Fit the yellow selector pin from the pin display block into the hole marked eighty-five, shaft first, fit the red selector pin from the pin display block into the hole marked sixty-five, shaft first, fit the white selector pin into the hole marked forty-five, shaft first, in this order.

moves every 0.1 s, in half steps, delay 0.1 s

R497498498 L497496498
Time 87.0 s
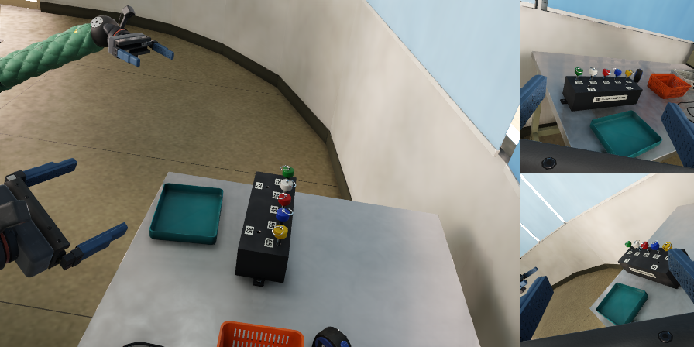C534 R454603383561507579570542442110e401661232 L442619557579507439439494421110e286667570

L504498491502500501500
L517500478502498504500
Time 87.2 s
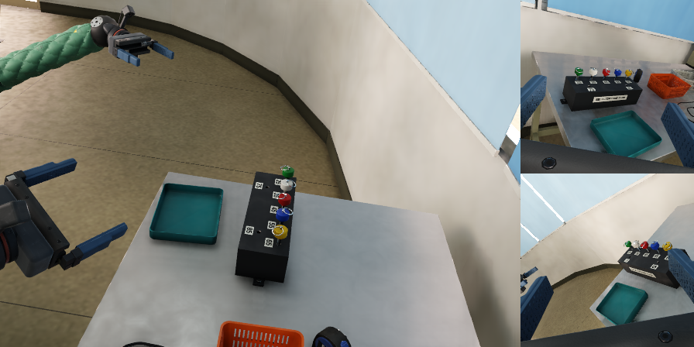C534 R454603383561507579570542442110e401661232 L442619557579507439439494421110e286667570

L535502458505494511500
L551506440509490515500
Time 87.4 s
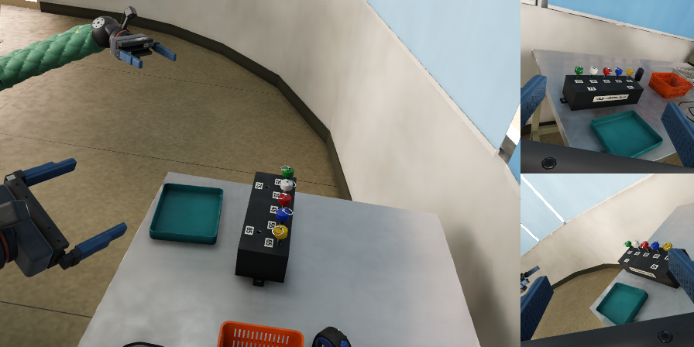C534 R454603383561507579570542442110e401661232 L445620555579509439440493420110e286666571

L563508426511490517500
L566510421511488519500
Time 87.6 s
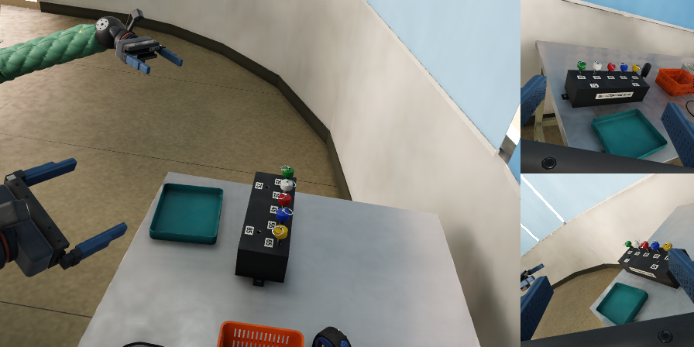C534 R454603383561507579570542442110e401661232 L451621547580517443443492418110e288657575

L569510421511488519500
R498496496 L570508419511488519500
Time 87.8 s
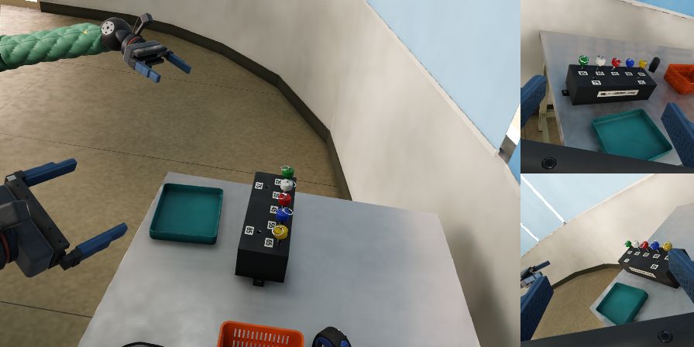C534 R454604383561507579570542442110e401661232 L459623539581525447447492415110e291645579

L565510423511488519500
L563508426511488519500
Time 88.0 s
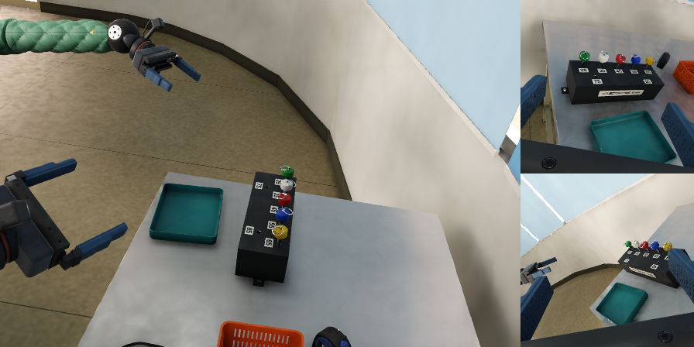C534 R454603383561507579570542442110e401661232 L466624531581532451451491413110e297629583

L562506428511490519500e600332496
L564506425511488519500e614346484
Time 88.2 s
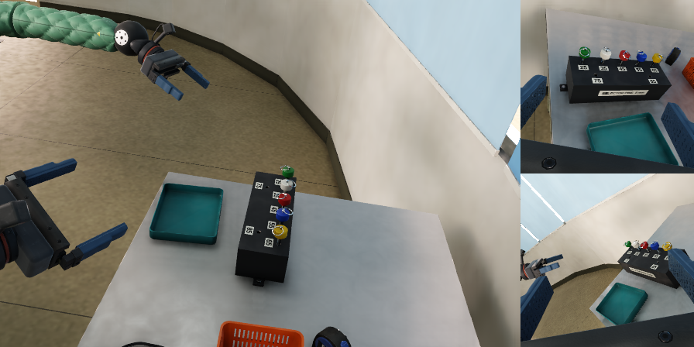C534 R454603383561507579570542442110e401661232 L474626524581540456456492411110e306612584

R498498499 L567510420511488519500e623366473
L568510418511488519500e629372460
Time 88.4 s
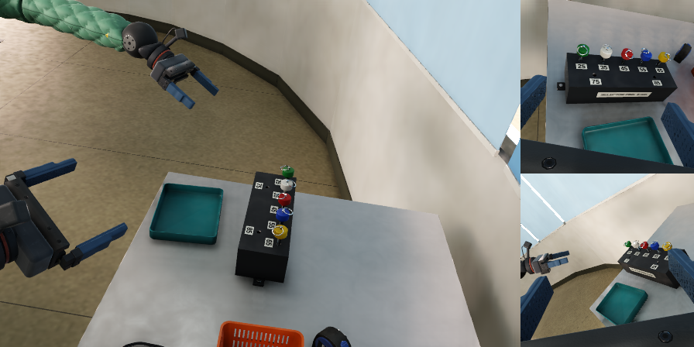C534 R454603383561507579570542442110e401661232 L481627516579548461460492409110e316596583

L566508421511488519500
L566506421511488519500
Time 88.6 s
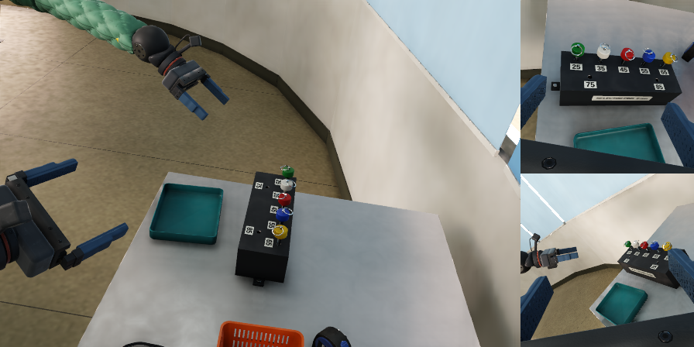C534 R454604383561507579570542442110e402661232 L489629507577555467465493407110e329583579

R495496497 L564508420511488519500
L568508418511488519500
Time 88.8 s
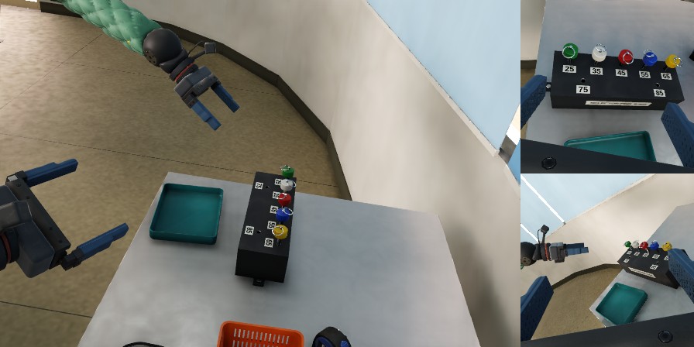C534 R454604383561507579570542442110e402661232 L496630499574562472469494405110e342570573

L567508420511488519500e634424409
L564508425511488519500
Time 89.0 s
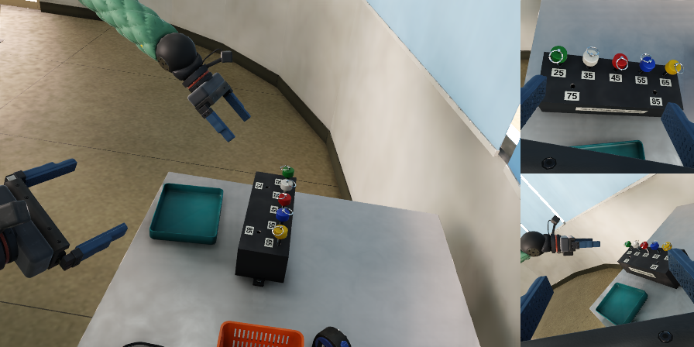C534 R454603383561507579570542442110e402661232 L504631490570568478473496404110e355559564

L558506430510490518500
L540504450508492513500
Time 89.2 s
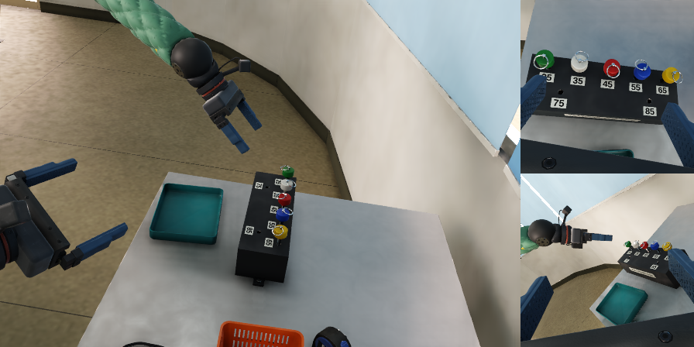C534 R454604383561507579570542442110e402661232 L511633482565574484478498403110e368552554

L525500466506496509500
L510496485
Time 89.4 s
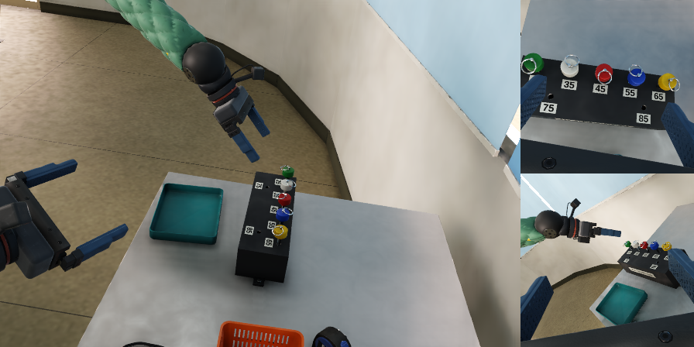C534 R454604383561507579570542442110e402661232 L515634477562577487480500402110e376547546

R496496502
hold
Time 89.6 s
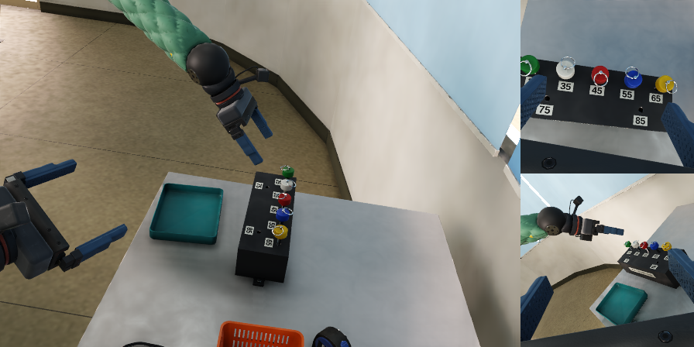C534 R454603383561507579570542442110e402661232 L516634476561578488480500402110e379546544

hold
hold
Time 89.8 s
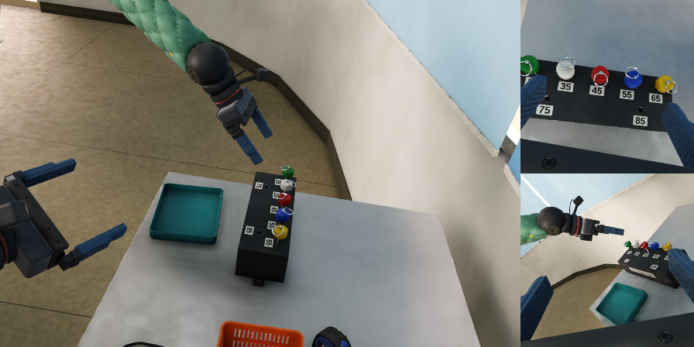C534 R454603383561507579570542442110e402661232 L516634476562578488480500402110e379546543

L497498501
L494496501
L494494501
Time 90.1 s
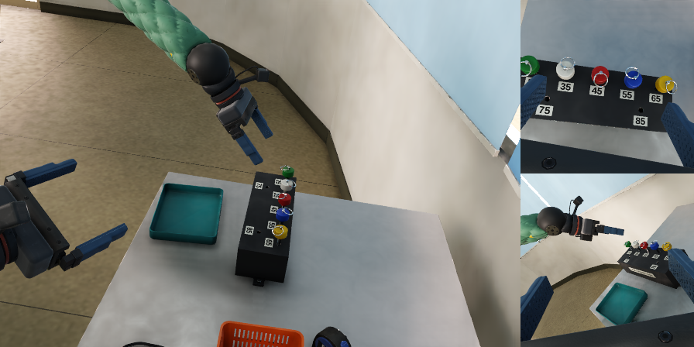C534 R454603383561507579570542442110e402661232 L516634476562578488480500402110e379546544

hold
L497496501
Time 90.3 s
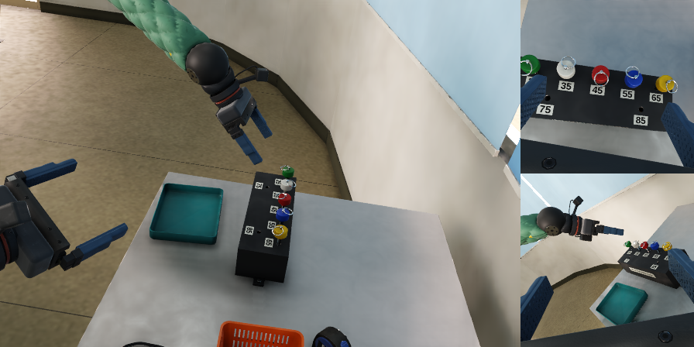C534 R454603383561507579570542442110e402661232 L516633476562578488480500402110e379546544

hold
hold
R498498499
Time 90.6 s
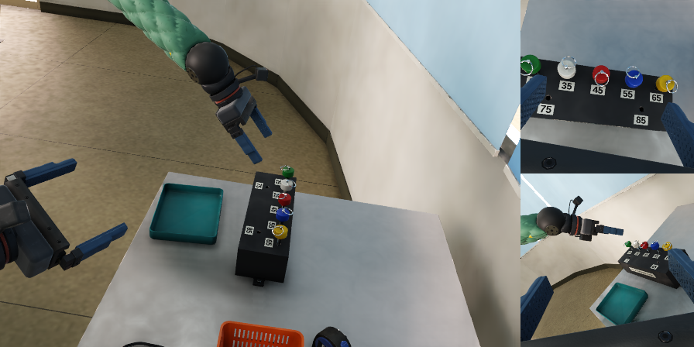C534 R454603383561507579570542442110e402661232 L516633476562578488480500402110e378546544

R506500502
R519506510496500502500
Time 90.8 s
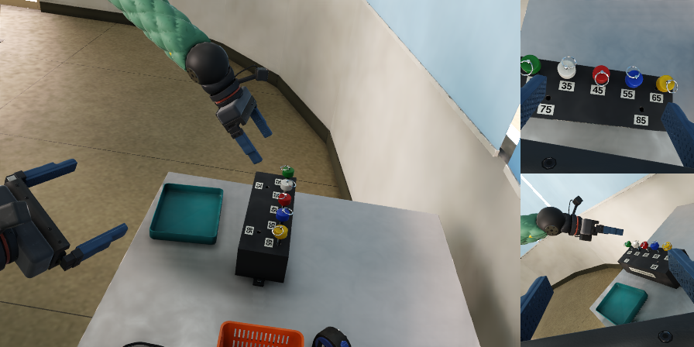C534 R454604383561507579570542442110e402661232 L516633476562578488480500402110e378546544

R536514519492500504500
R552520527489500505500e536500533
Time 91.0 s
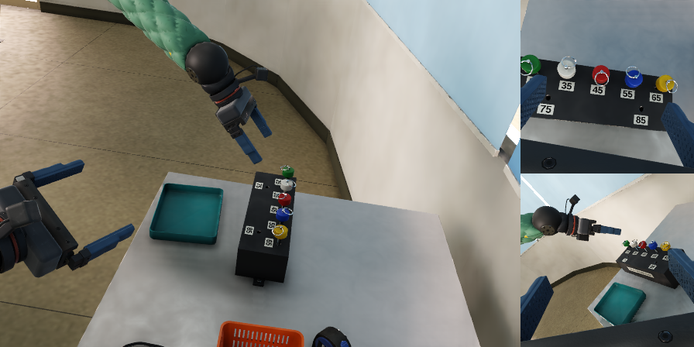C534 R457605384561509579570542442110e403661233 L516633476562578488480500402110e378546544

R567528537484500506500e549500546 L497498501
R575534547481500507500
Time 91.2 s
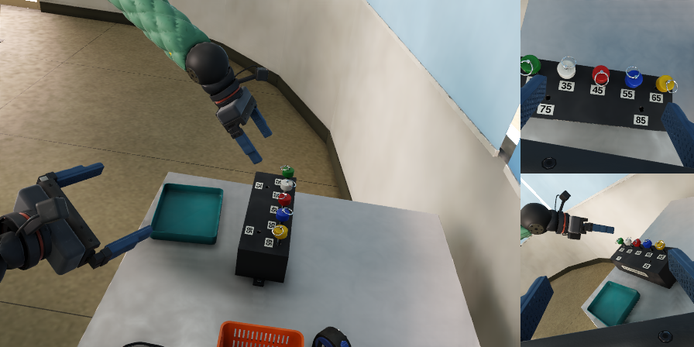C534 R464608388560514579569541440110e407660236 L516633476562578488480500402110e379546544

R579540554478498507500
R584548562475498510500
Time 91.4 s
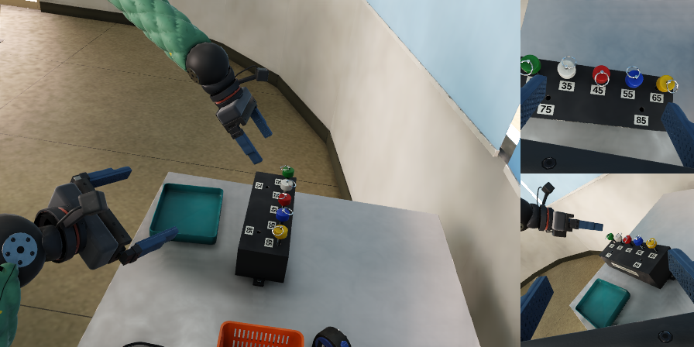C534 R472612393560521577568538437110e412660242 L516634476562578488480500402110e378547544

R583552567471496507500
R579554569468494508500
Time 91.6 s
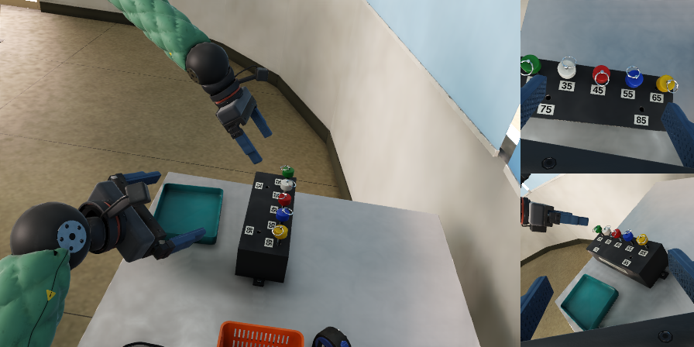C534 R482618400558531576567534434110e419657248 L516634476562578488480500402110e378546544

R577558572467494507500
R572556569465492506500e563454579 L497496498
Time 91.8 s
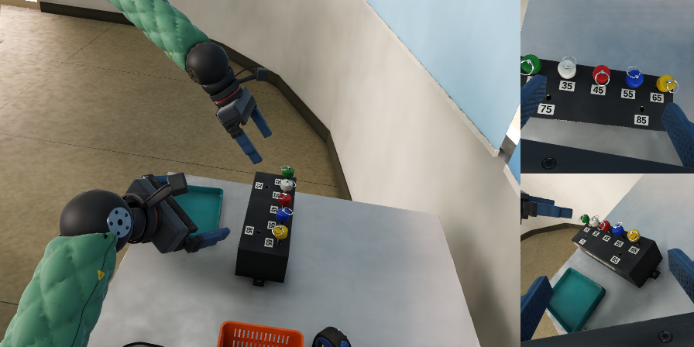C534 R491624408555541573568528433110e427653256 L516634476562578488480500402110e378546544

R565554564465492506500e559444577
R558546557466492504500e553444576
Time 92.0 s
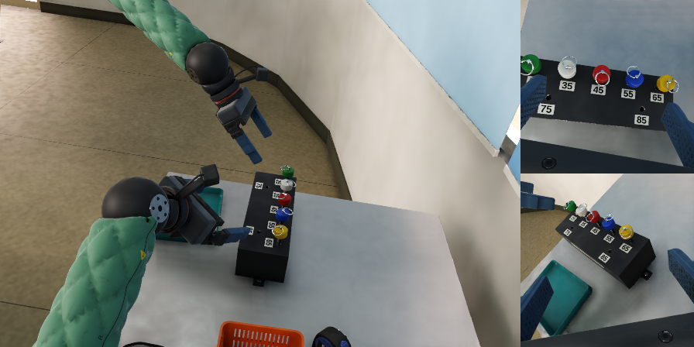C534 R499631416552552568570521432110e433648264 L516634476562578488480500402110e378546544

R551542550467492502500e547446574
R545534541470492502500e539454568
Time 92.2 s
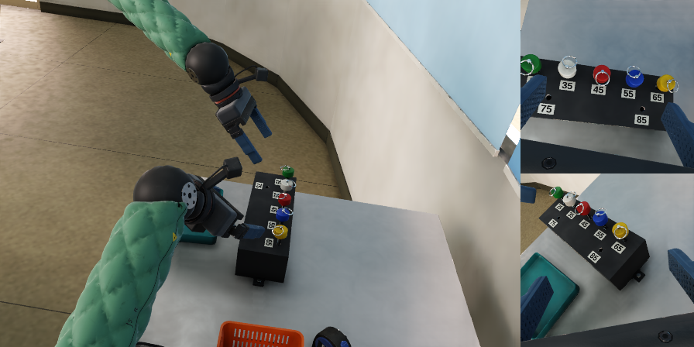C534 R505636422549560563572513432110e439642272 L516634477562578488480500402110e378546544

R537528531475494502500e532458561
R531522523479496503500e525464553
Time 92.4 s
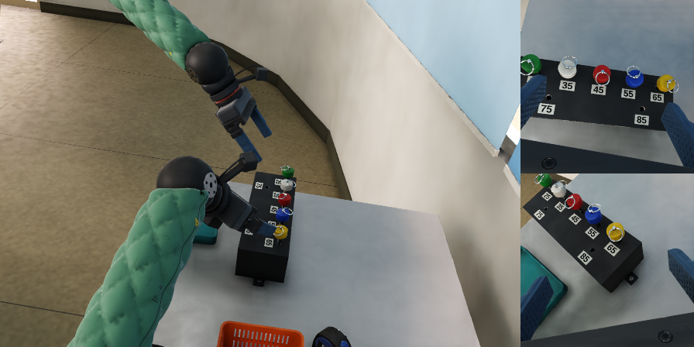C534 R510640427546567558574507433110e443636278 L516633477562578488480500402110e378546544

R523512515484496502500e519474541
R513506509490498501500e512486529
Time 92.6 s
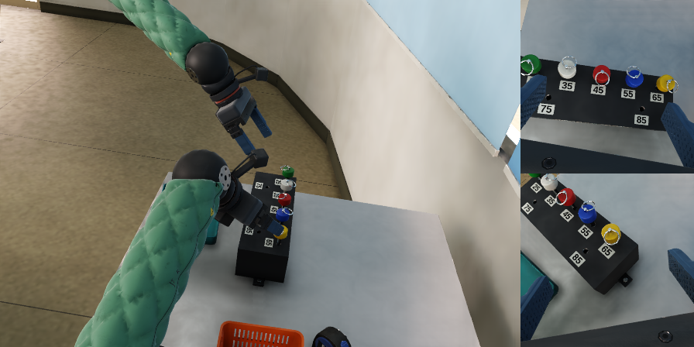C534 R513643429545572553575503434110e445631283 L516634476562578488480500402110e378546544

R507500504494498498500
R500498500
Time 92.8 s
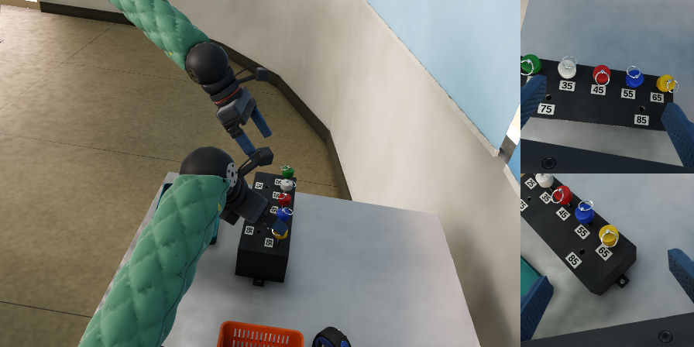C534 R515643430544574551575500434110e447629286 L516633476562578488480500402110e378546544

hold
hold
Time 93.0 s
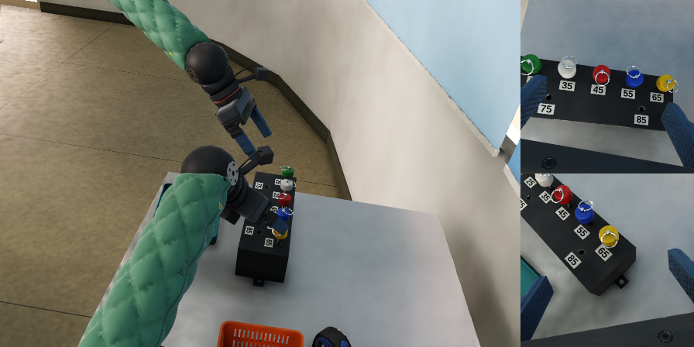C534 R515643430544574551576500435110e447629286 L515633476562578488480500402110e378546544

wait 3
R495494497
R496494495
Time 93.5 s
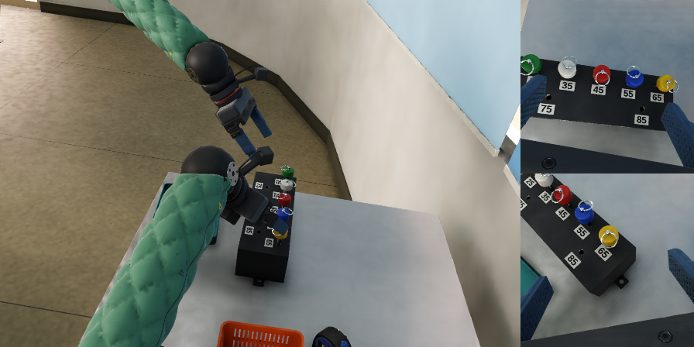C534 R515643430544574551576500435110e447629286 L516633477562578488480500402110e378546544

hold
hold
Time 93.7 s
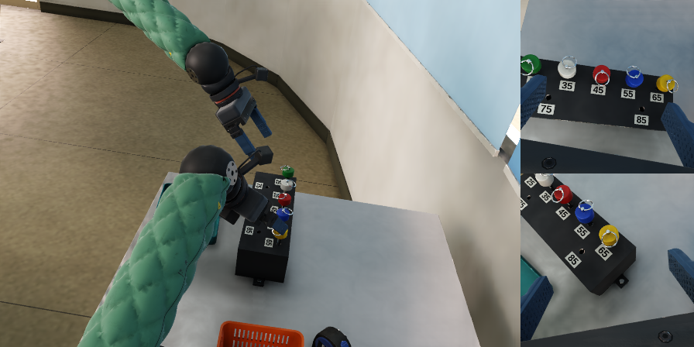C534 R515643430544574551576500435110e447629286 L516633476562578488480500402110e378546544

R498498499500500500487 L497496501
R501504503500502500500 L492492512
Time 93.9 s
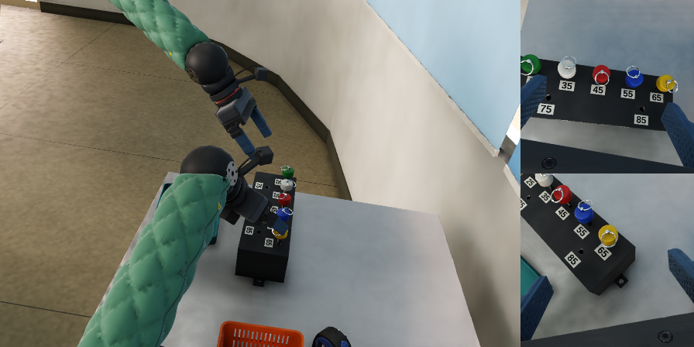C534 R515643430544574551576500435110e447629286 L516633476562578488480500402110e378546544

R504510508500502500471 L482488527
R507514512500502500500 L469482551
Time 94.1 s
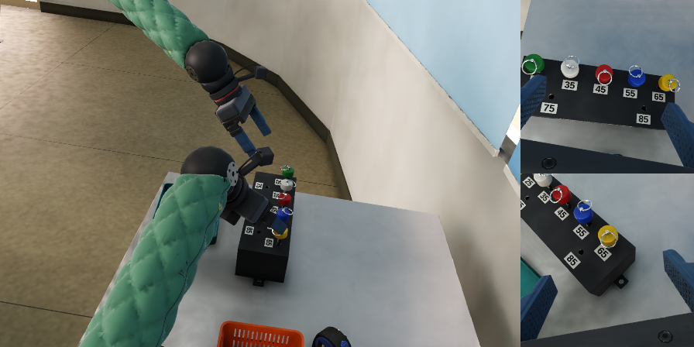C534 R515644430545574551575500434091e447629286 L515633478562578488480500402110e377546545

R510516511500502500485 L460476572e455530547
R510518511 L454472585e446536553
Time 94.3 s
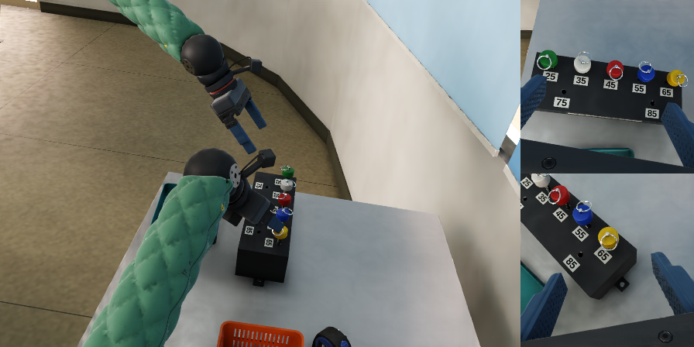C534 R516646432545574550575500434071e447630288 L511631485562578488480500402110e372547549

R510518511500502500485 L450472591e440538554
R510516511 L451470592e438538550
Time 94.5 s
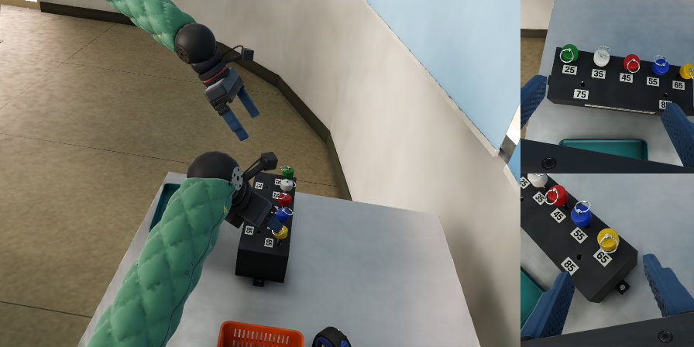C534 R518648433545574550574500433056e448631289 L506628494562578487480500402110e364550555

R510516511501502498487 L451472592e440542547
R511518509501502498500 L451472590e441544543
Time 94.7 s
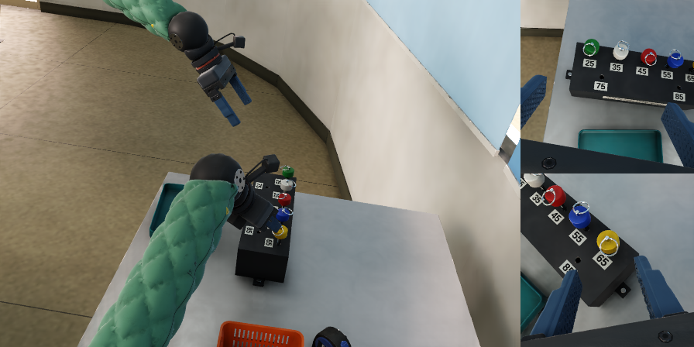C534 R519651435545574550574500433041e448632291 L502626505562577487480500402110e356554561

R512518510500502500500 L451470590e440546540
R510516511500502500500 L454474585e449546534
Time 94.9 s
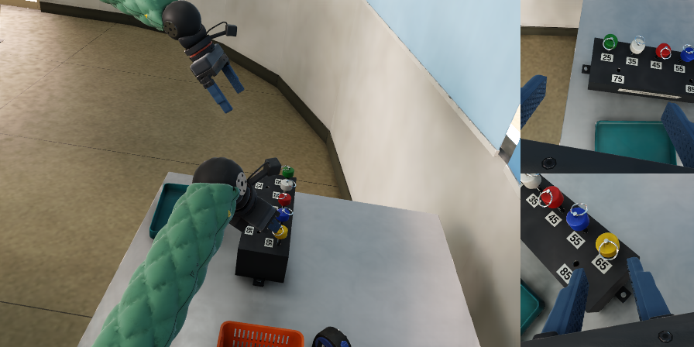C534 R520653436546574550573500432038e448633292 L496623515562578487480500402110e347559567

R510516511 L457476580e455542528
R508518510500502500500 L467480562e471532519
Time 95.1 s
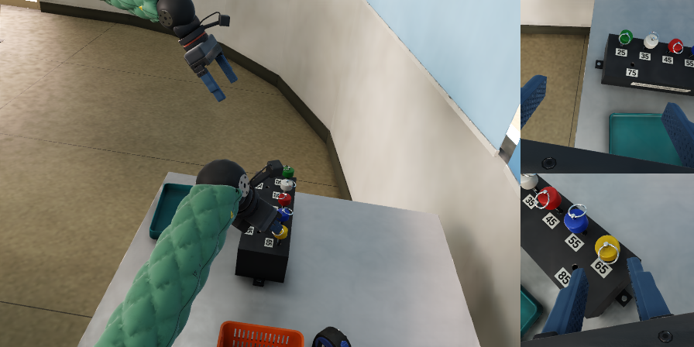C534 R521655438546574549573500432038e449634294 L492620524562578487480500402110e339564571

R509516508 L478484538e489520510
R505506503 L489490517
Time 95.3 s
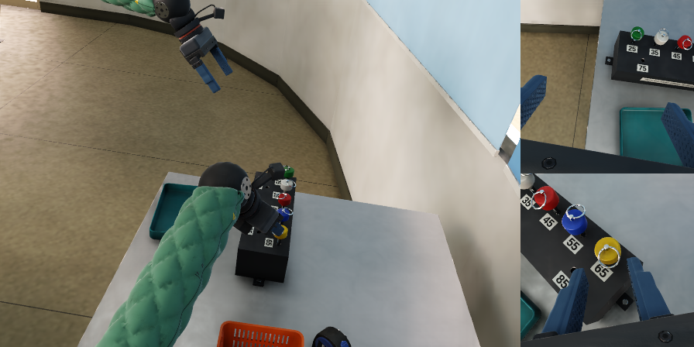C534 R522657439546574549573500431038e449635296 L489619530562578487480500402110e334569574

R501500498
hold
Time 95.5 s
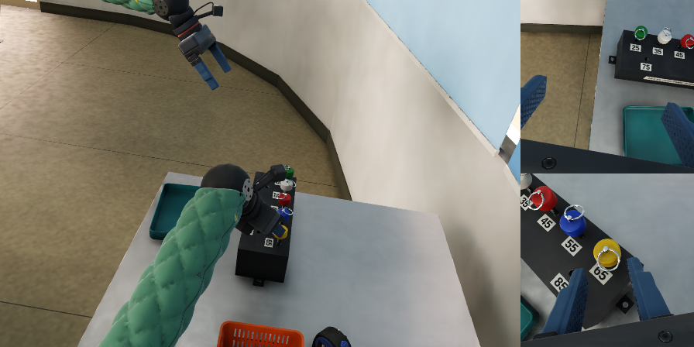C534 R523658439546574549573500431038e449635297 L488618532562578487480500402110e332570575

hold
hold
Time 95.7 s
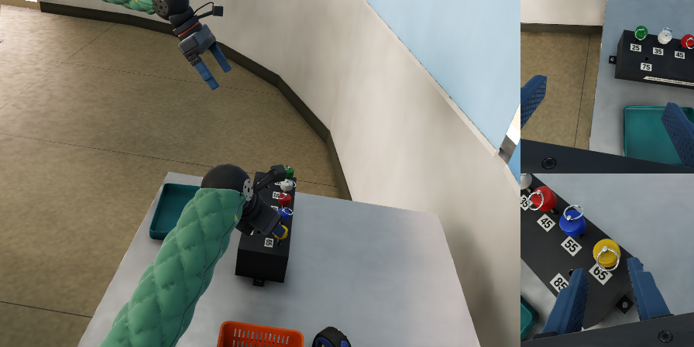C534 R523658439546574549573500431038e449635297 L488618532562578488480500402110e332570575

hold
R498496499 L499496494
L498494492
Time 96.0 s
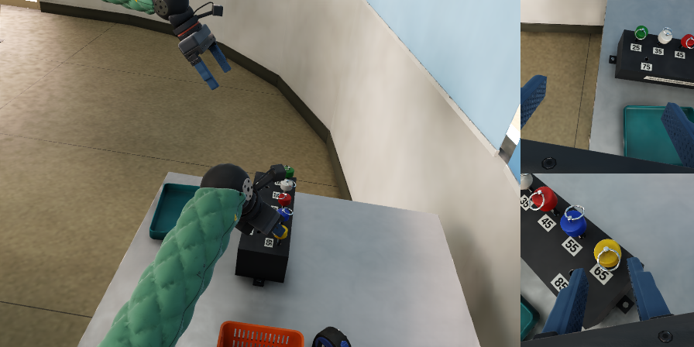C534 R523658440546574549573500431038e449635297 L488618532562578488480500402110e332570575

hold
hold
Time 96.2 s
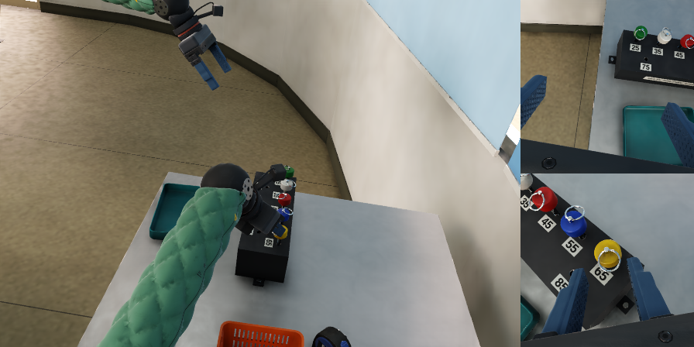C534 R523658440547574549573500431038e449635297 L488618531562578488480500402110e332570575

hold
R504512505
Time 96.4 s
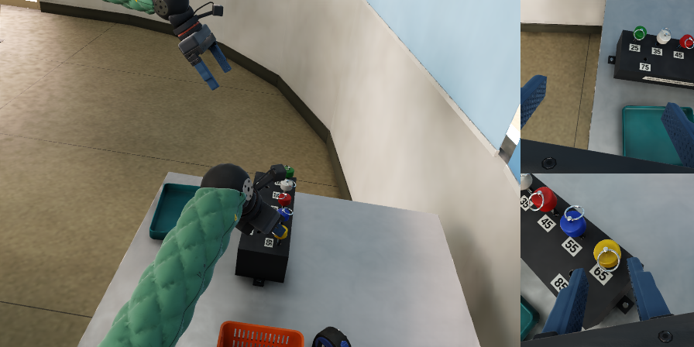C534 R523658440547574549572500431038e449635297 L488618531562578488480500402110e332570575

R511526512
R515536517503502499500 L499496497
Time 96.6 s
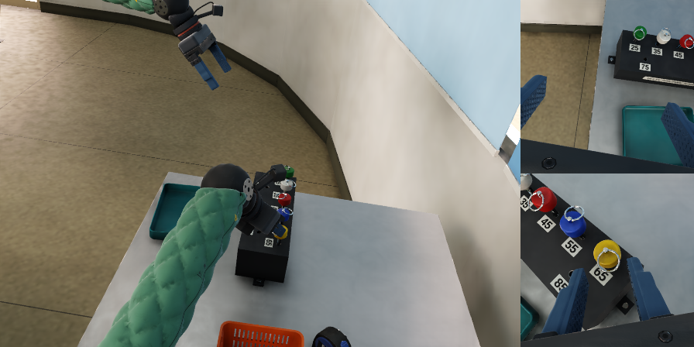C534 R524659440547574549572500431038e449636298 L488618531562578488480500402110e332570575

R517536518
R515530514 L498496496
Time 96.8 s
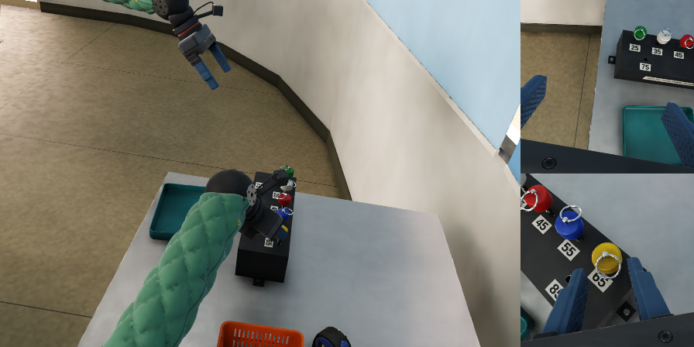C534 R526663442547574549572500431038e449638300 L488618531562578488480500402110e332570575

R510518511
R506508506
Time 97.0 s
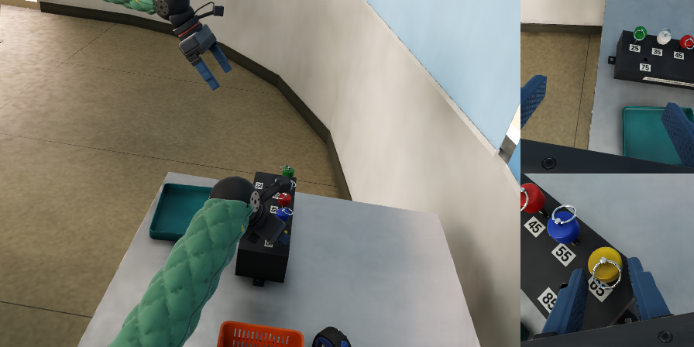C534 R528667444547573549572501431038e449640302 L488618531562578488480500402110e332570575

hold
hold
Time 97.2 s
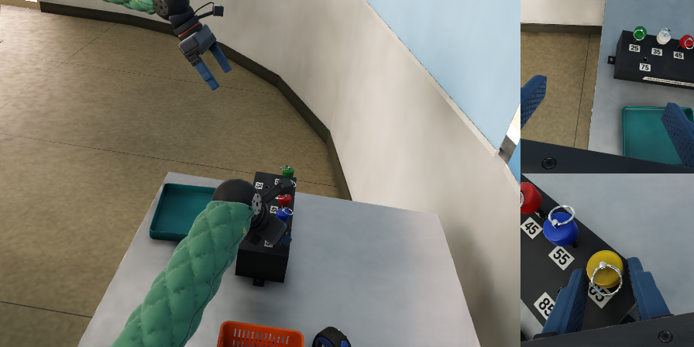C534 R528669445547573549572500431038e449641303 L488618531562578488480500402110e332570575

R498496496500500500462
hold
hold
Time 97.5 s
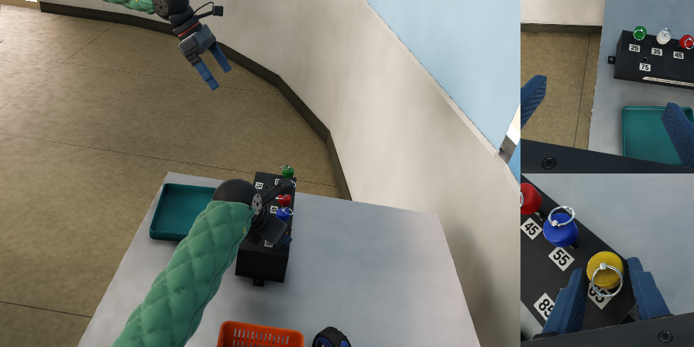C534 R528668445547573549572500431038e449641303 L488618531562578488480500402110e332570575

hold
R498496499
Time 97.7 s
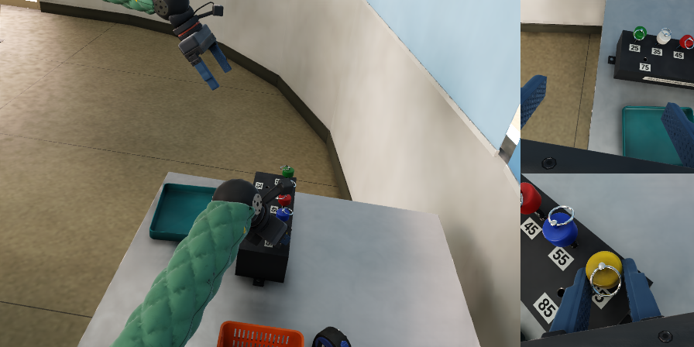C534 R529668445547573549572500431029e449641303 L488618531562578488480500402110e332570575

hold
hold
R497482498
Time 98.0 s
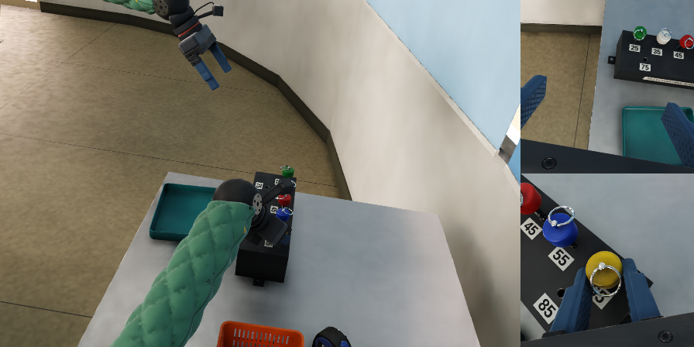C534 R529668445547573549572500431029e449640303 L488618531562578488480500402110e332570575

R497466498
R498444499
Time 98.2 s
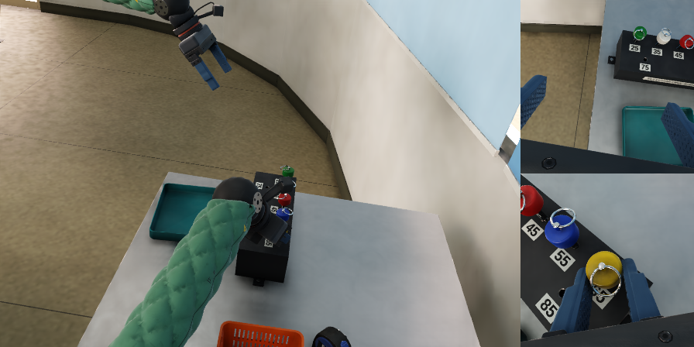C534 R528666445547573549572500431029e449640303 L488618531562578488480500402110e332570575

R498432499
R497422498
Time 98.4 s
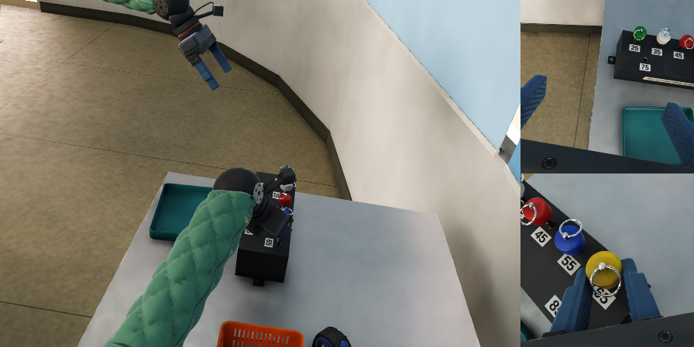C534 R529661445547573549572500430029e450637303 L488618531562578488480500402110e332570575

R496424499 L497496498
R483436511500506500500
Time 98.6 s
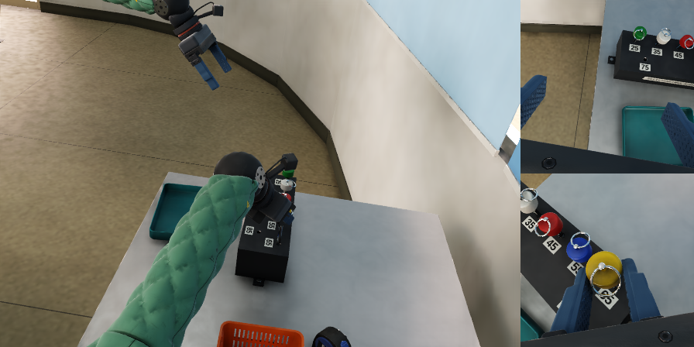C534 R528652445547573549572500430029e451633304 L488618531562578488480500402110e332570575

R465452525500512500500
R451478535500516500500
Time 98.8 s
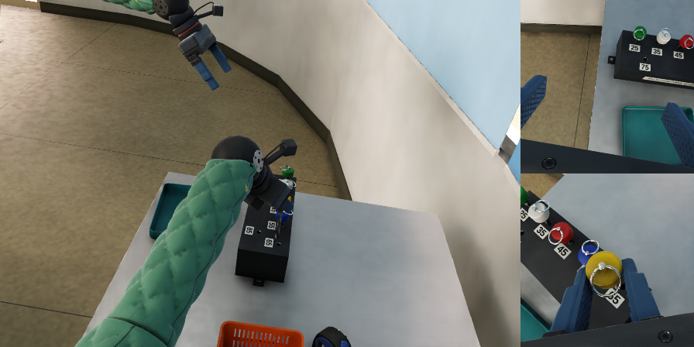C534 R526646447548573548570500428029e451630305 L488618531562578488480500402110e332570575

R449498538501518498500
R464514526501512498500
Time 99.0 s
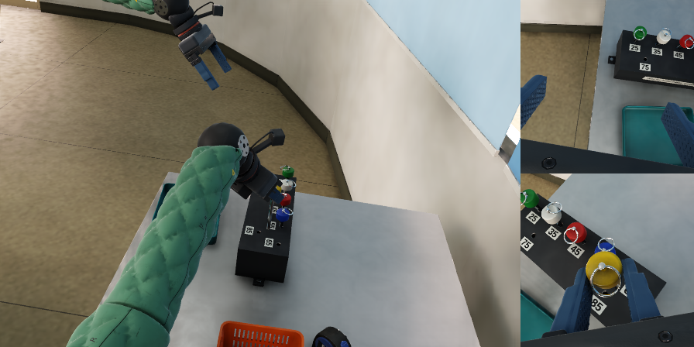C534 R521645451551573545565500424029e452628308 L488618531562578488480500402110e332570575

R482520510
R493514500
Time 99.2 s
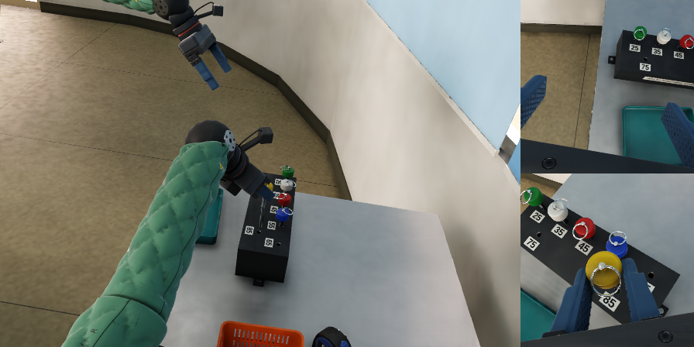C534 R518647454553573543562500422029e452629310 L488618531562578488480500402110e332570575

R497504498
hold
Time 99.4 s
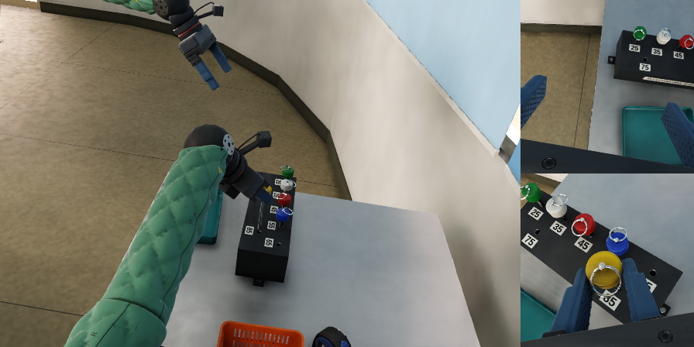C534 R518649454553573543562500422029e452630310 L488618531562578488480500402110e332569575

hold
hold
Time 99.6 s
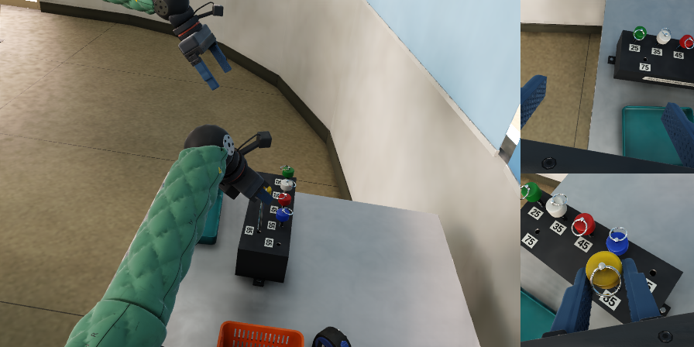C534 R517649454553573543563500422029e452630310 L488618531562578488480500402110e332570575

hold
R499504497499502502500
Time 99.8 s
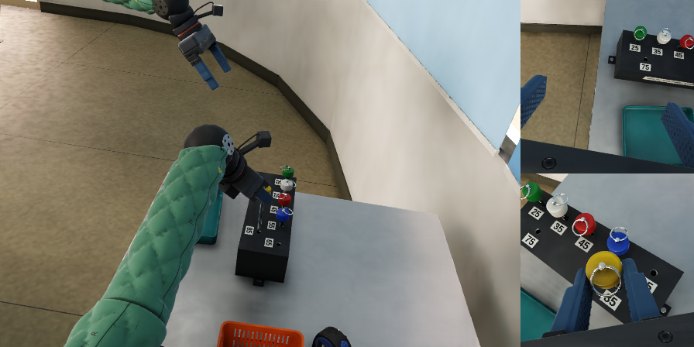C534 R517649454553573543563500422029e452630310 L488618531562578488480500402110e332570575

R498510499
R498512499
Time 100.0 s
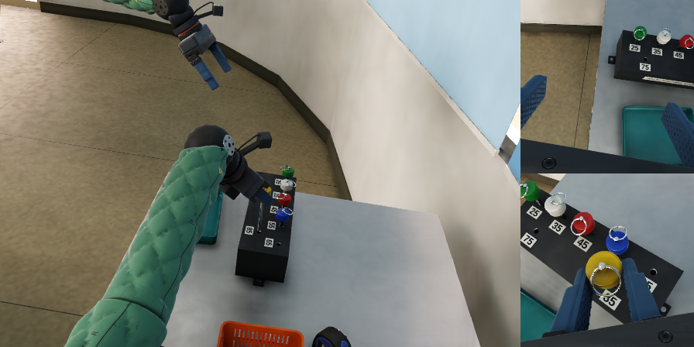C534 R518650454553574542562500422029e452630311 L488618531562578488480500402110e332570575

R498514499
R499522497
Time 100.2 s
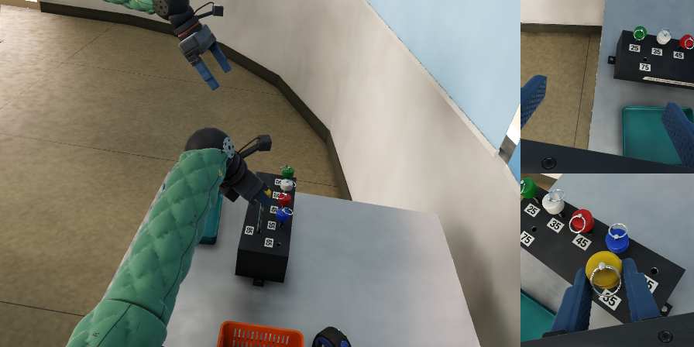C534 R518652454553574542562500421029e452631311 L488618531562578488480500402110e332569575

R497532498
R497544498
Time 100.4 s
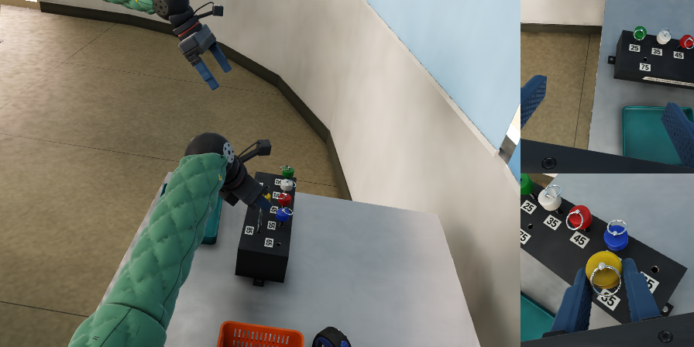C534 R518655454553574542562500421029e452632311 L488618531562578488480500402110e332569575

R498550499
R498548499
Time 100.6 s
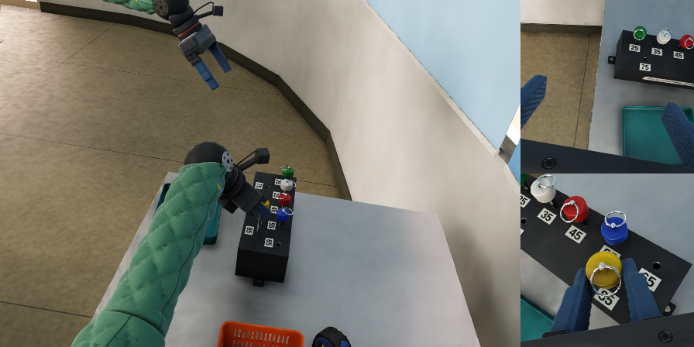C534 R518660454553574542562500421029e452635311 L488618531562578488480500402110e332570575

R497538498
R497524498
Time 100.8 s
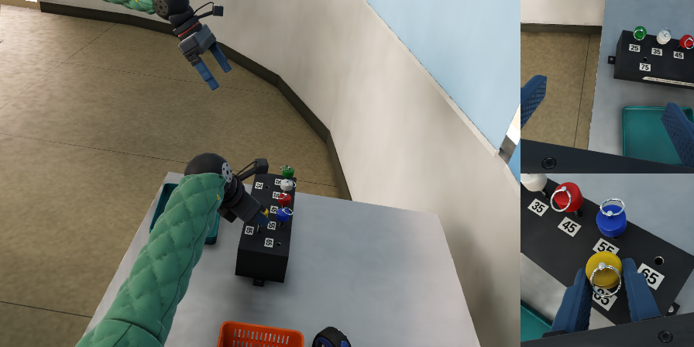C534 R518665454553574542562500421029e451638311 L488618531562578488480500402110e332570575

R498514499
R498506499
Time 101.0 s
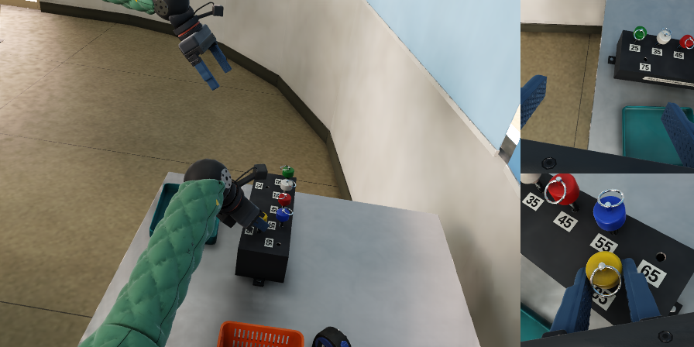C534 R518668454553574542562500421029e451640310 L488618531562578488480500402110e332570575

hold
hold
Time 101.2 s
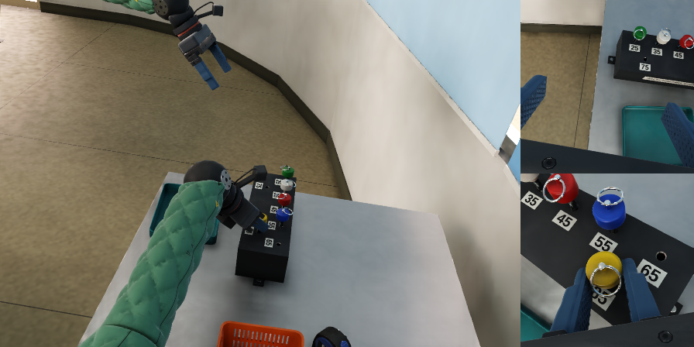C534 R518668454553574542562500421029e451640310 L488618531562578488480500402110e332570575

hold
R498500499502500501510
R498500499502500501509
hold
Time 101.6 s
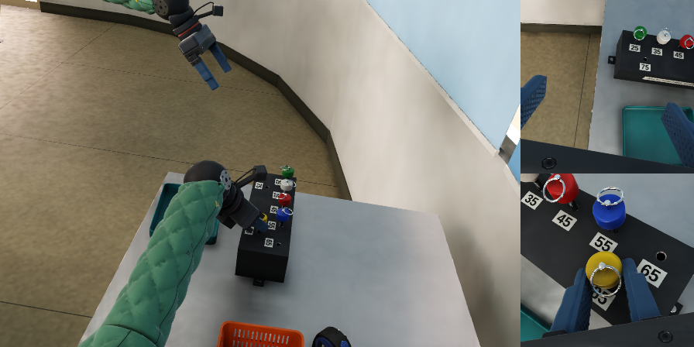C534 R518668454553573542562500421029e451640310 L488618531562578488480500402110e332569575

hold
R493488496
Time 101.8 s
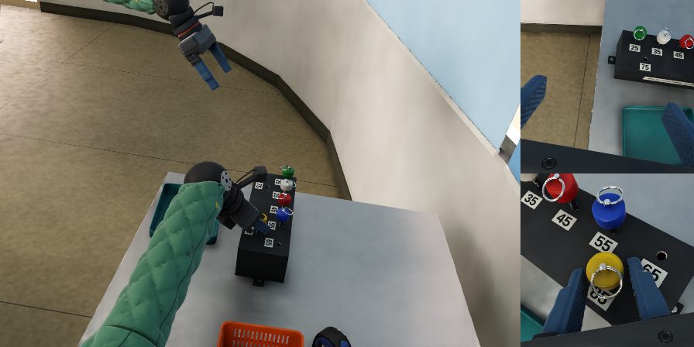C534 R518669454553574542562501421038e450641310 L488618531562578488480500402110e332570575

R489474491
R482456483
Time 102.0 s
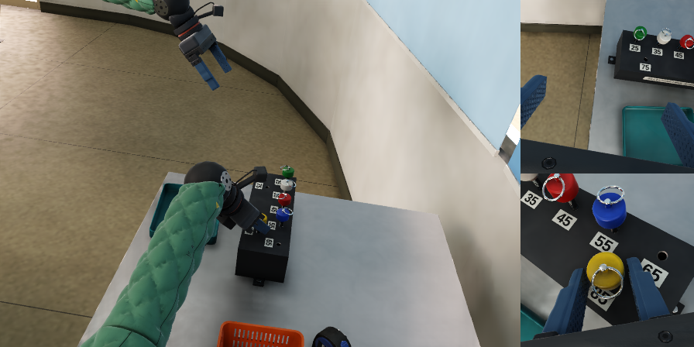C534 R517669454553574542562501421038e450640310 L488618531562578488480500402110e332570575

R475440479
R478440486500504500500
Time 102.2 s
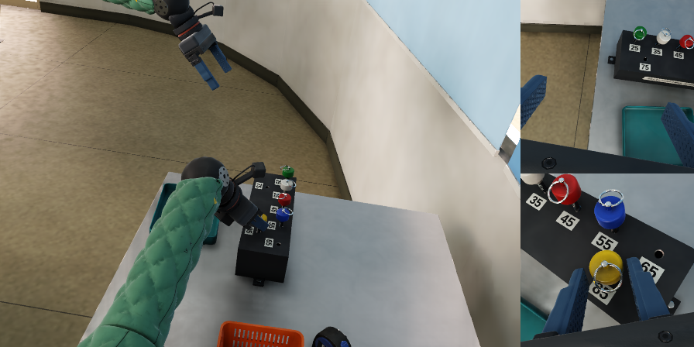C534 R516665453553574542562501421038e451639308 L488618531562578488480500402110e332569575

R492452502500514500500
R506474523498524499500
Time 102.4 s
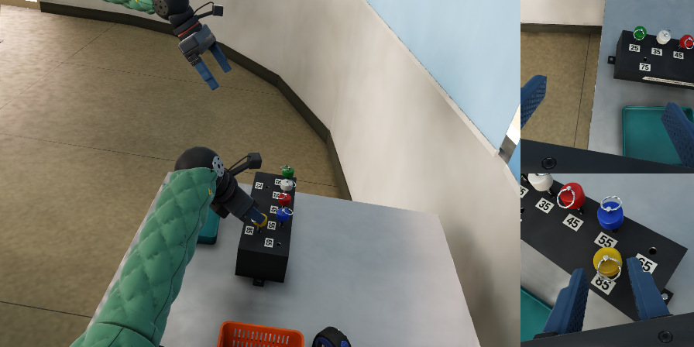C534 R514658451554573542561501421038e451635307 L488618531562578488480500402110e332570575

R518490538498532499500
R523500546500534500500
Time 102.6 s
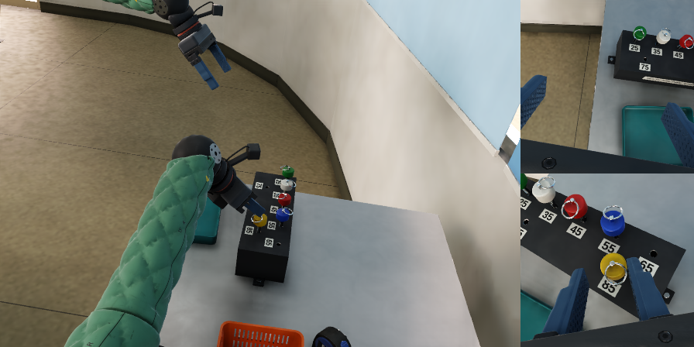C534 R514655453557573537554501416038e452633312 L488618531562578488480500402110e332570575

R526500548501536498500 L497496498
R525498545499536497500
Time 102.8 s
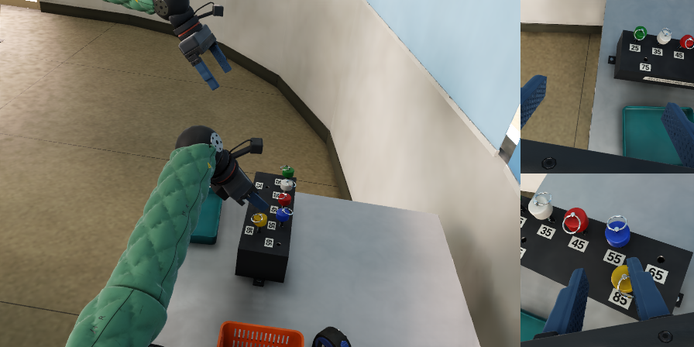C534 R517656458561574529543501410038e453633320 L488618531562578488480500402110e332569575

R524498544499536497500 L496494495
R523500541499534497500
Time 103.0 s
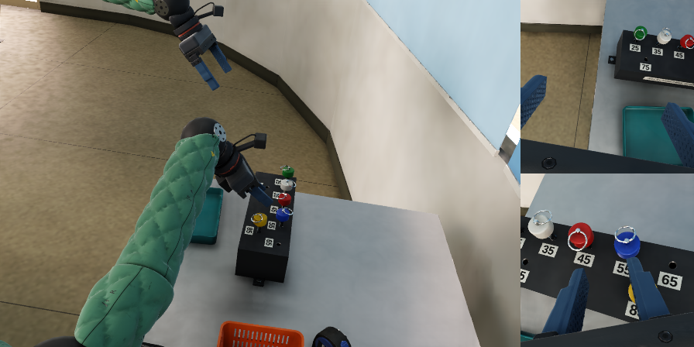C534 R520656464565573521530500405038e453632330 L488618531562578488480500402110e332570575

R521500540501532498500
R517500535501528498500
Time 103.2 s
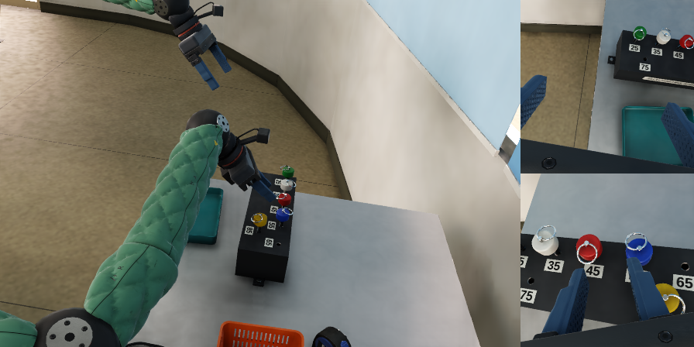C534 R523656468567573512518500402038e453631340 L488618531562578488480500402110e332569575

R512498522499520497500
R505496511498512499500
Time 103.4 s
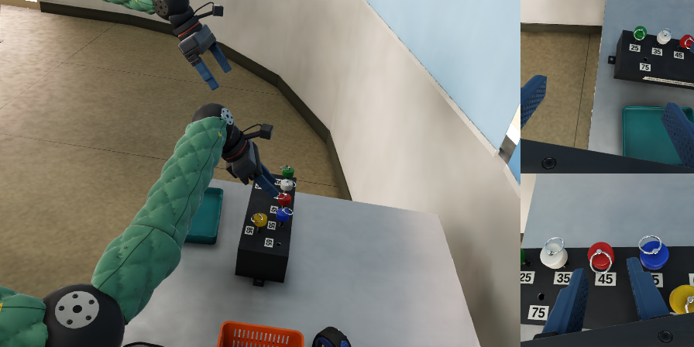C534 R525657472568573505508500400038e452630348 L488618531562578488480500402110e332569575

R499494502500504500500
hold
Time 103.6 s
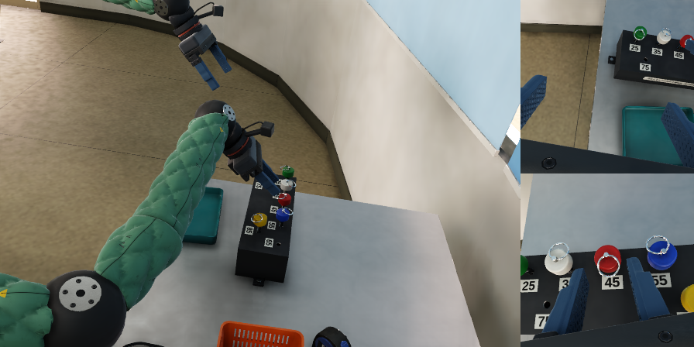C534 R526657474569573501503499400038e451629352 L488618531562578488480500402110e333569575

hold
hold
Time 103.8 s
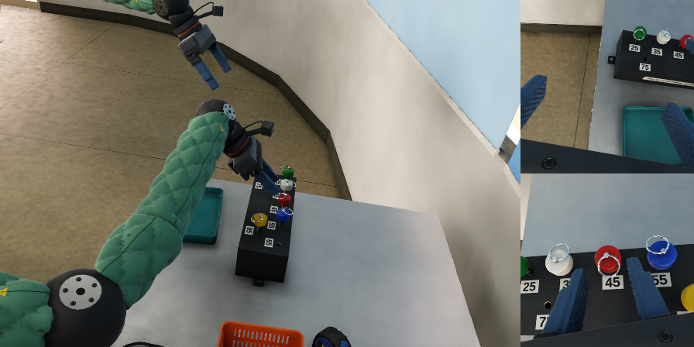C534 R526657474569573501502500400038e451629352 L488618531562578488480500402110e332569575

R510512499
R520526499 L497496498
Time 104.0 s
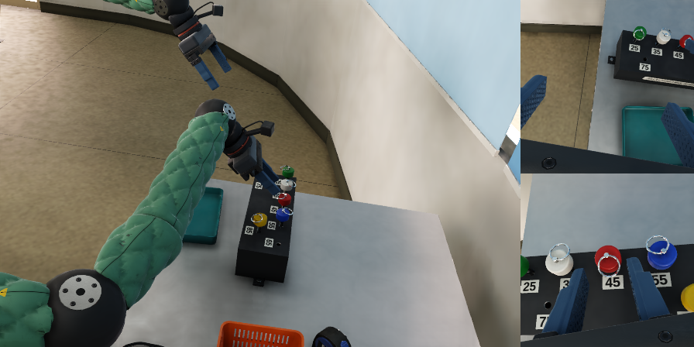C534 R526657474569573502502500400038e451629352 L488618531562578488480500402110e332569575

R524534499
R526534500501498498500
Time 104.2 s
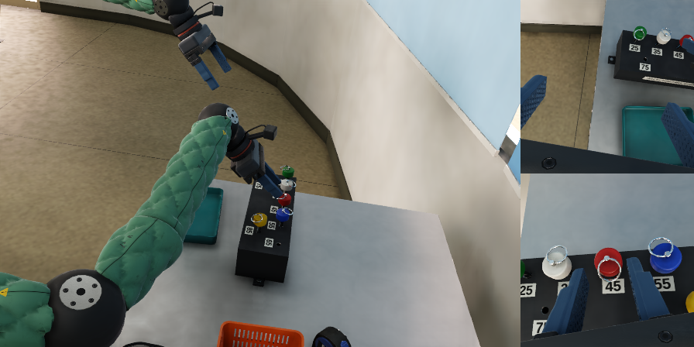C534 R528660475569573501502500400038e451631353 L488618531562578488480500402110e332569575

R523530498
R518520498
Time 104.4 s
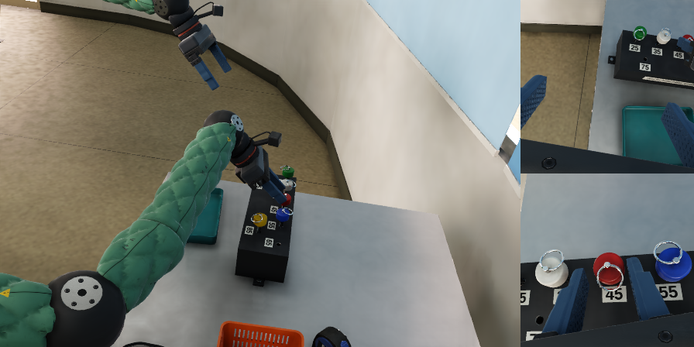C534 R531664475569572502503500400038e450632354 L488618531562578488480500402110e332569575

R508506498
hold
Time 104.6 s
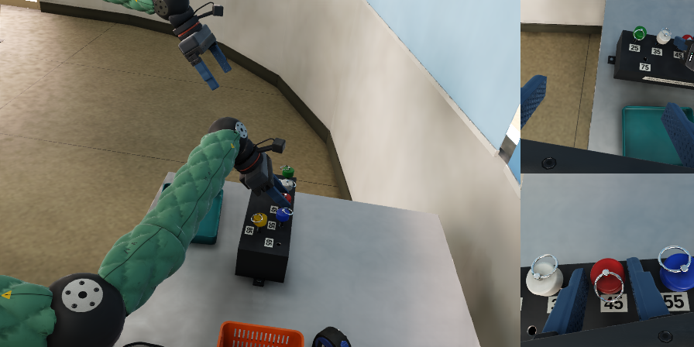C534 R534667475569572502503500400038e450634355 L488618531562578488480500402110e332569575

R498496496
R498496496500500500462
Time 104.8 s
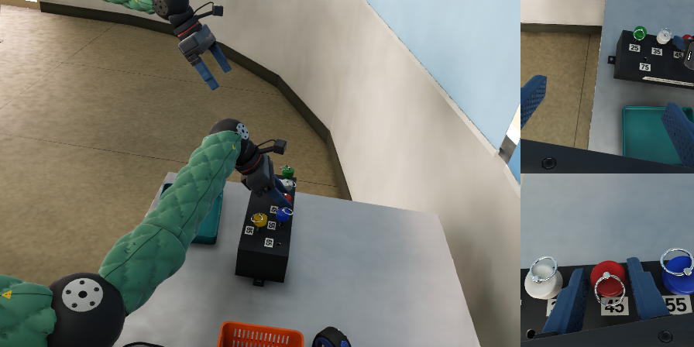C534 R534667475569572502503500400038e450634355 L488618531562578488480500402110e332569575

hold
hold
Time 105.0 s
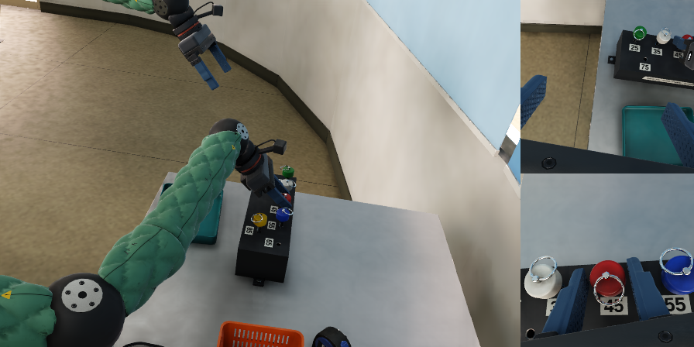C534 R534667475569572502503500400038e450634355 L488618531562578488480500402110e332569575

hold
hold
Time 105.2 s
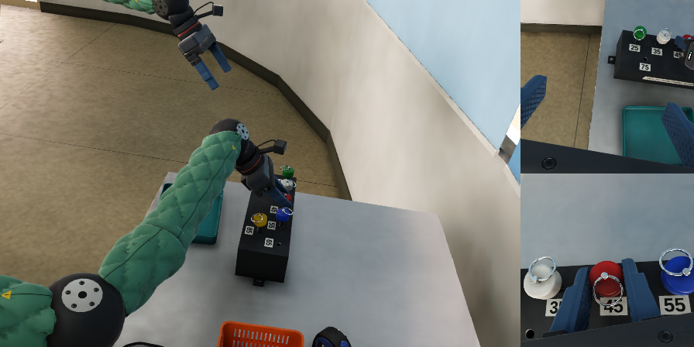C534 R534667475569572502503500400029e450634355 L488618531562578488480500402110e332569575

hold
R498482499
R498464499
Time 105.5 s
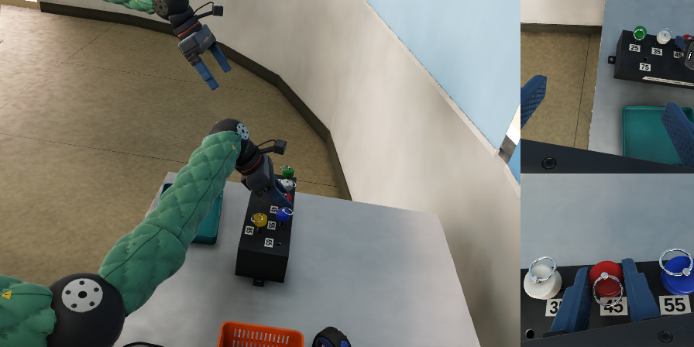C534 R534667475569572502503500400029e450634355 L488618531562578488480500402110e332569575

R497440498
R497426498
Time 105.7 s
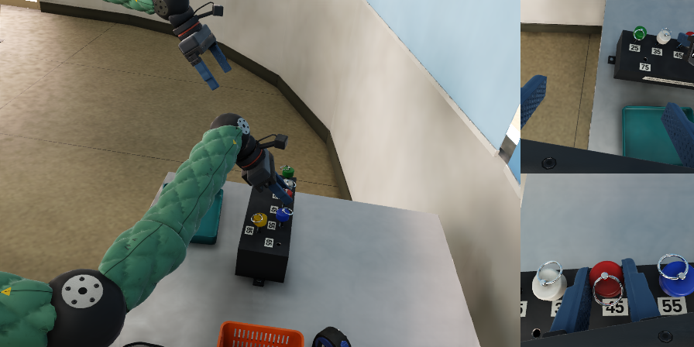C534 R534663475569572502503500400029e450632355 L488618531562578488480500402110e332569575

R498418499
R498418499
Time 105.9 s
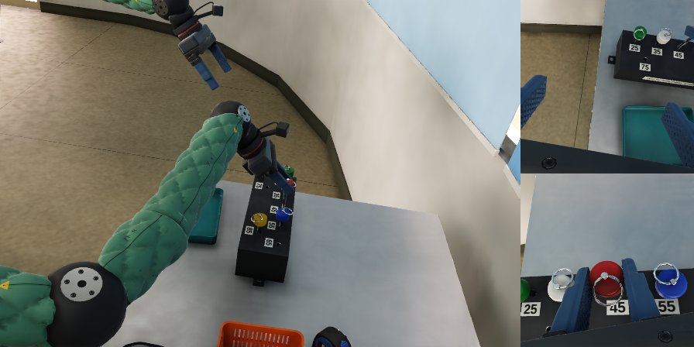C534 R534654475569572502503500400029e451628355 L488618531562578488480500402110e332569575

R498418496
R498418492
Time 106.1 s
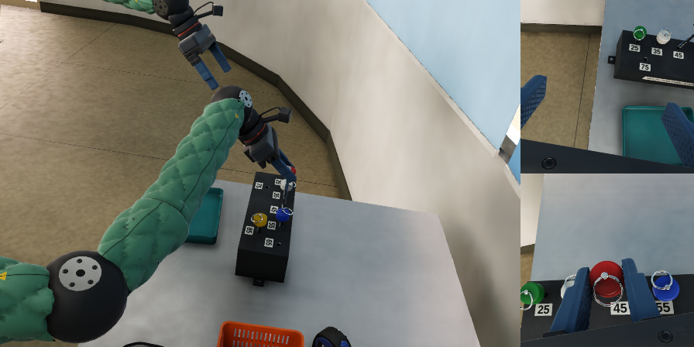C534 R534646475569572502503500400029e451624356 L488618531562578488480500402110e332569575

R496428473501502498500e503466499
R491440451501504498500e507472478
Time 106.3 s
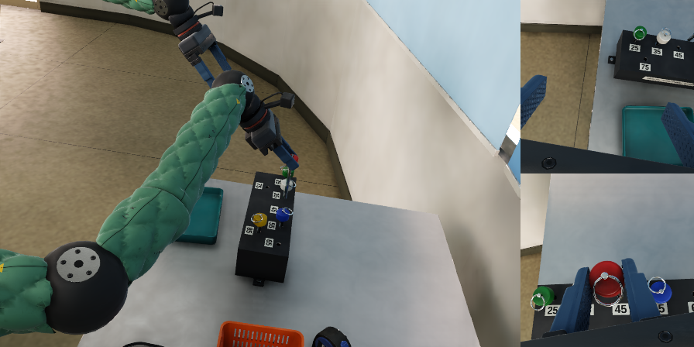C534 R534638474569572502503500400029e451620355 L488618531562578488480500402110e332569575

R489464429500506500500 L498496496
R488484416499508502500
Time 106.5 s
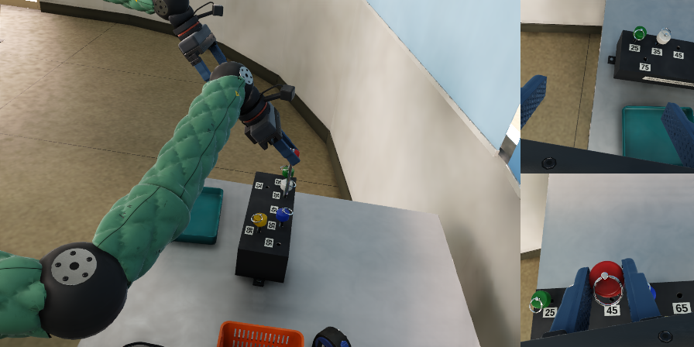C534 R533632468570572501501500400029e452616351 L488618531562578488480500402110e332569575

R489498411500508500500
R489504414500508500500
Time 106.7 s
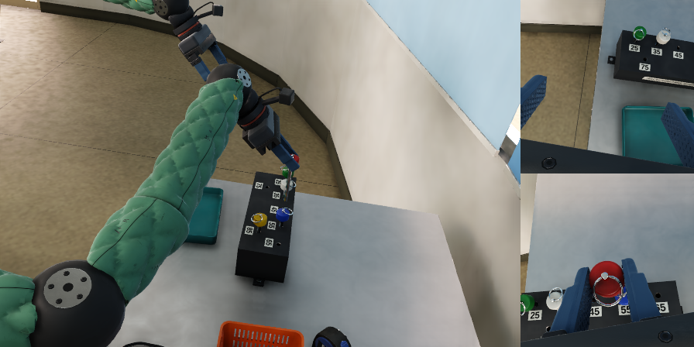C534 R532631459569572499498500400029e454616343 L488618531562578488480500402110e332569575

R489520429500506500500
R491538448499504502500
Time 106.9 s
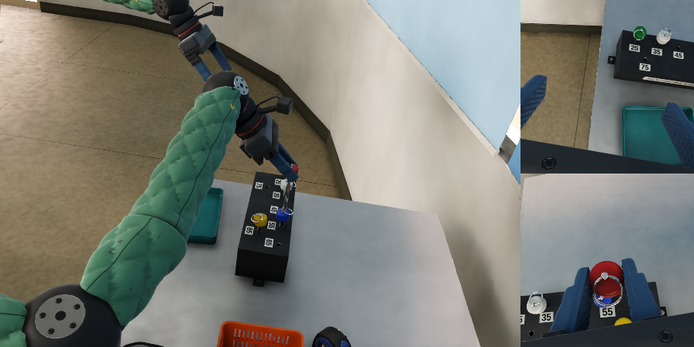C534 R531632450570572497496500400029e454617335 L488618531562578488480500402110e332569575

R494552472
R499554487500502500500
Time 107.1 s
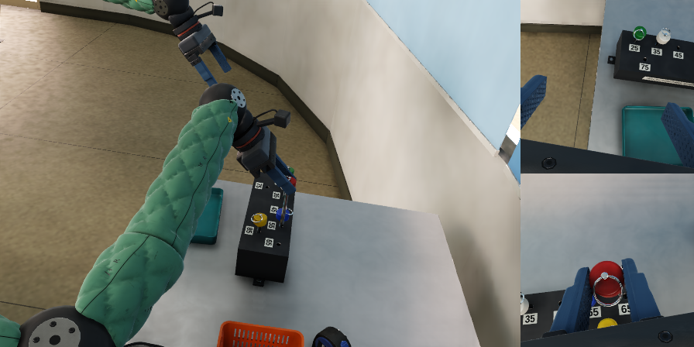C534 R530638446569572496495500400029e454620329 L488618531562578488480500402110e332569575

R498546496 L497496498
R497534498 L497496498
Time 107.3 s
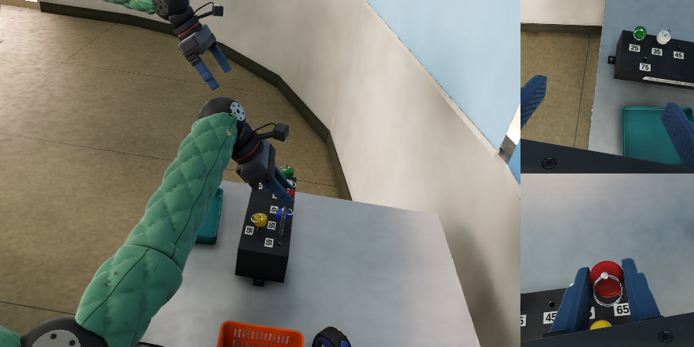C534 R531644445569572496494500400029e454624328 L488618531562578488480500402110e332569575

R497518498
hold
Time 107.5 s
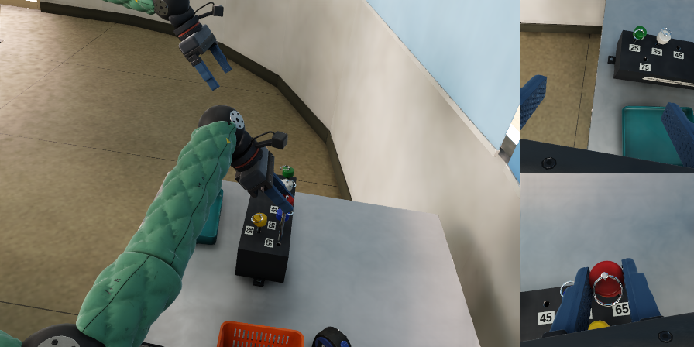C534 R531647445569572496494500400029e454626327 L488618531562578488480500402110e332569575

R497496498
R497496498
hold
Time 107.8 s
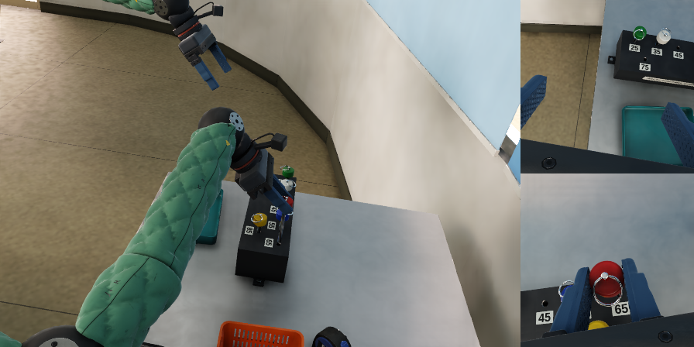C534 R530648445569572496494500400029e454627327 L488618531562578488480500402110e332569575

R497504498
R497510498
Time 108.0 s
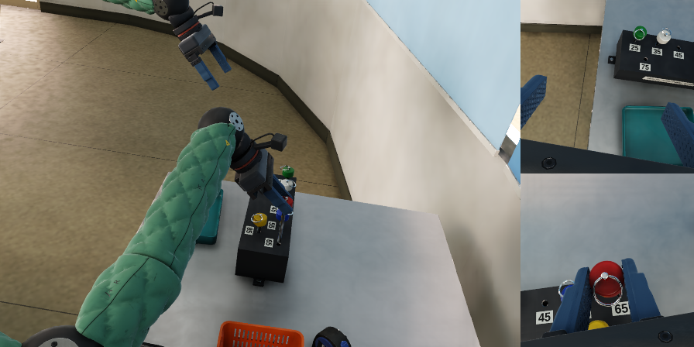C534 R530648445569572496494500400029e454627327 L488618531562578488480500402110e332569575

R498512496
R498514496
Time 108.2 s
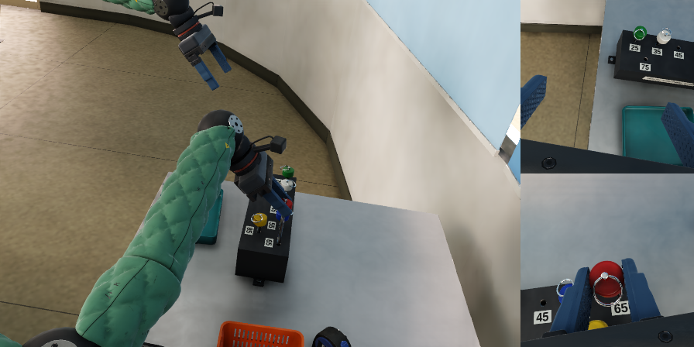C534 R530650445569572496494500400029e454627327 L488618531562578488480500402110e332569575

R497524498
R498534499
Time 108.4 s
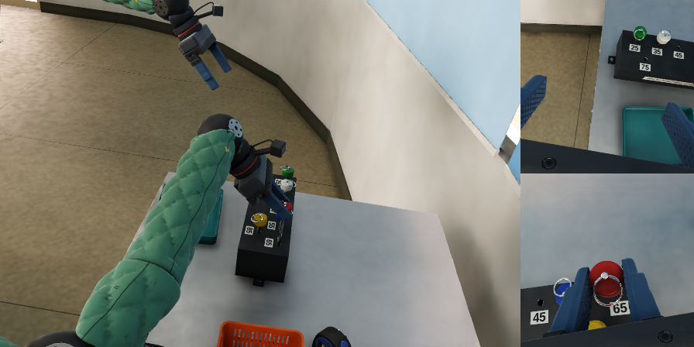C534 R530652444569572496494500400029e454628327 L488618531562578488480500402110e332569575

R498542499
R497546498
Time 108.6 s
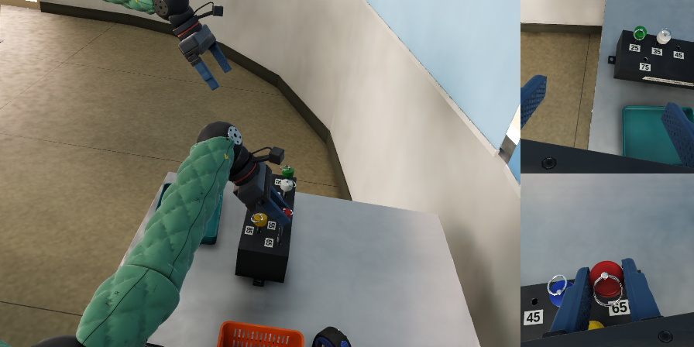C534 R530656445569572496494500400029e453631327 L488618531562578488480500402110e332569575

R497544498
R498536496
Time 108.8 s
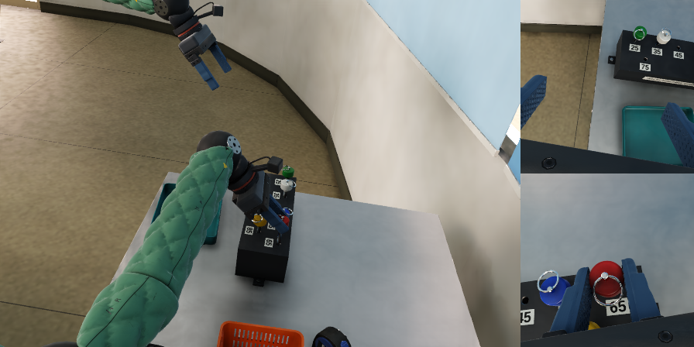C534 R530662445569572496494500400029e453633327 L488618531562578488480500402110e332569575

R499524497
R498514499
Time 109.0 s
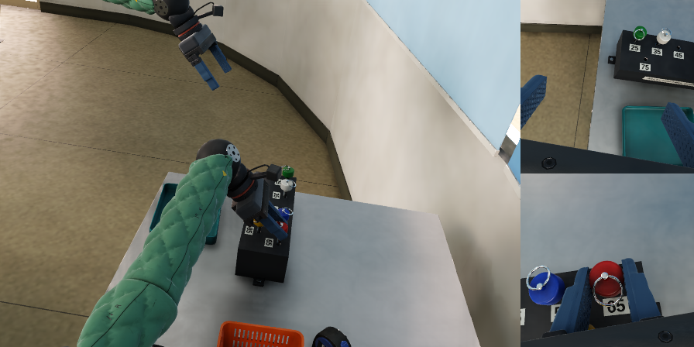C534 R530666445569572496494500400029e453636327 L488618531562578488480500402110e332569575

R497506498
hold
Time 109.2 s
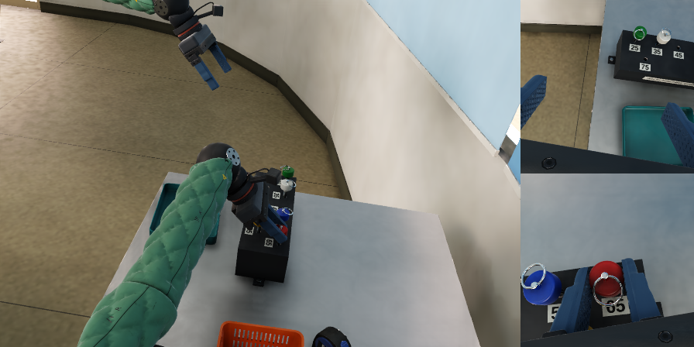C534 R530667445569572496494500400029e452637327 L488618531562578488480500402110e332569575

hold
hold
R498500499499500502510
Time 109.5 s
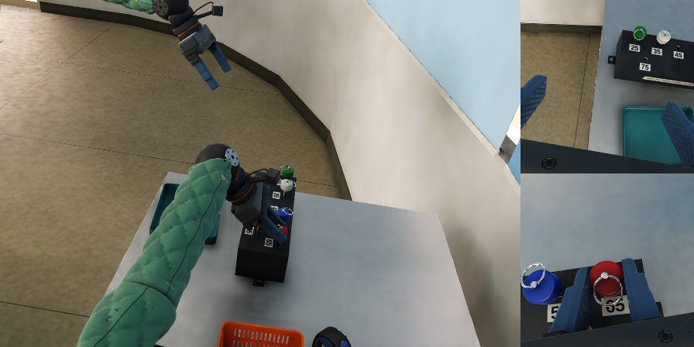C534 R530667445570572496494500400029e452637326 L488618531562578488480500402110e332569575

R498500499499500502509
hold
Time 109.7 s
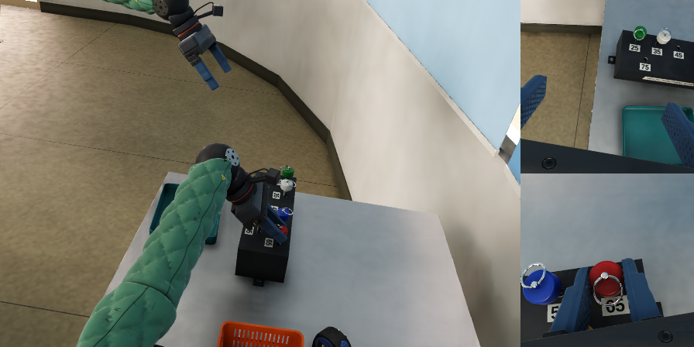C534 R530667445570572496494500400029e452637327 L488618531562578488480500402110e332569575

hold
R495488497
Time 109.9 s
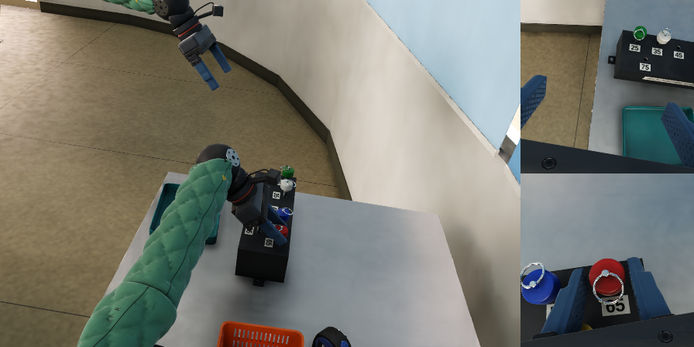C534 R530668445569572496494500400039e452637327 L488618531562578488480500402110e332569575

R488478497
R477462499
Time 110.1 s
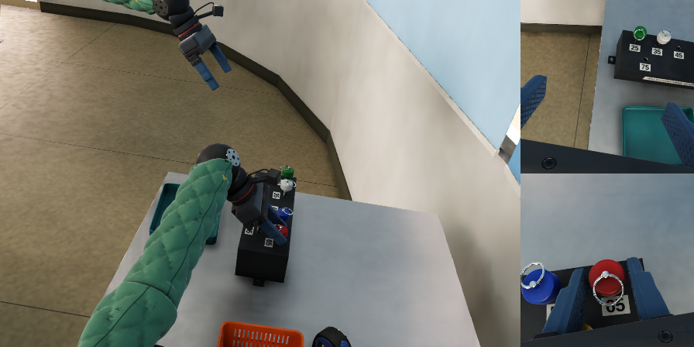C534 R530667445569572496494500400038e452637327 L488618531562578488480500402110e332569575

R468448501
R470446514500496500500
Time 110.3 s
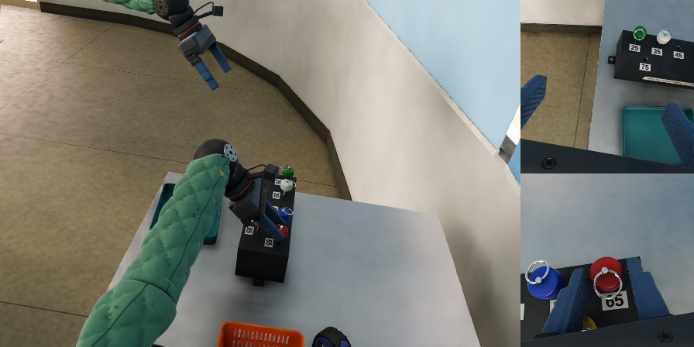C534 R528664445569572496494500400038e453635326 L488618531562578488480500402110e332569575

R477458535500488500500
R487474563500480500500
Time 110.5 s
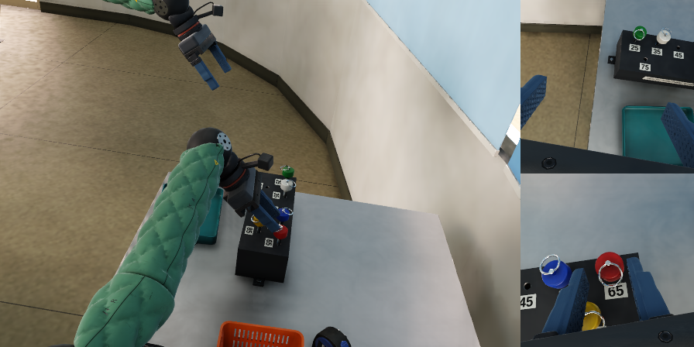C534 R525658446569572497495500400038e453633326 L488618531562578488480500402110e332569575

R501494587500474500500
R507504598500468500500
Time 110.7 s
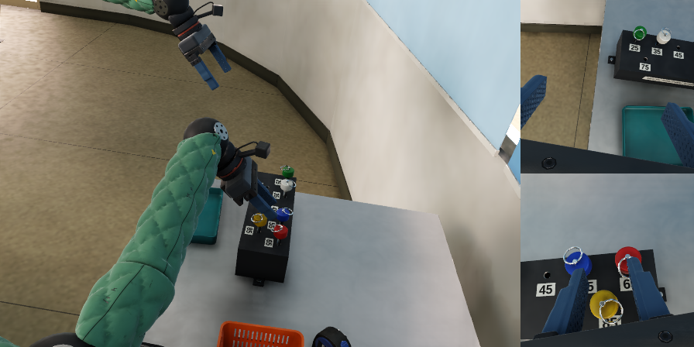C534 R523655452569572501502500400038e453631330 L488618531562578488480500402110e332569575

R507506598500466500500
R506506597503468499500
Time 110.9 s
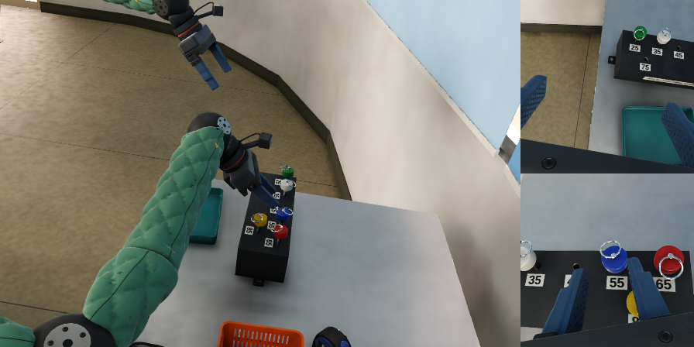C534 R525656463568572509514499401038e453631337 L488618531562578488480500402110e332569575

R505504591503470499500
R505504573501474498500
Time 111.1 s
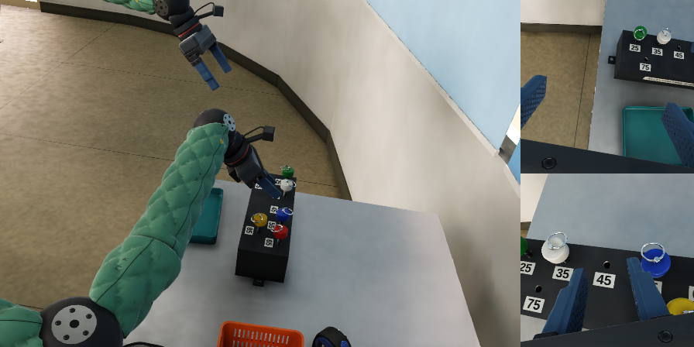C534 R526657474567572517525500403038e452631344 L488618531562578488480500402110e332569575

R503502550501482498500
R500500529501490498500
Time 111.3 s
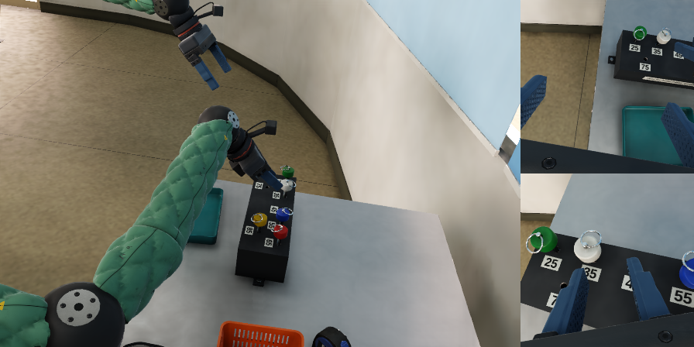C534 R526658482565572523534499406038e452631349 L488618531562578488480500402110e332569575

hold
hold
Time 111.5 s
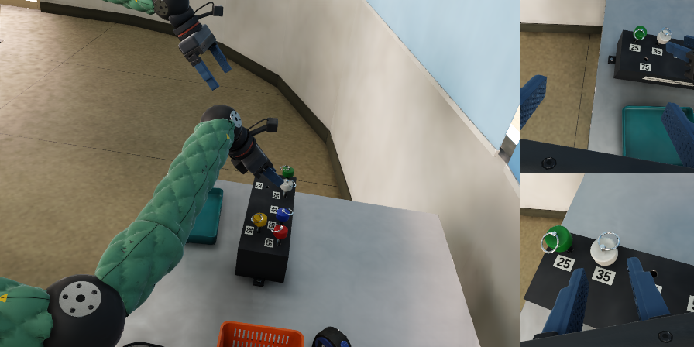C534 R527658486564572526538499408038e451631352 L488618531562578488480500402110e332569575

hold
hold
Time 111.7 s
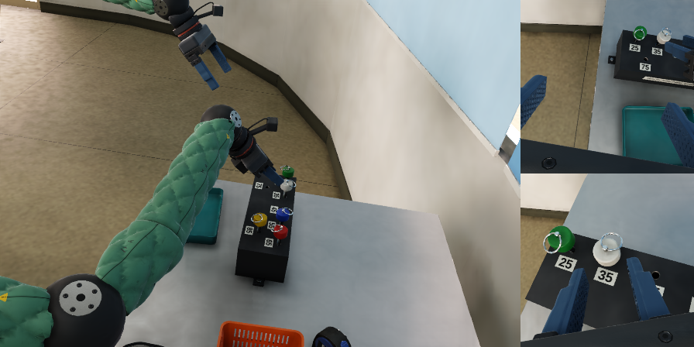C534 R527658486564572526539499408038e451631352 L488618531562578488480500402110e332569575

R506510502
R516526505502498501500
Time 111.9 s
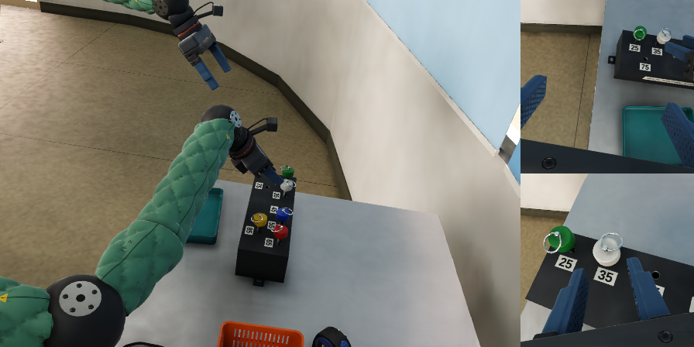C534 R527658486564572527539500408038e451631352 L488618531562578488480500402110e332569575

R522534507
R525534509
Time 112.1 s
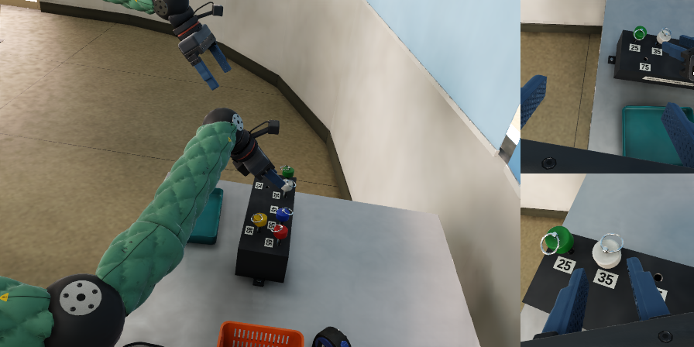C534 R528661487564572527539500408038e451633353 L488618531562578488480500402110e332569575

R521528509
R516518505
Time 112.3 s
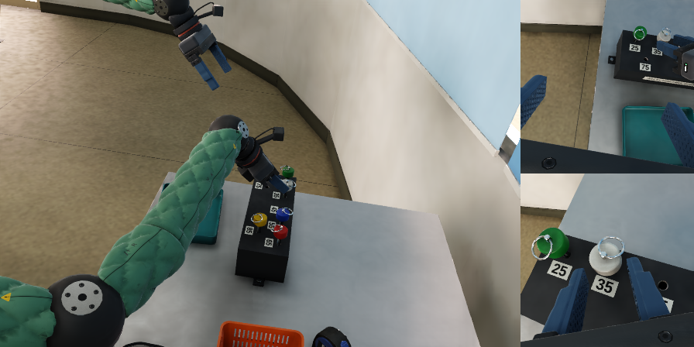C534 R531666489564572527539500408038e450634355 L488618531562578488480500402110e332569575

R507508500
hold
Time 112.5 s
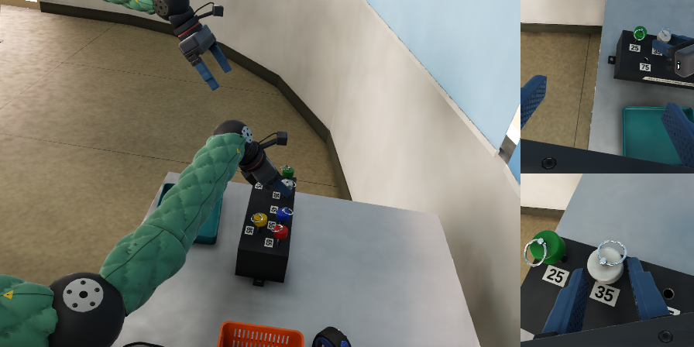C534 R533668489564572527539500408038e449635357 L488618531562578488480500402110e332569575

hold
hold
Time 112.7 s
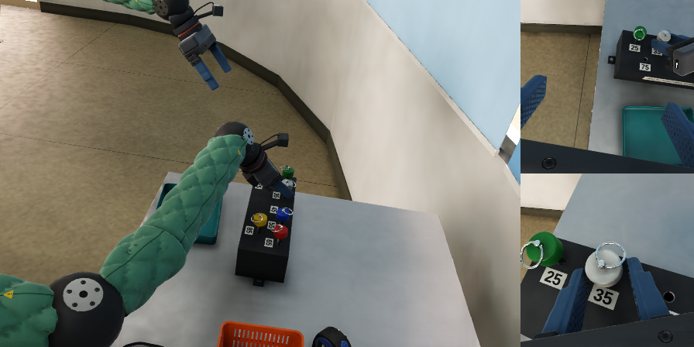C534 R534669489564572527539500408038e449636357 L488618531562578488480500402110e332569575

R498496499500500500462
hold
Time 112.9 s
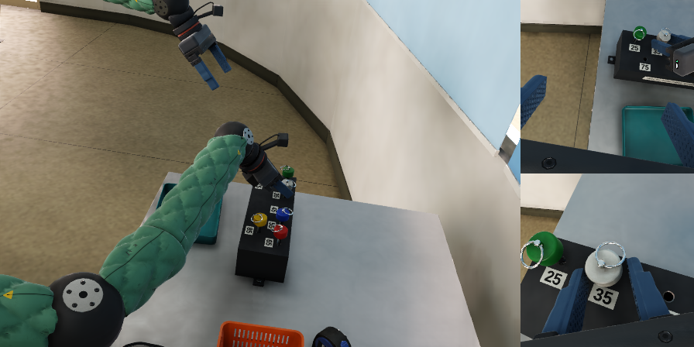C534 R534669489564572527539500408038e449636357 L488618531562578488480500402110e332569575

hold
hold
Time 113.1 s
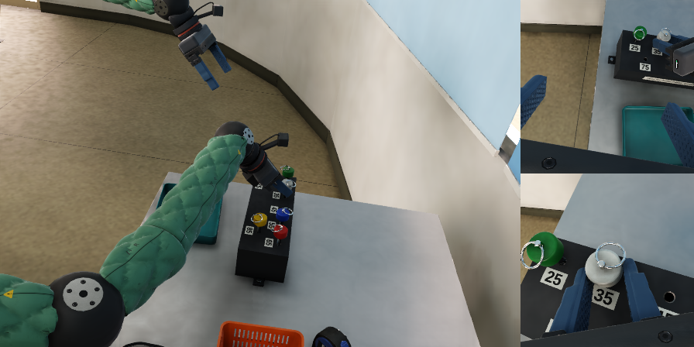C534 R534669489564572527539500408029e449635357 L488618531562578488480500402110e332569575

R497496498
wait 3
R498480499
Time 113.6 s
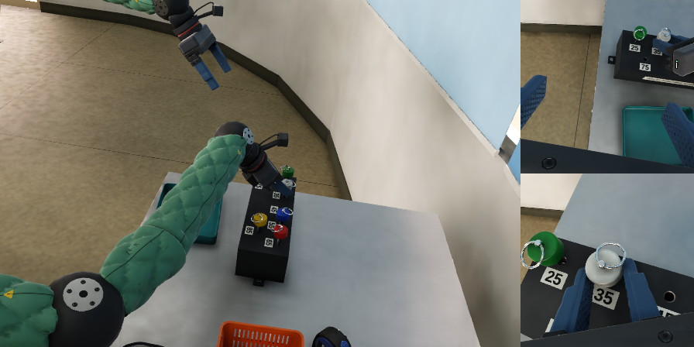C534 R534669489564572527539500408029e449636357 L488618531562578488480500402110e332569575

R498462499
R497438498
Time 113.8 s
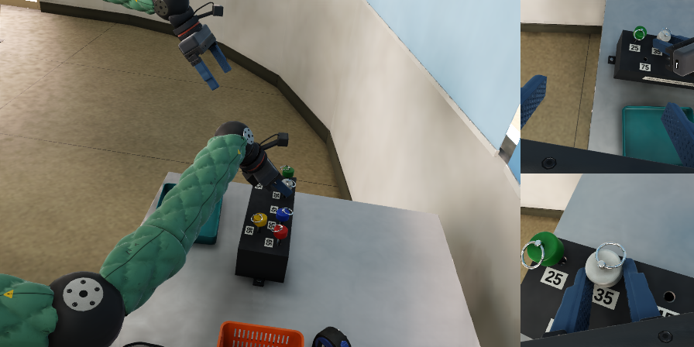C534 R534668489564572527539500408029e449635357 L488618531562578488480500402110e332569575

R497422498
R498414496e501458520
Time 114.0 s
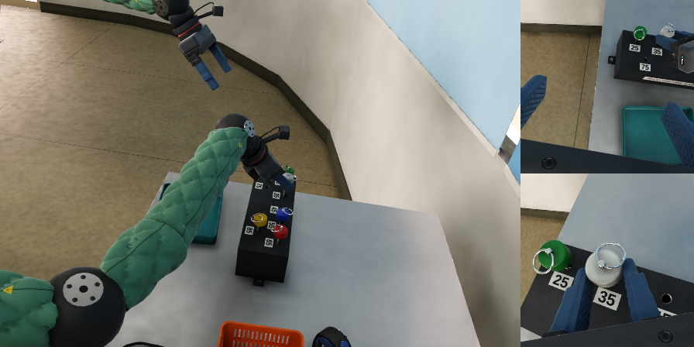C534 R534662489564572527539500408029e450632357 L488618531562578488480500402110e332569575

R498418492500502500500e501456517
R495438471500510500500
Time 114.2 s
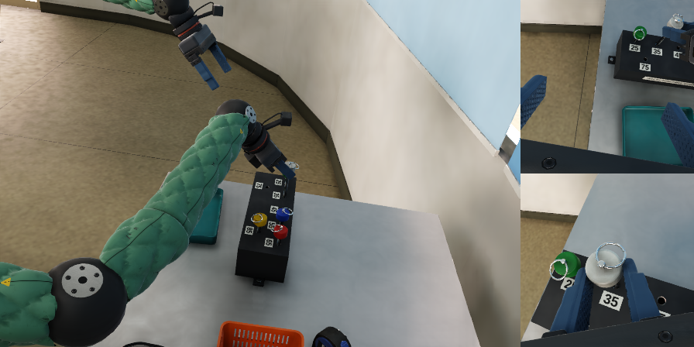C534 R534654489564572527539500408029e451627357 L488618531562578488480500402110e332569575

R492464450500520500500
R492488435500526500500
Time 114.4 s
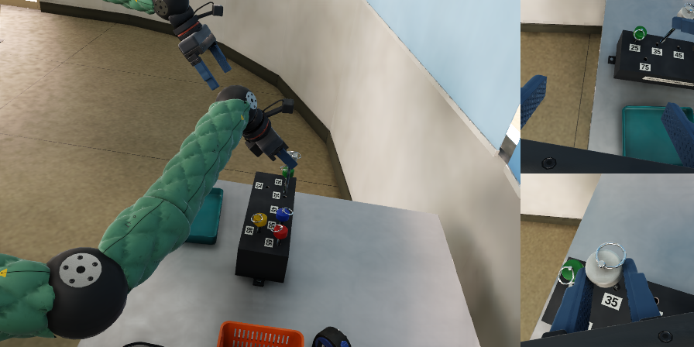C534 R533646487564572525537500407029e451623356 L488618531562578488480500402110e332569575

R492500435500526500500
R492516457500518500500
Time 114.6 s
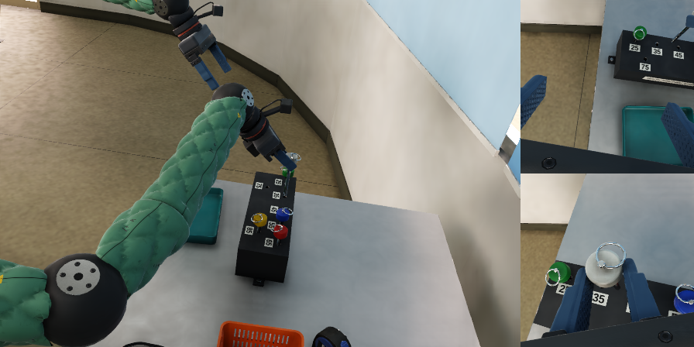C534 R533645480567572519527500404029e452623351 L488618531562578488480500402110e332569575

R495524478
R497518491
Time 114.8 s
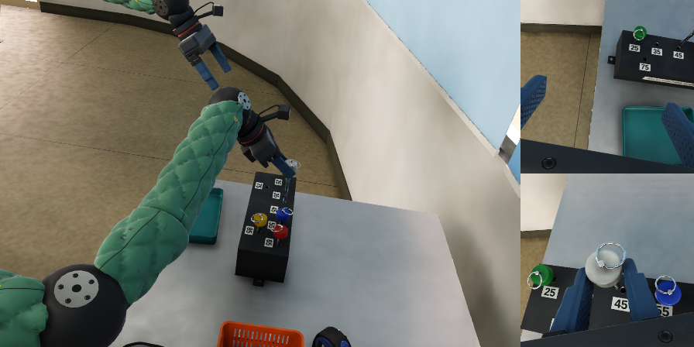C534 R532647475568572515521501402029e452624349 L488618531562578488480500402110e332569575

hold
R497494498
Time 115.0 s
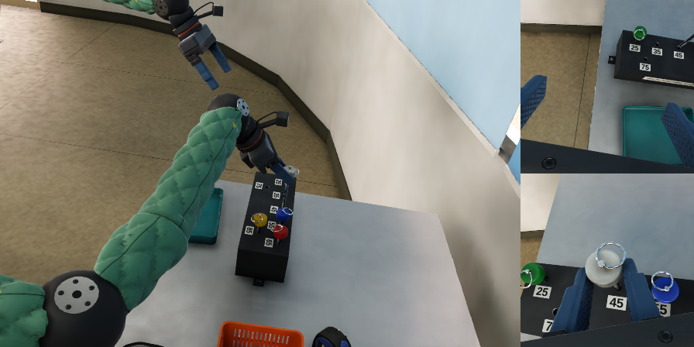C534 R532650475568572514520500402029e452625348 L488618531562578488480500402110e332569575

hold
hold
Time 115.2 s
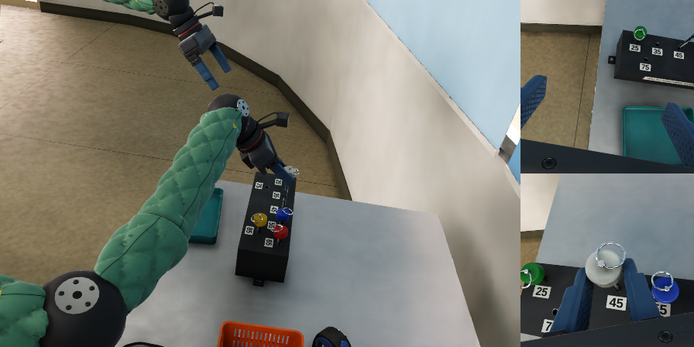C534 R532649475568572514520500402029e452625348 L488618531562578488480500402110e332569575

hold
R499504497
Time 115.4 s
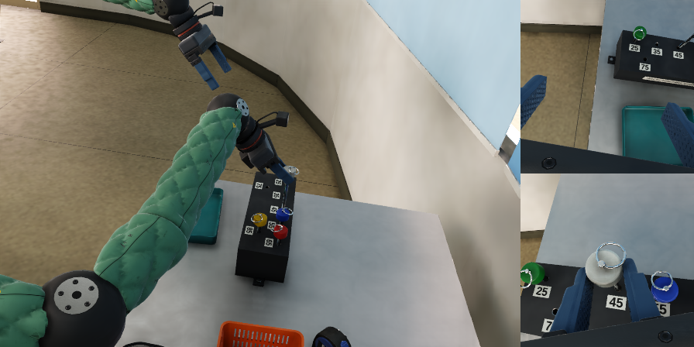C534 R532649474568572514520500402029e452625348 L488618531562578488480500402110e332569575

R498510496
R497512498500502500500
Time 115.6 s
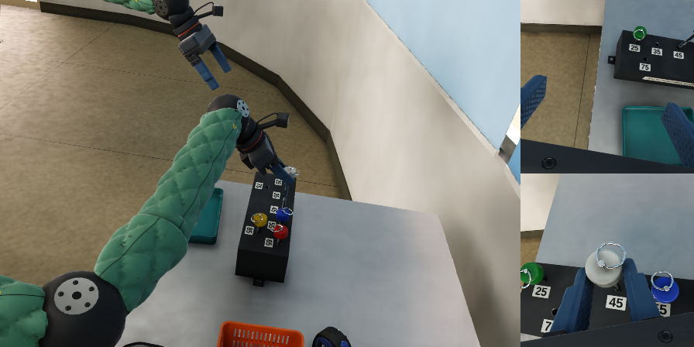C534 R532650474568572514520500402029e452625348 L488618531562578488480500402110e332569575

R497514498
R498524499
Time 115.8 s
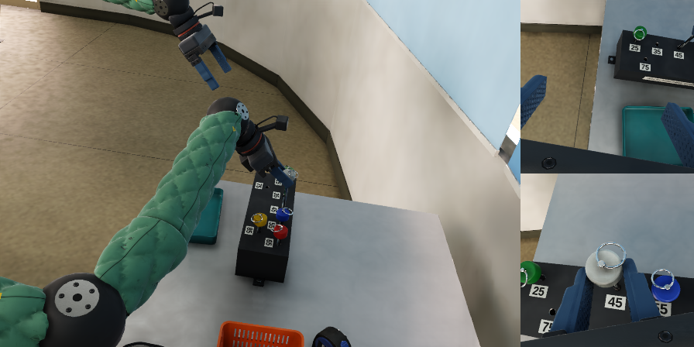C534 R532652475568572513519500402029e452626348 L488618531562578488480500402110e332569575

R499534497
R497542498
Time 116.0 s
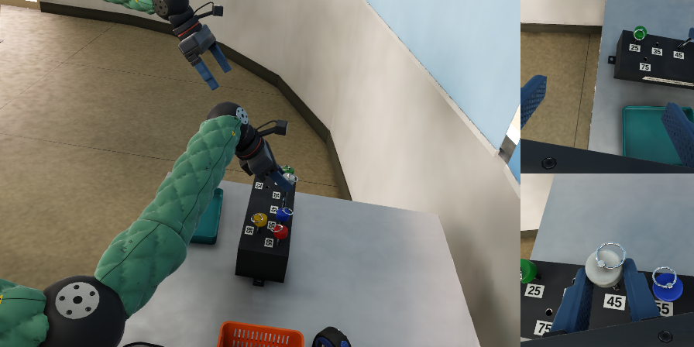C534 R532655475568572513519500402029e452628348 L488618531562578488480500402110e332569575

R497546498
R497546498
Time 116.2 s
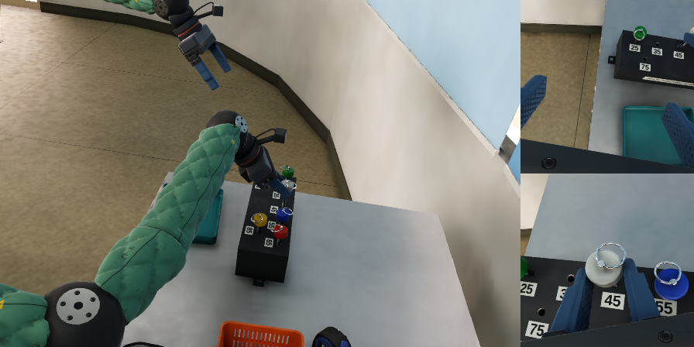C534 R532660474568572513519500402029e452630348 L488618531562578488480500402110e332569575

R498538496
R498524499
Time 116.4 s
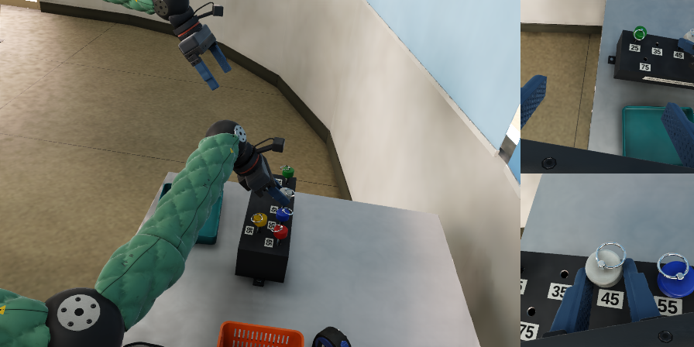C534 R532666474568572513519500402029e451633348 L488618531562578488480500402110e332569575

R498514499
R497506498
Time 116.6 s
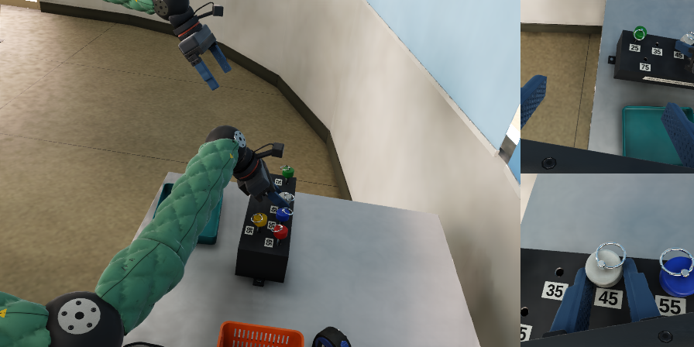C534 R532668475568572513519500402029e451635348 L488618531562578488480500402110e332569575

hold
hold
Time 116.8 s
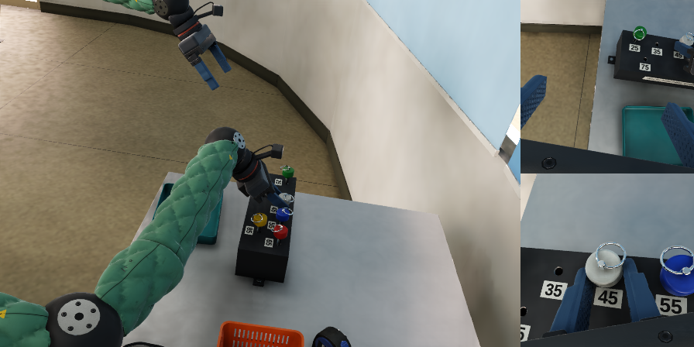C534 R532669475568572513519500402029e451635348 L488618531562578488480500402110e332569575

R499500497501500503510
R498500499501500503509
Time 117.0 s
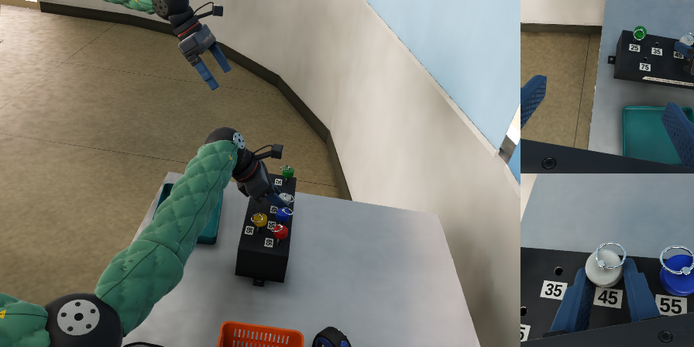C534 R532669474568572514519500402029e451636348 L488618531562578488480500402110e332569575

R497500498
hold
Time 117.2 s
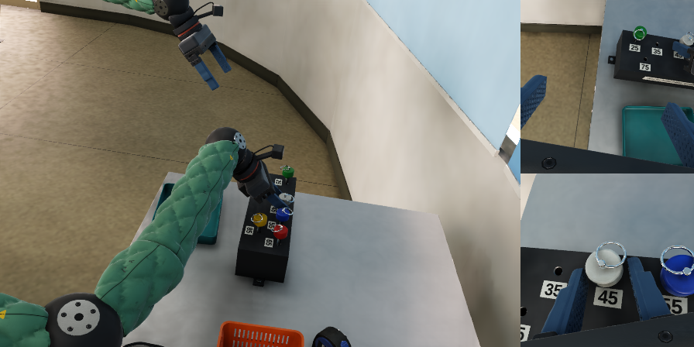C534 R532669475568572514519501402038e451636348 L488618531562578488480500402110e332569575

hold
hold
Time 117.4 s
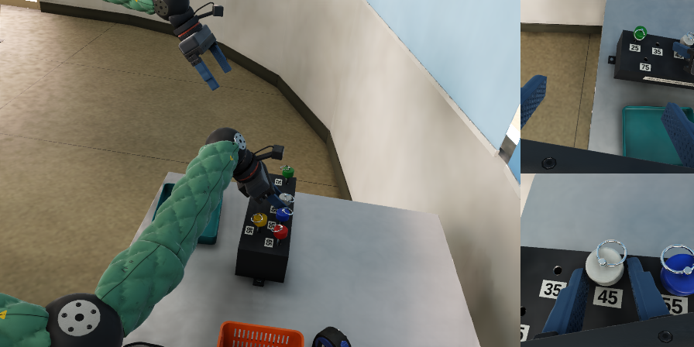C534 R532669475567573514519501402038e451636348 L488618531562578488480500402110e332569575

R497494498
R491484496
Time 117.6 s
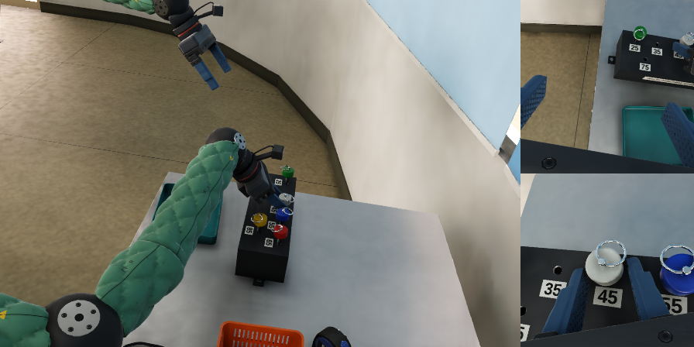C534 R532669474567573514519501402038e451636348 L488618531562578488480500402110e332569575

R480472494
R468456491
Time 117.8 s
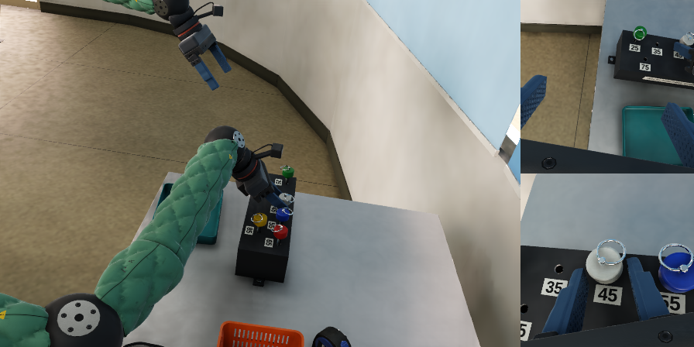C534 R531668474568573514519501402038e451635347 L488618531562578488480500402110e332569575

R456442488500500500506
R448436488
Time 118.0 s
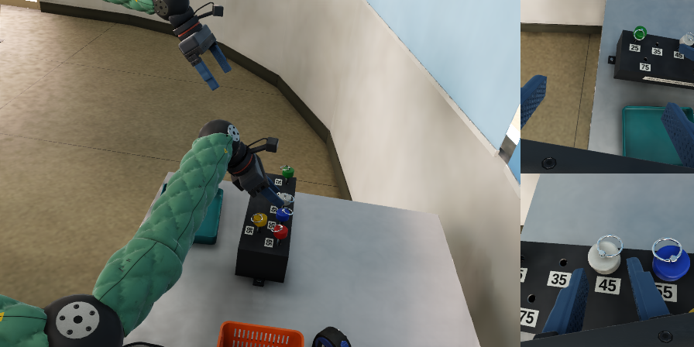C534 R527663473568572514519501402038e452634345 L488618531562578488480500402110e332569575

R441436488500500500519
R432436487
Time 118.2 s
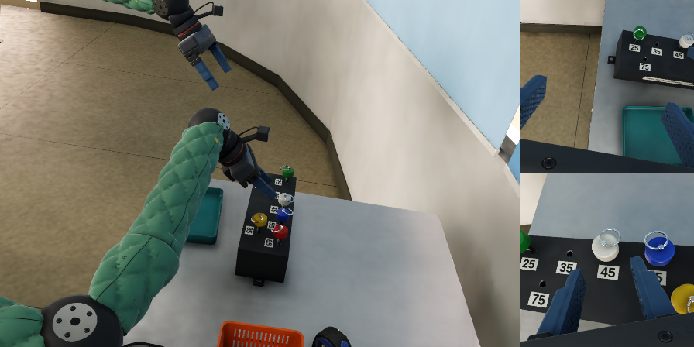C534 R521656472568572514519501402054e452631343 L488618531562578488480500402110e332569575

R424434484500500500514
R423436483
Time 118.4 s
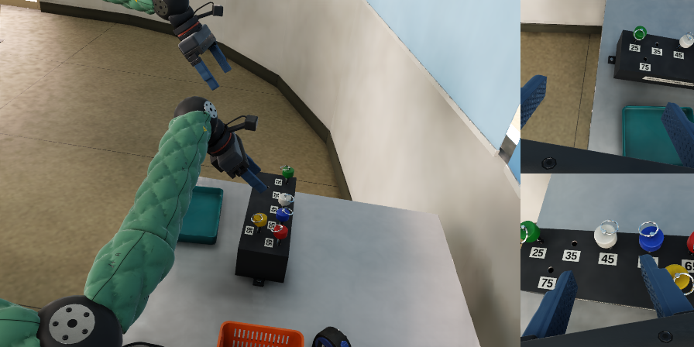C534 R514650471568572514519501402071e453629341 L488618531562578488480500402110e332569575

R430442483500500500505
R447456487
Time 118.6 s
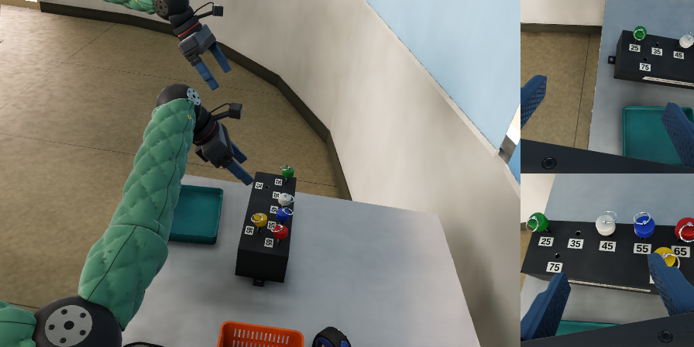C534 R506643469568572514519501402080e453626338 L488618531562578488480500402110e332569575

R465470491
R483486496
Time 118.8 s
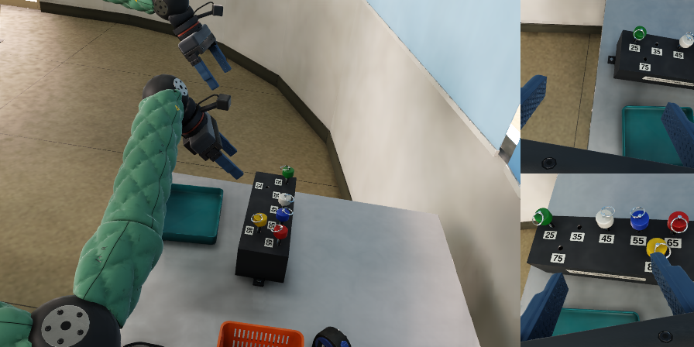C534 R500639468568572514519501402080e454624336 L488618531562578488480500402110e332569575

R494494498
hold
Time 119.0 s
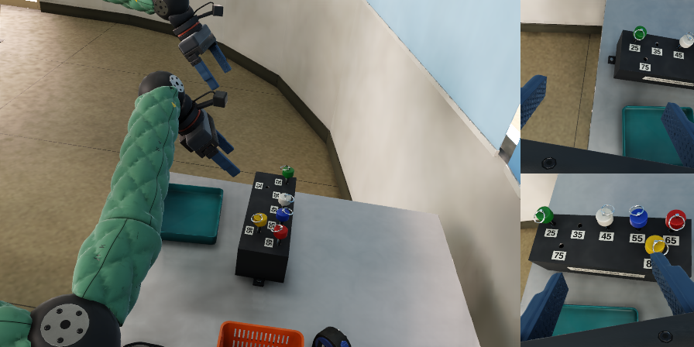C534 R500638468568572514519501402080e454624336 L488618531562578488480500402110e332569575

hold
hold
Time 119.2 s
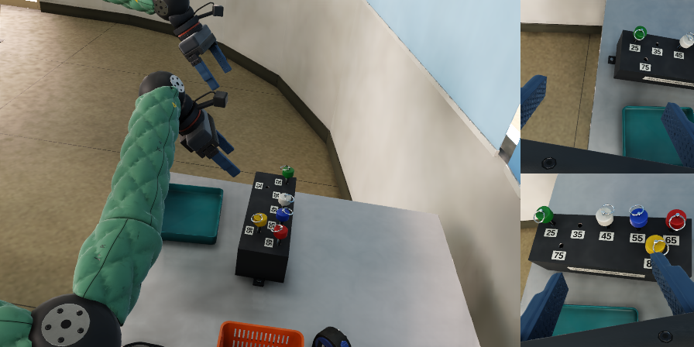C534 R500639468568572514519501402080e454624337 L488618531562578488480500402110e332569575

hold
R497496498
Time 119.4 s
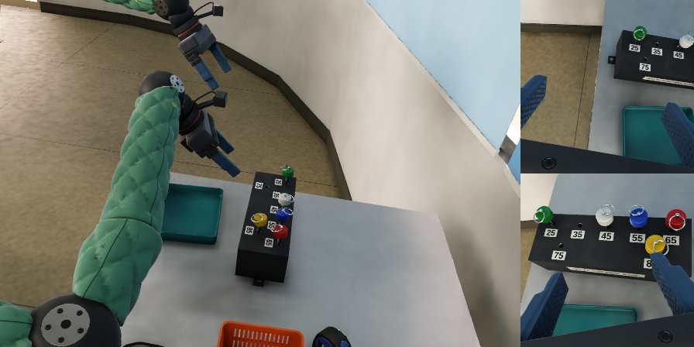C534 R500638468568572514519501402080e454624337 L488618531562578488480500402110e332569575

hold
hold
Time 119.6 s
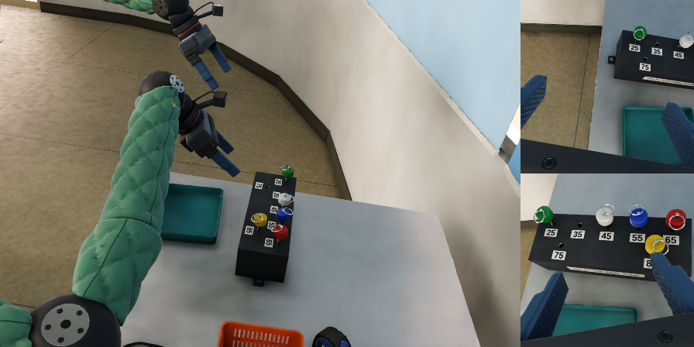C534 R500638468568572514519501402080e454624337 L488618531562578488480500402110e332569575

hold
hold
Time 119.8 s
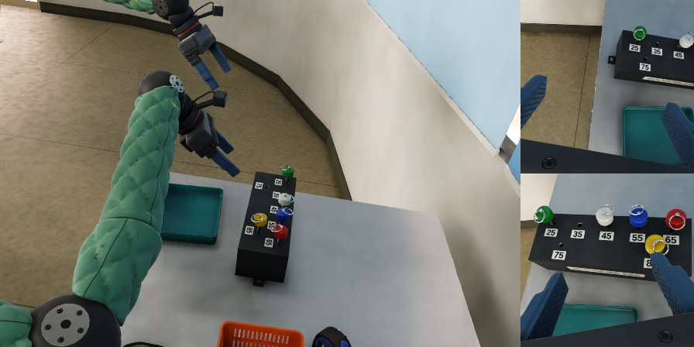C534 R500638468568572514519501402080e454624337 L488618531562578488480500402110e332569575

done
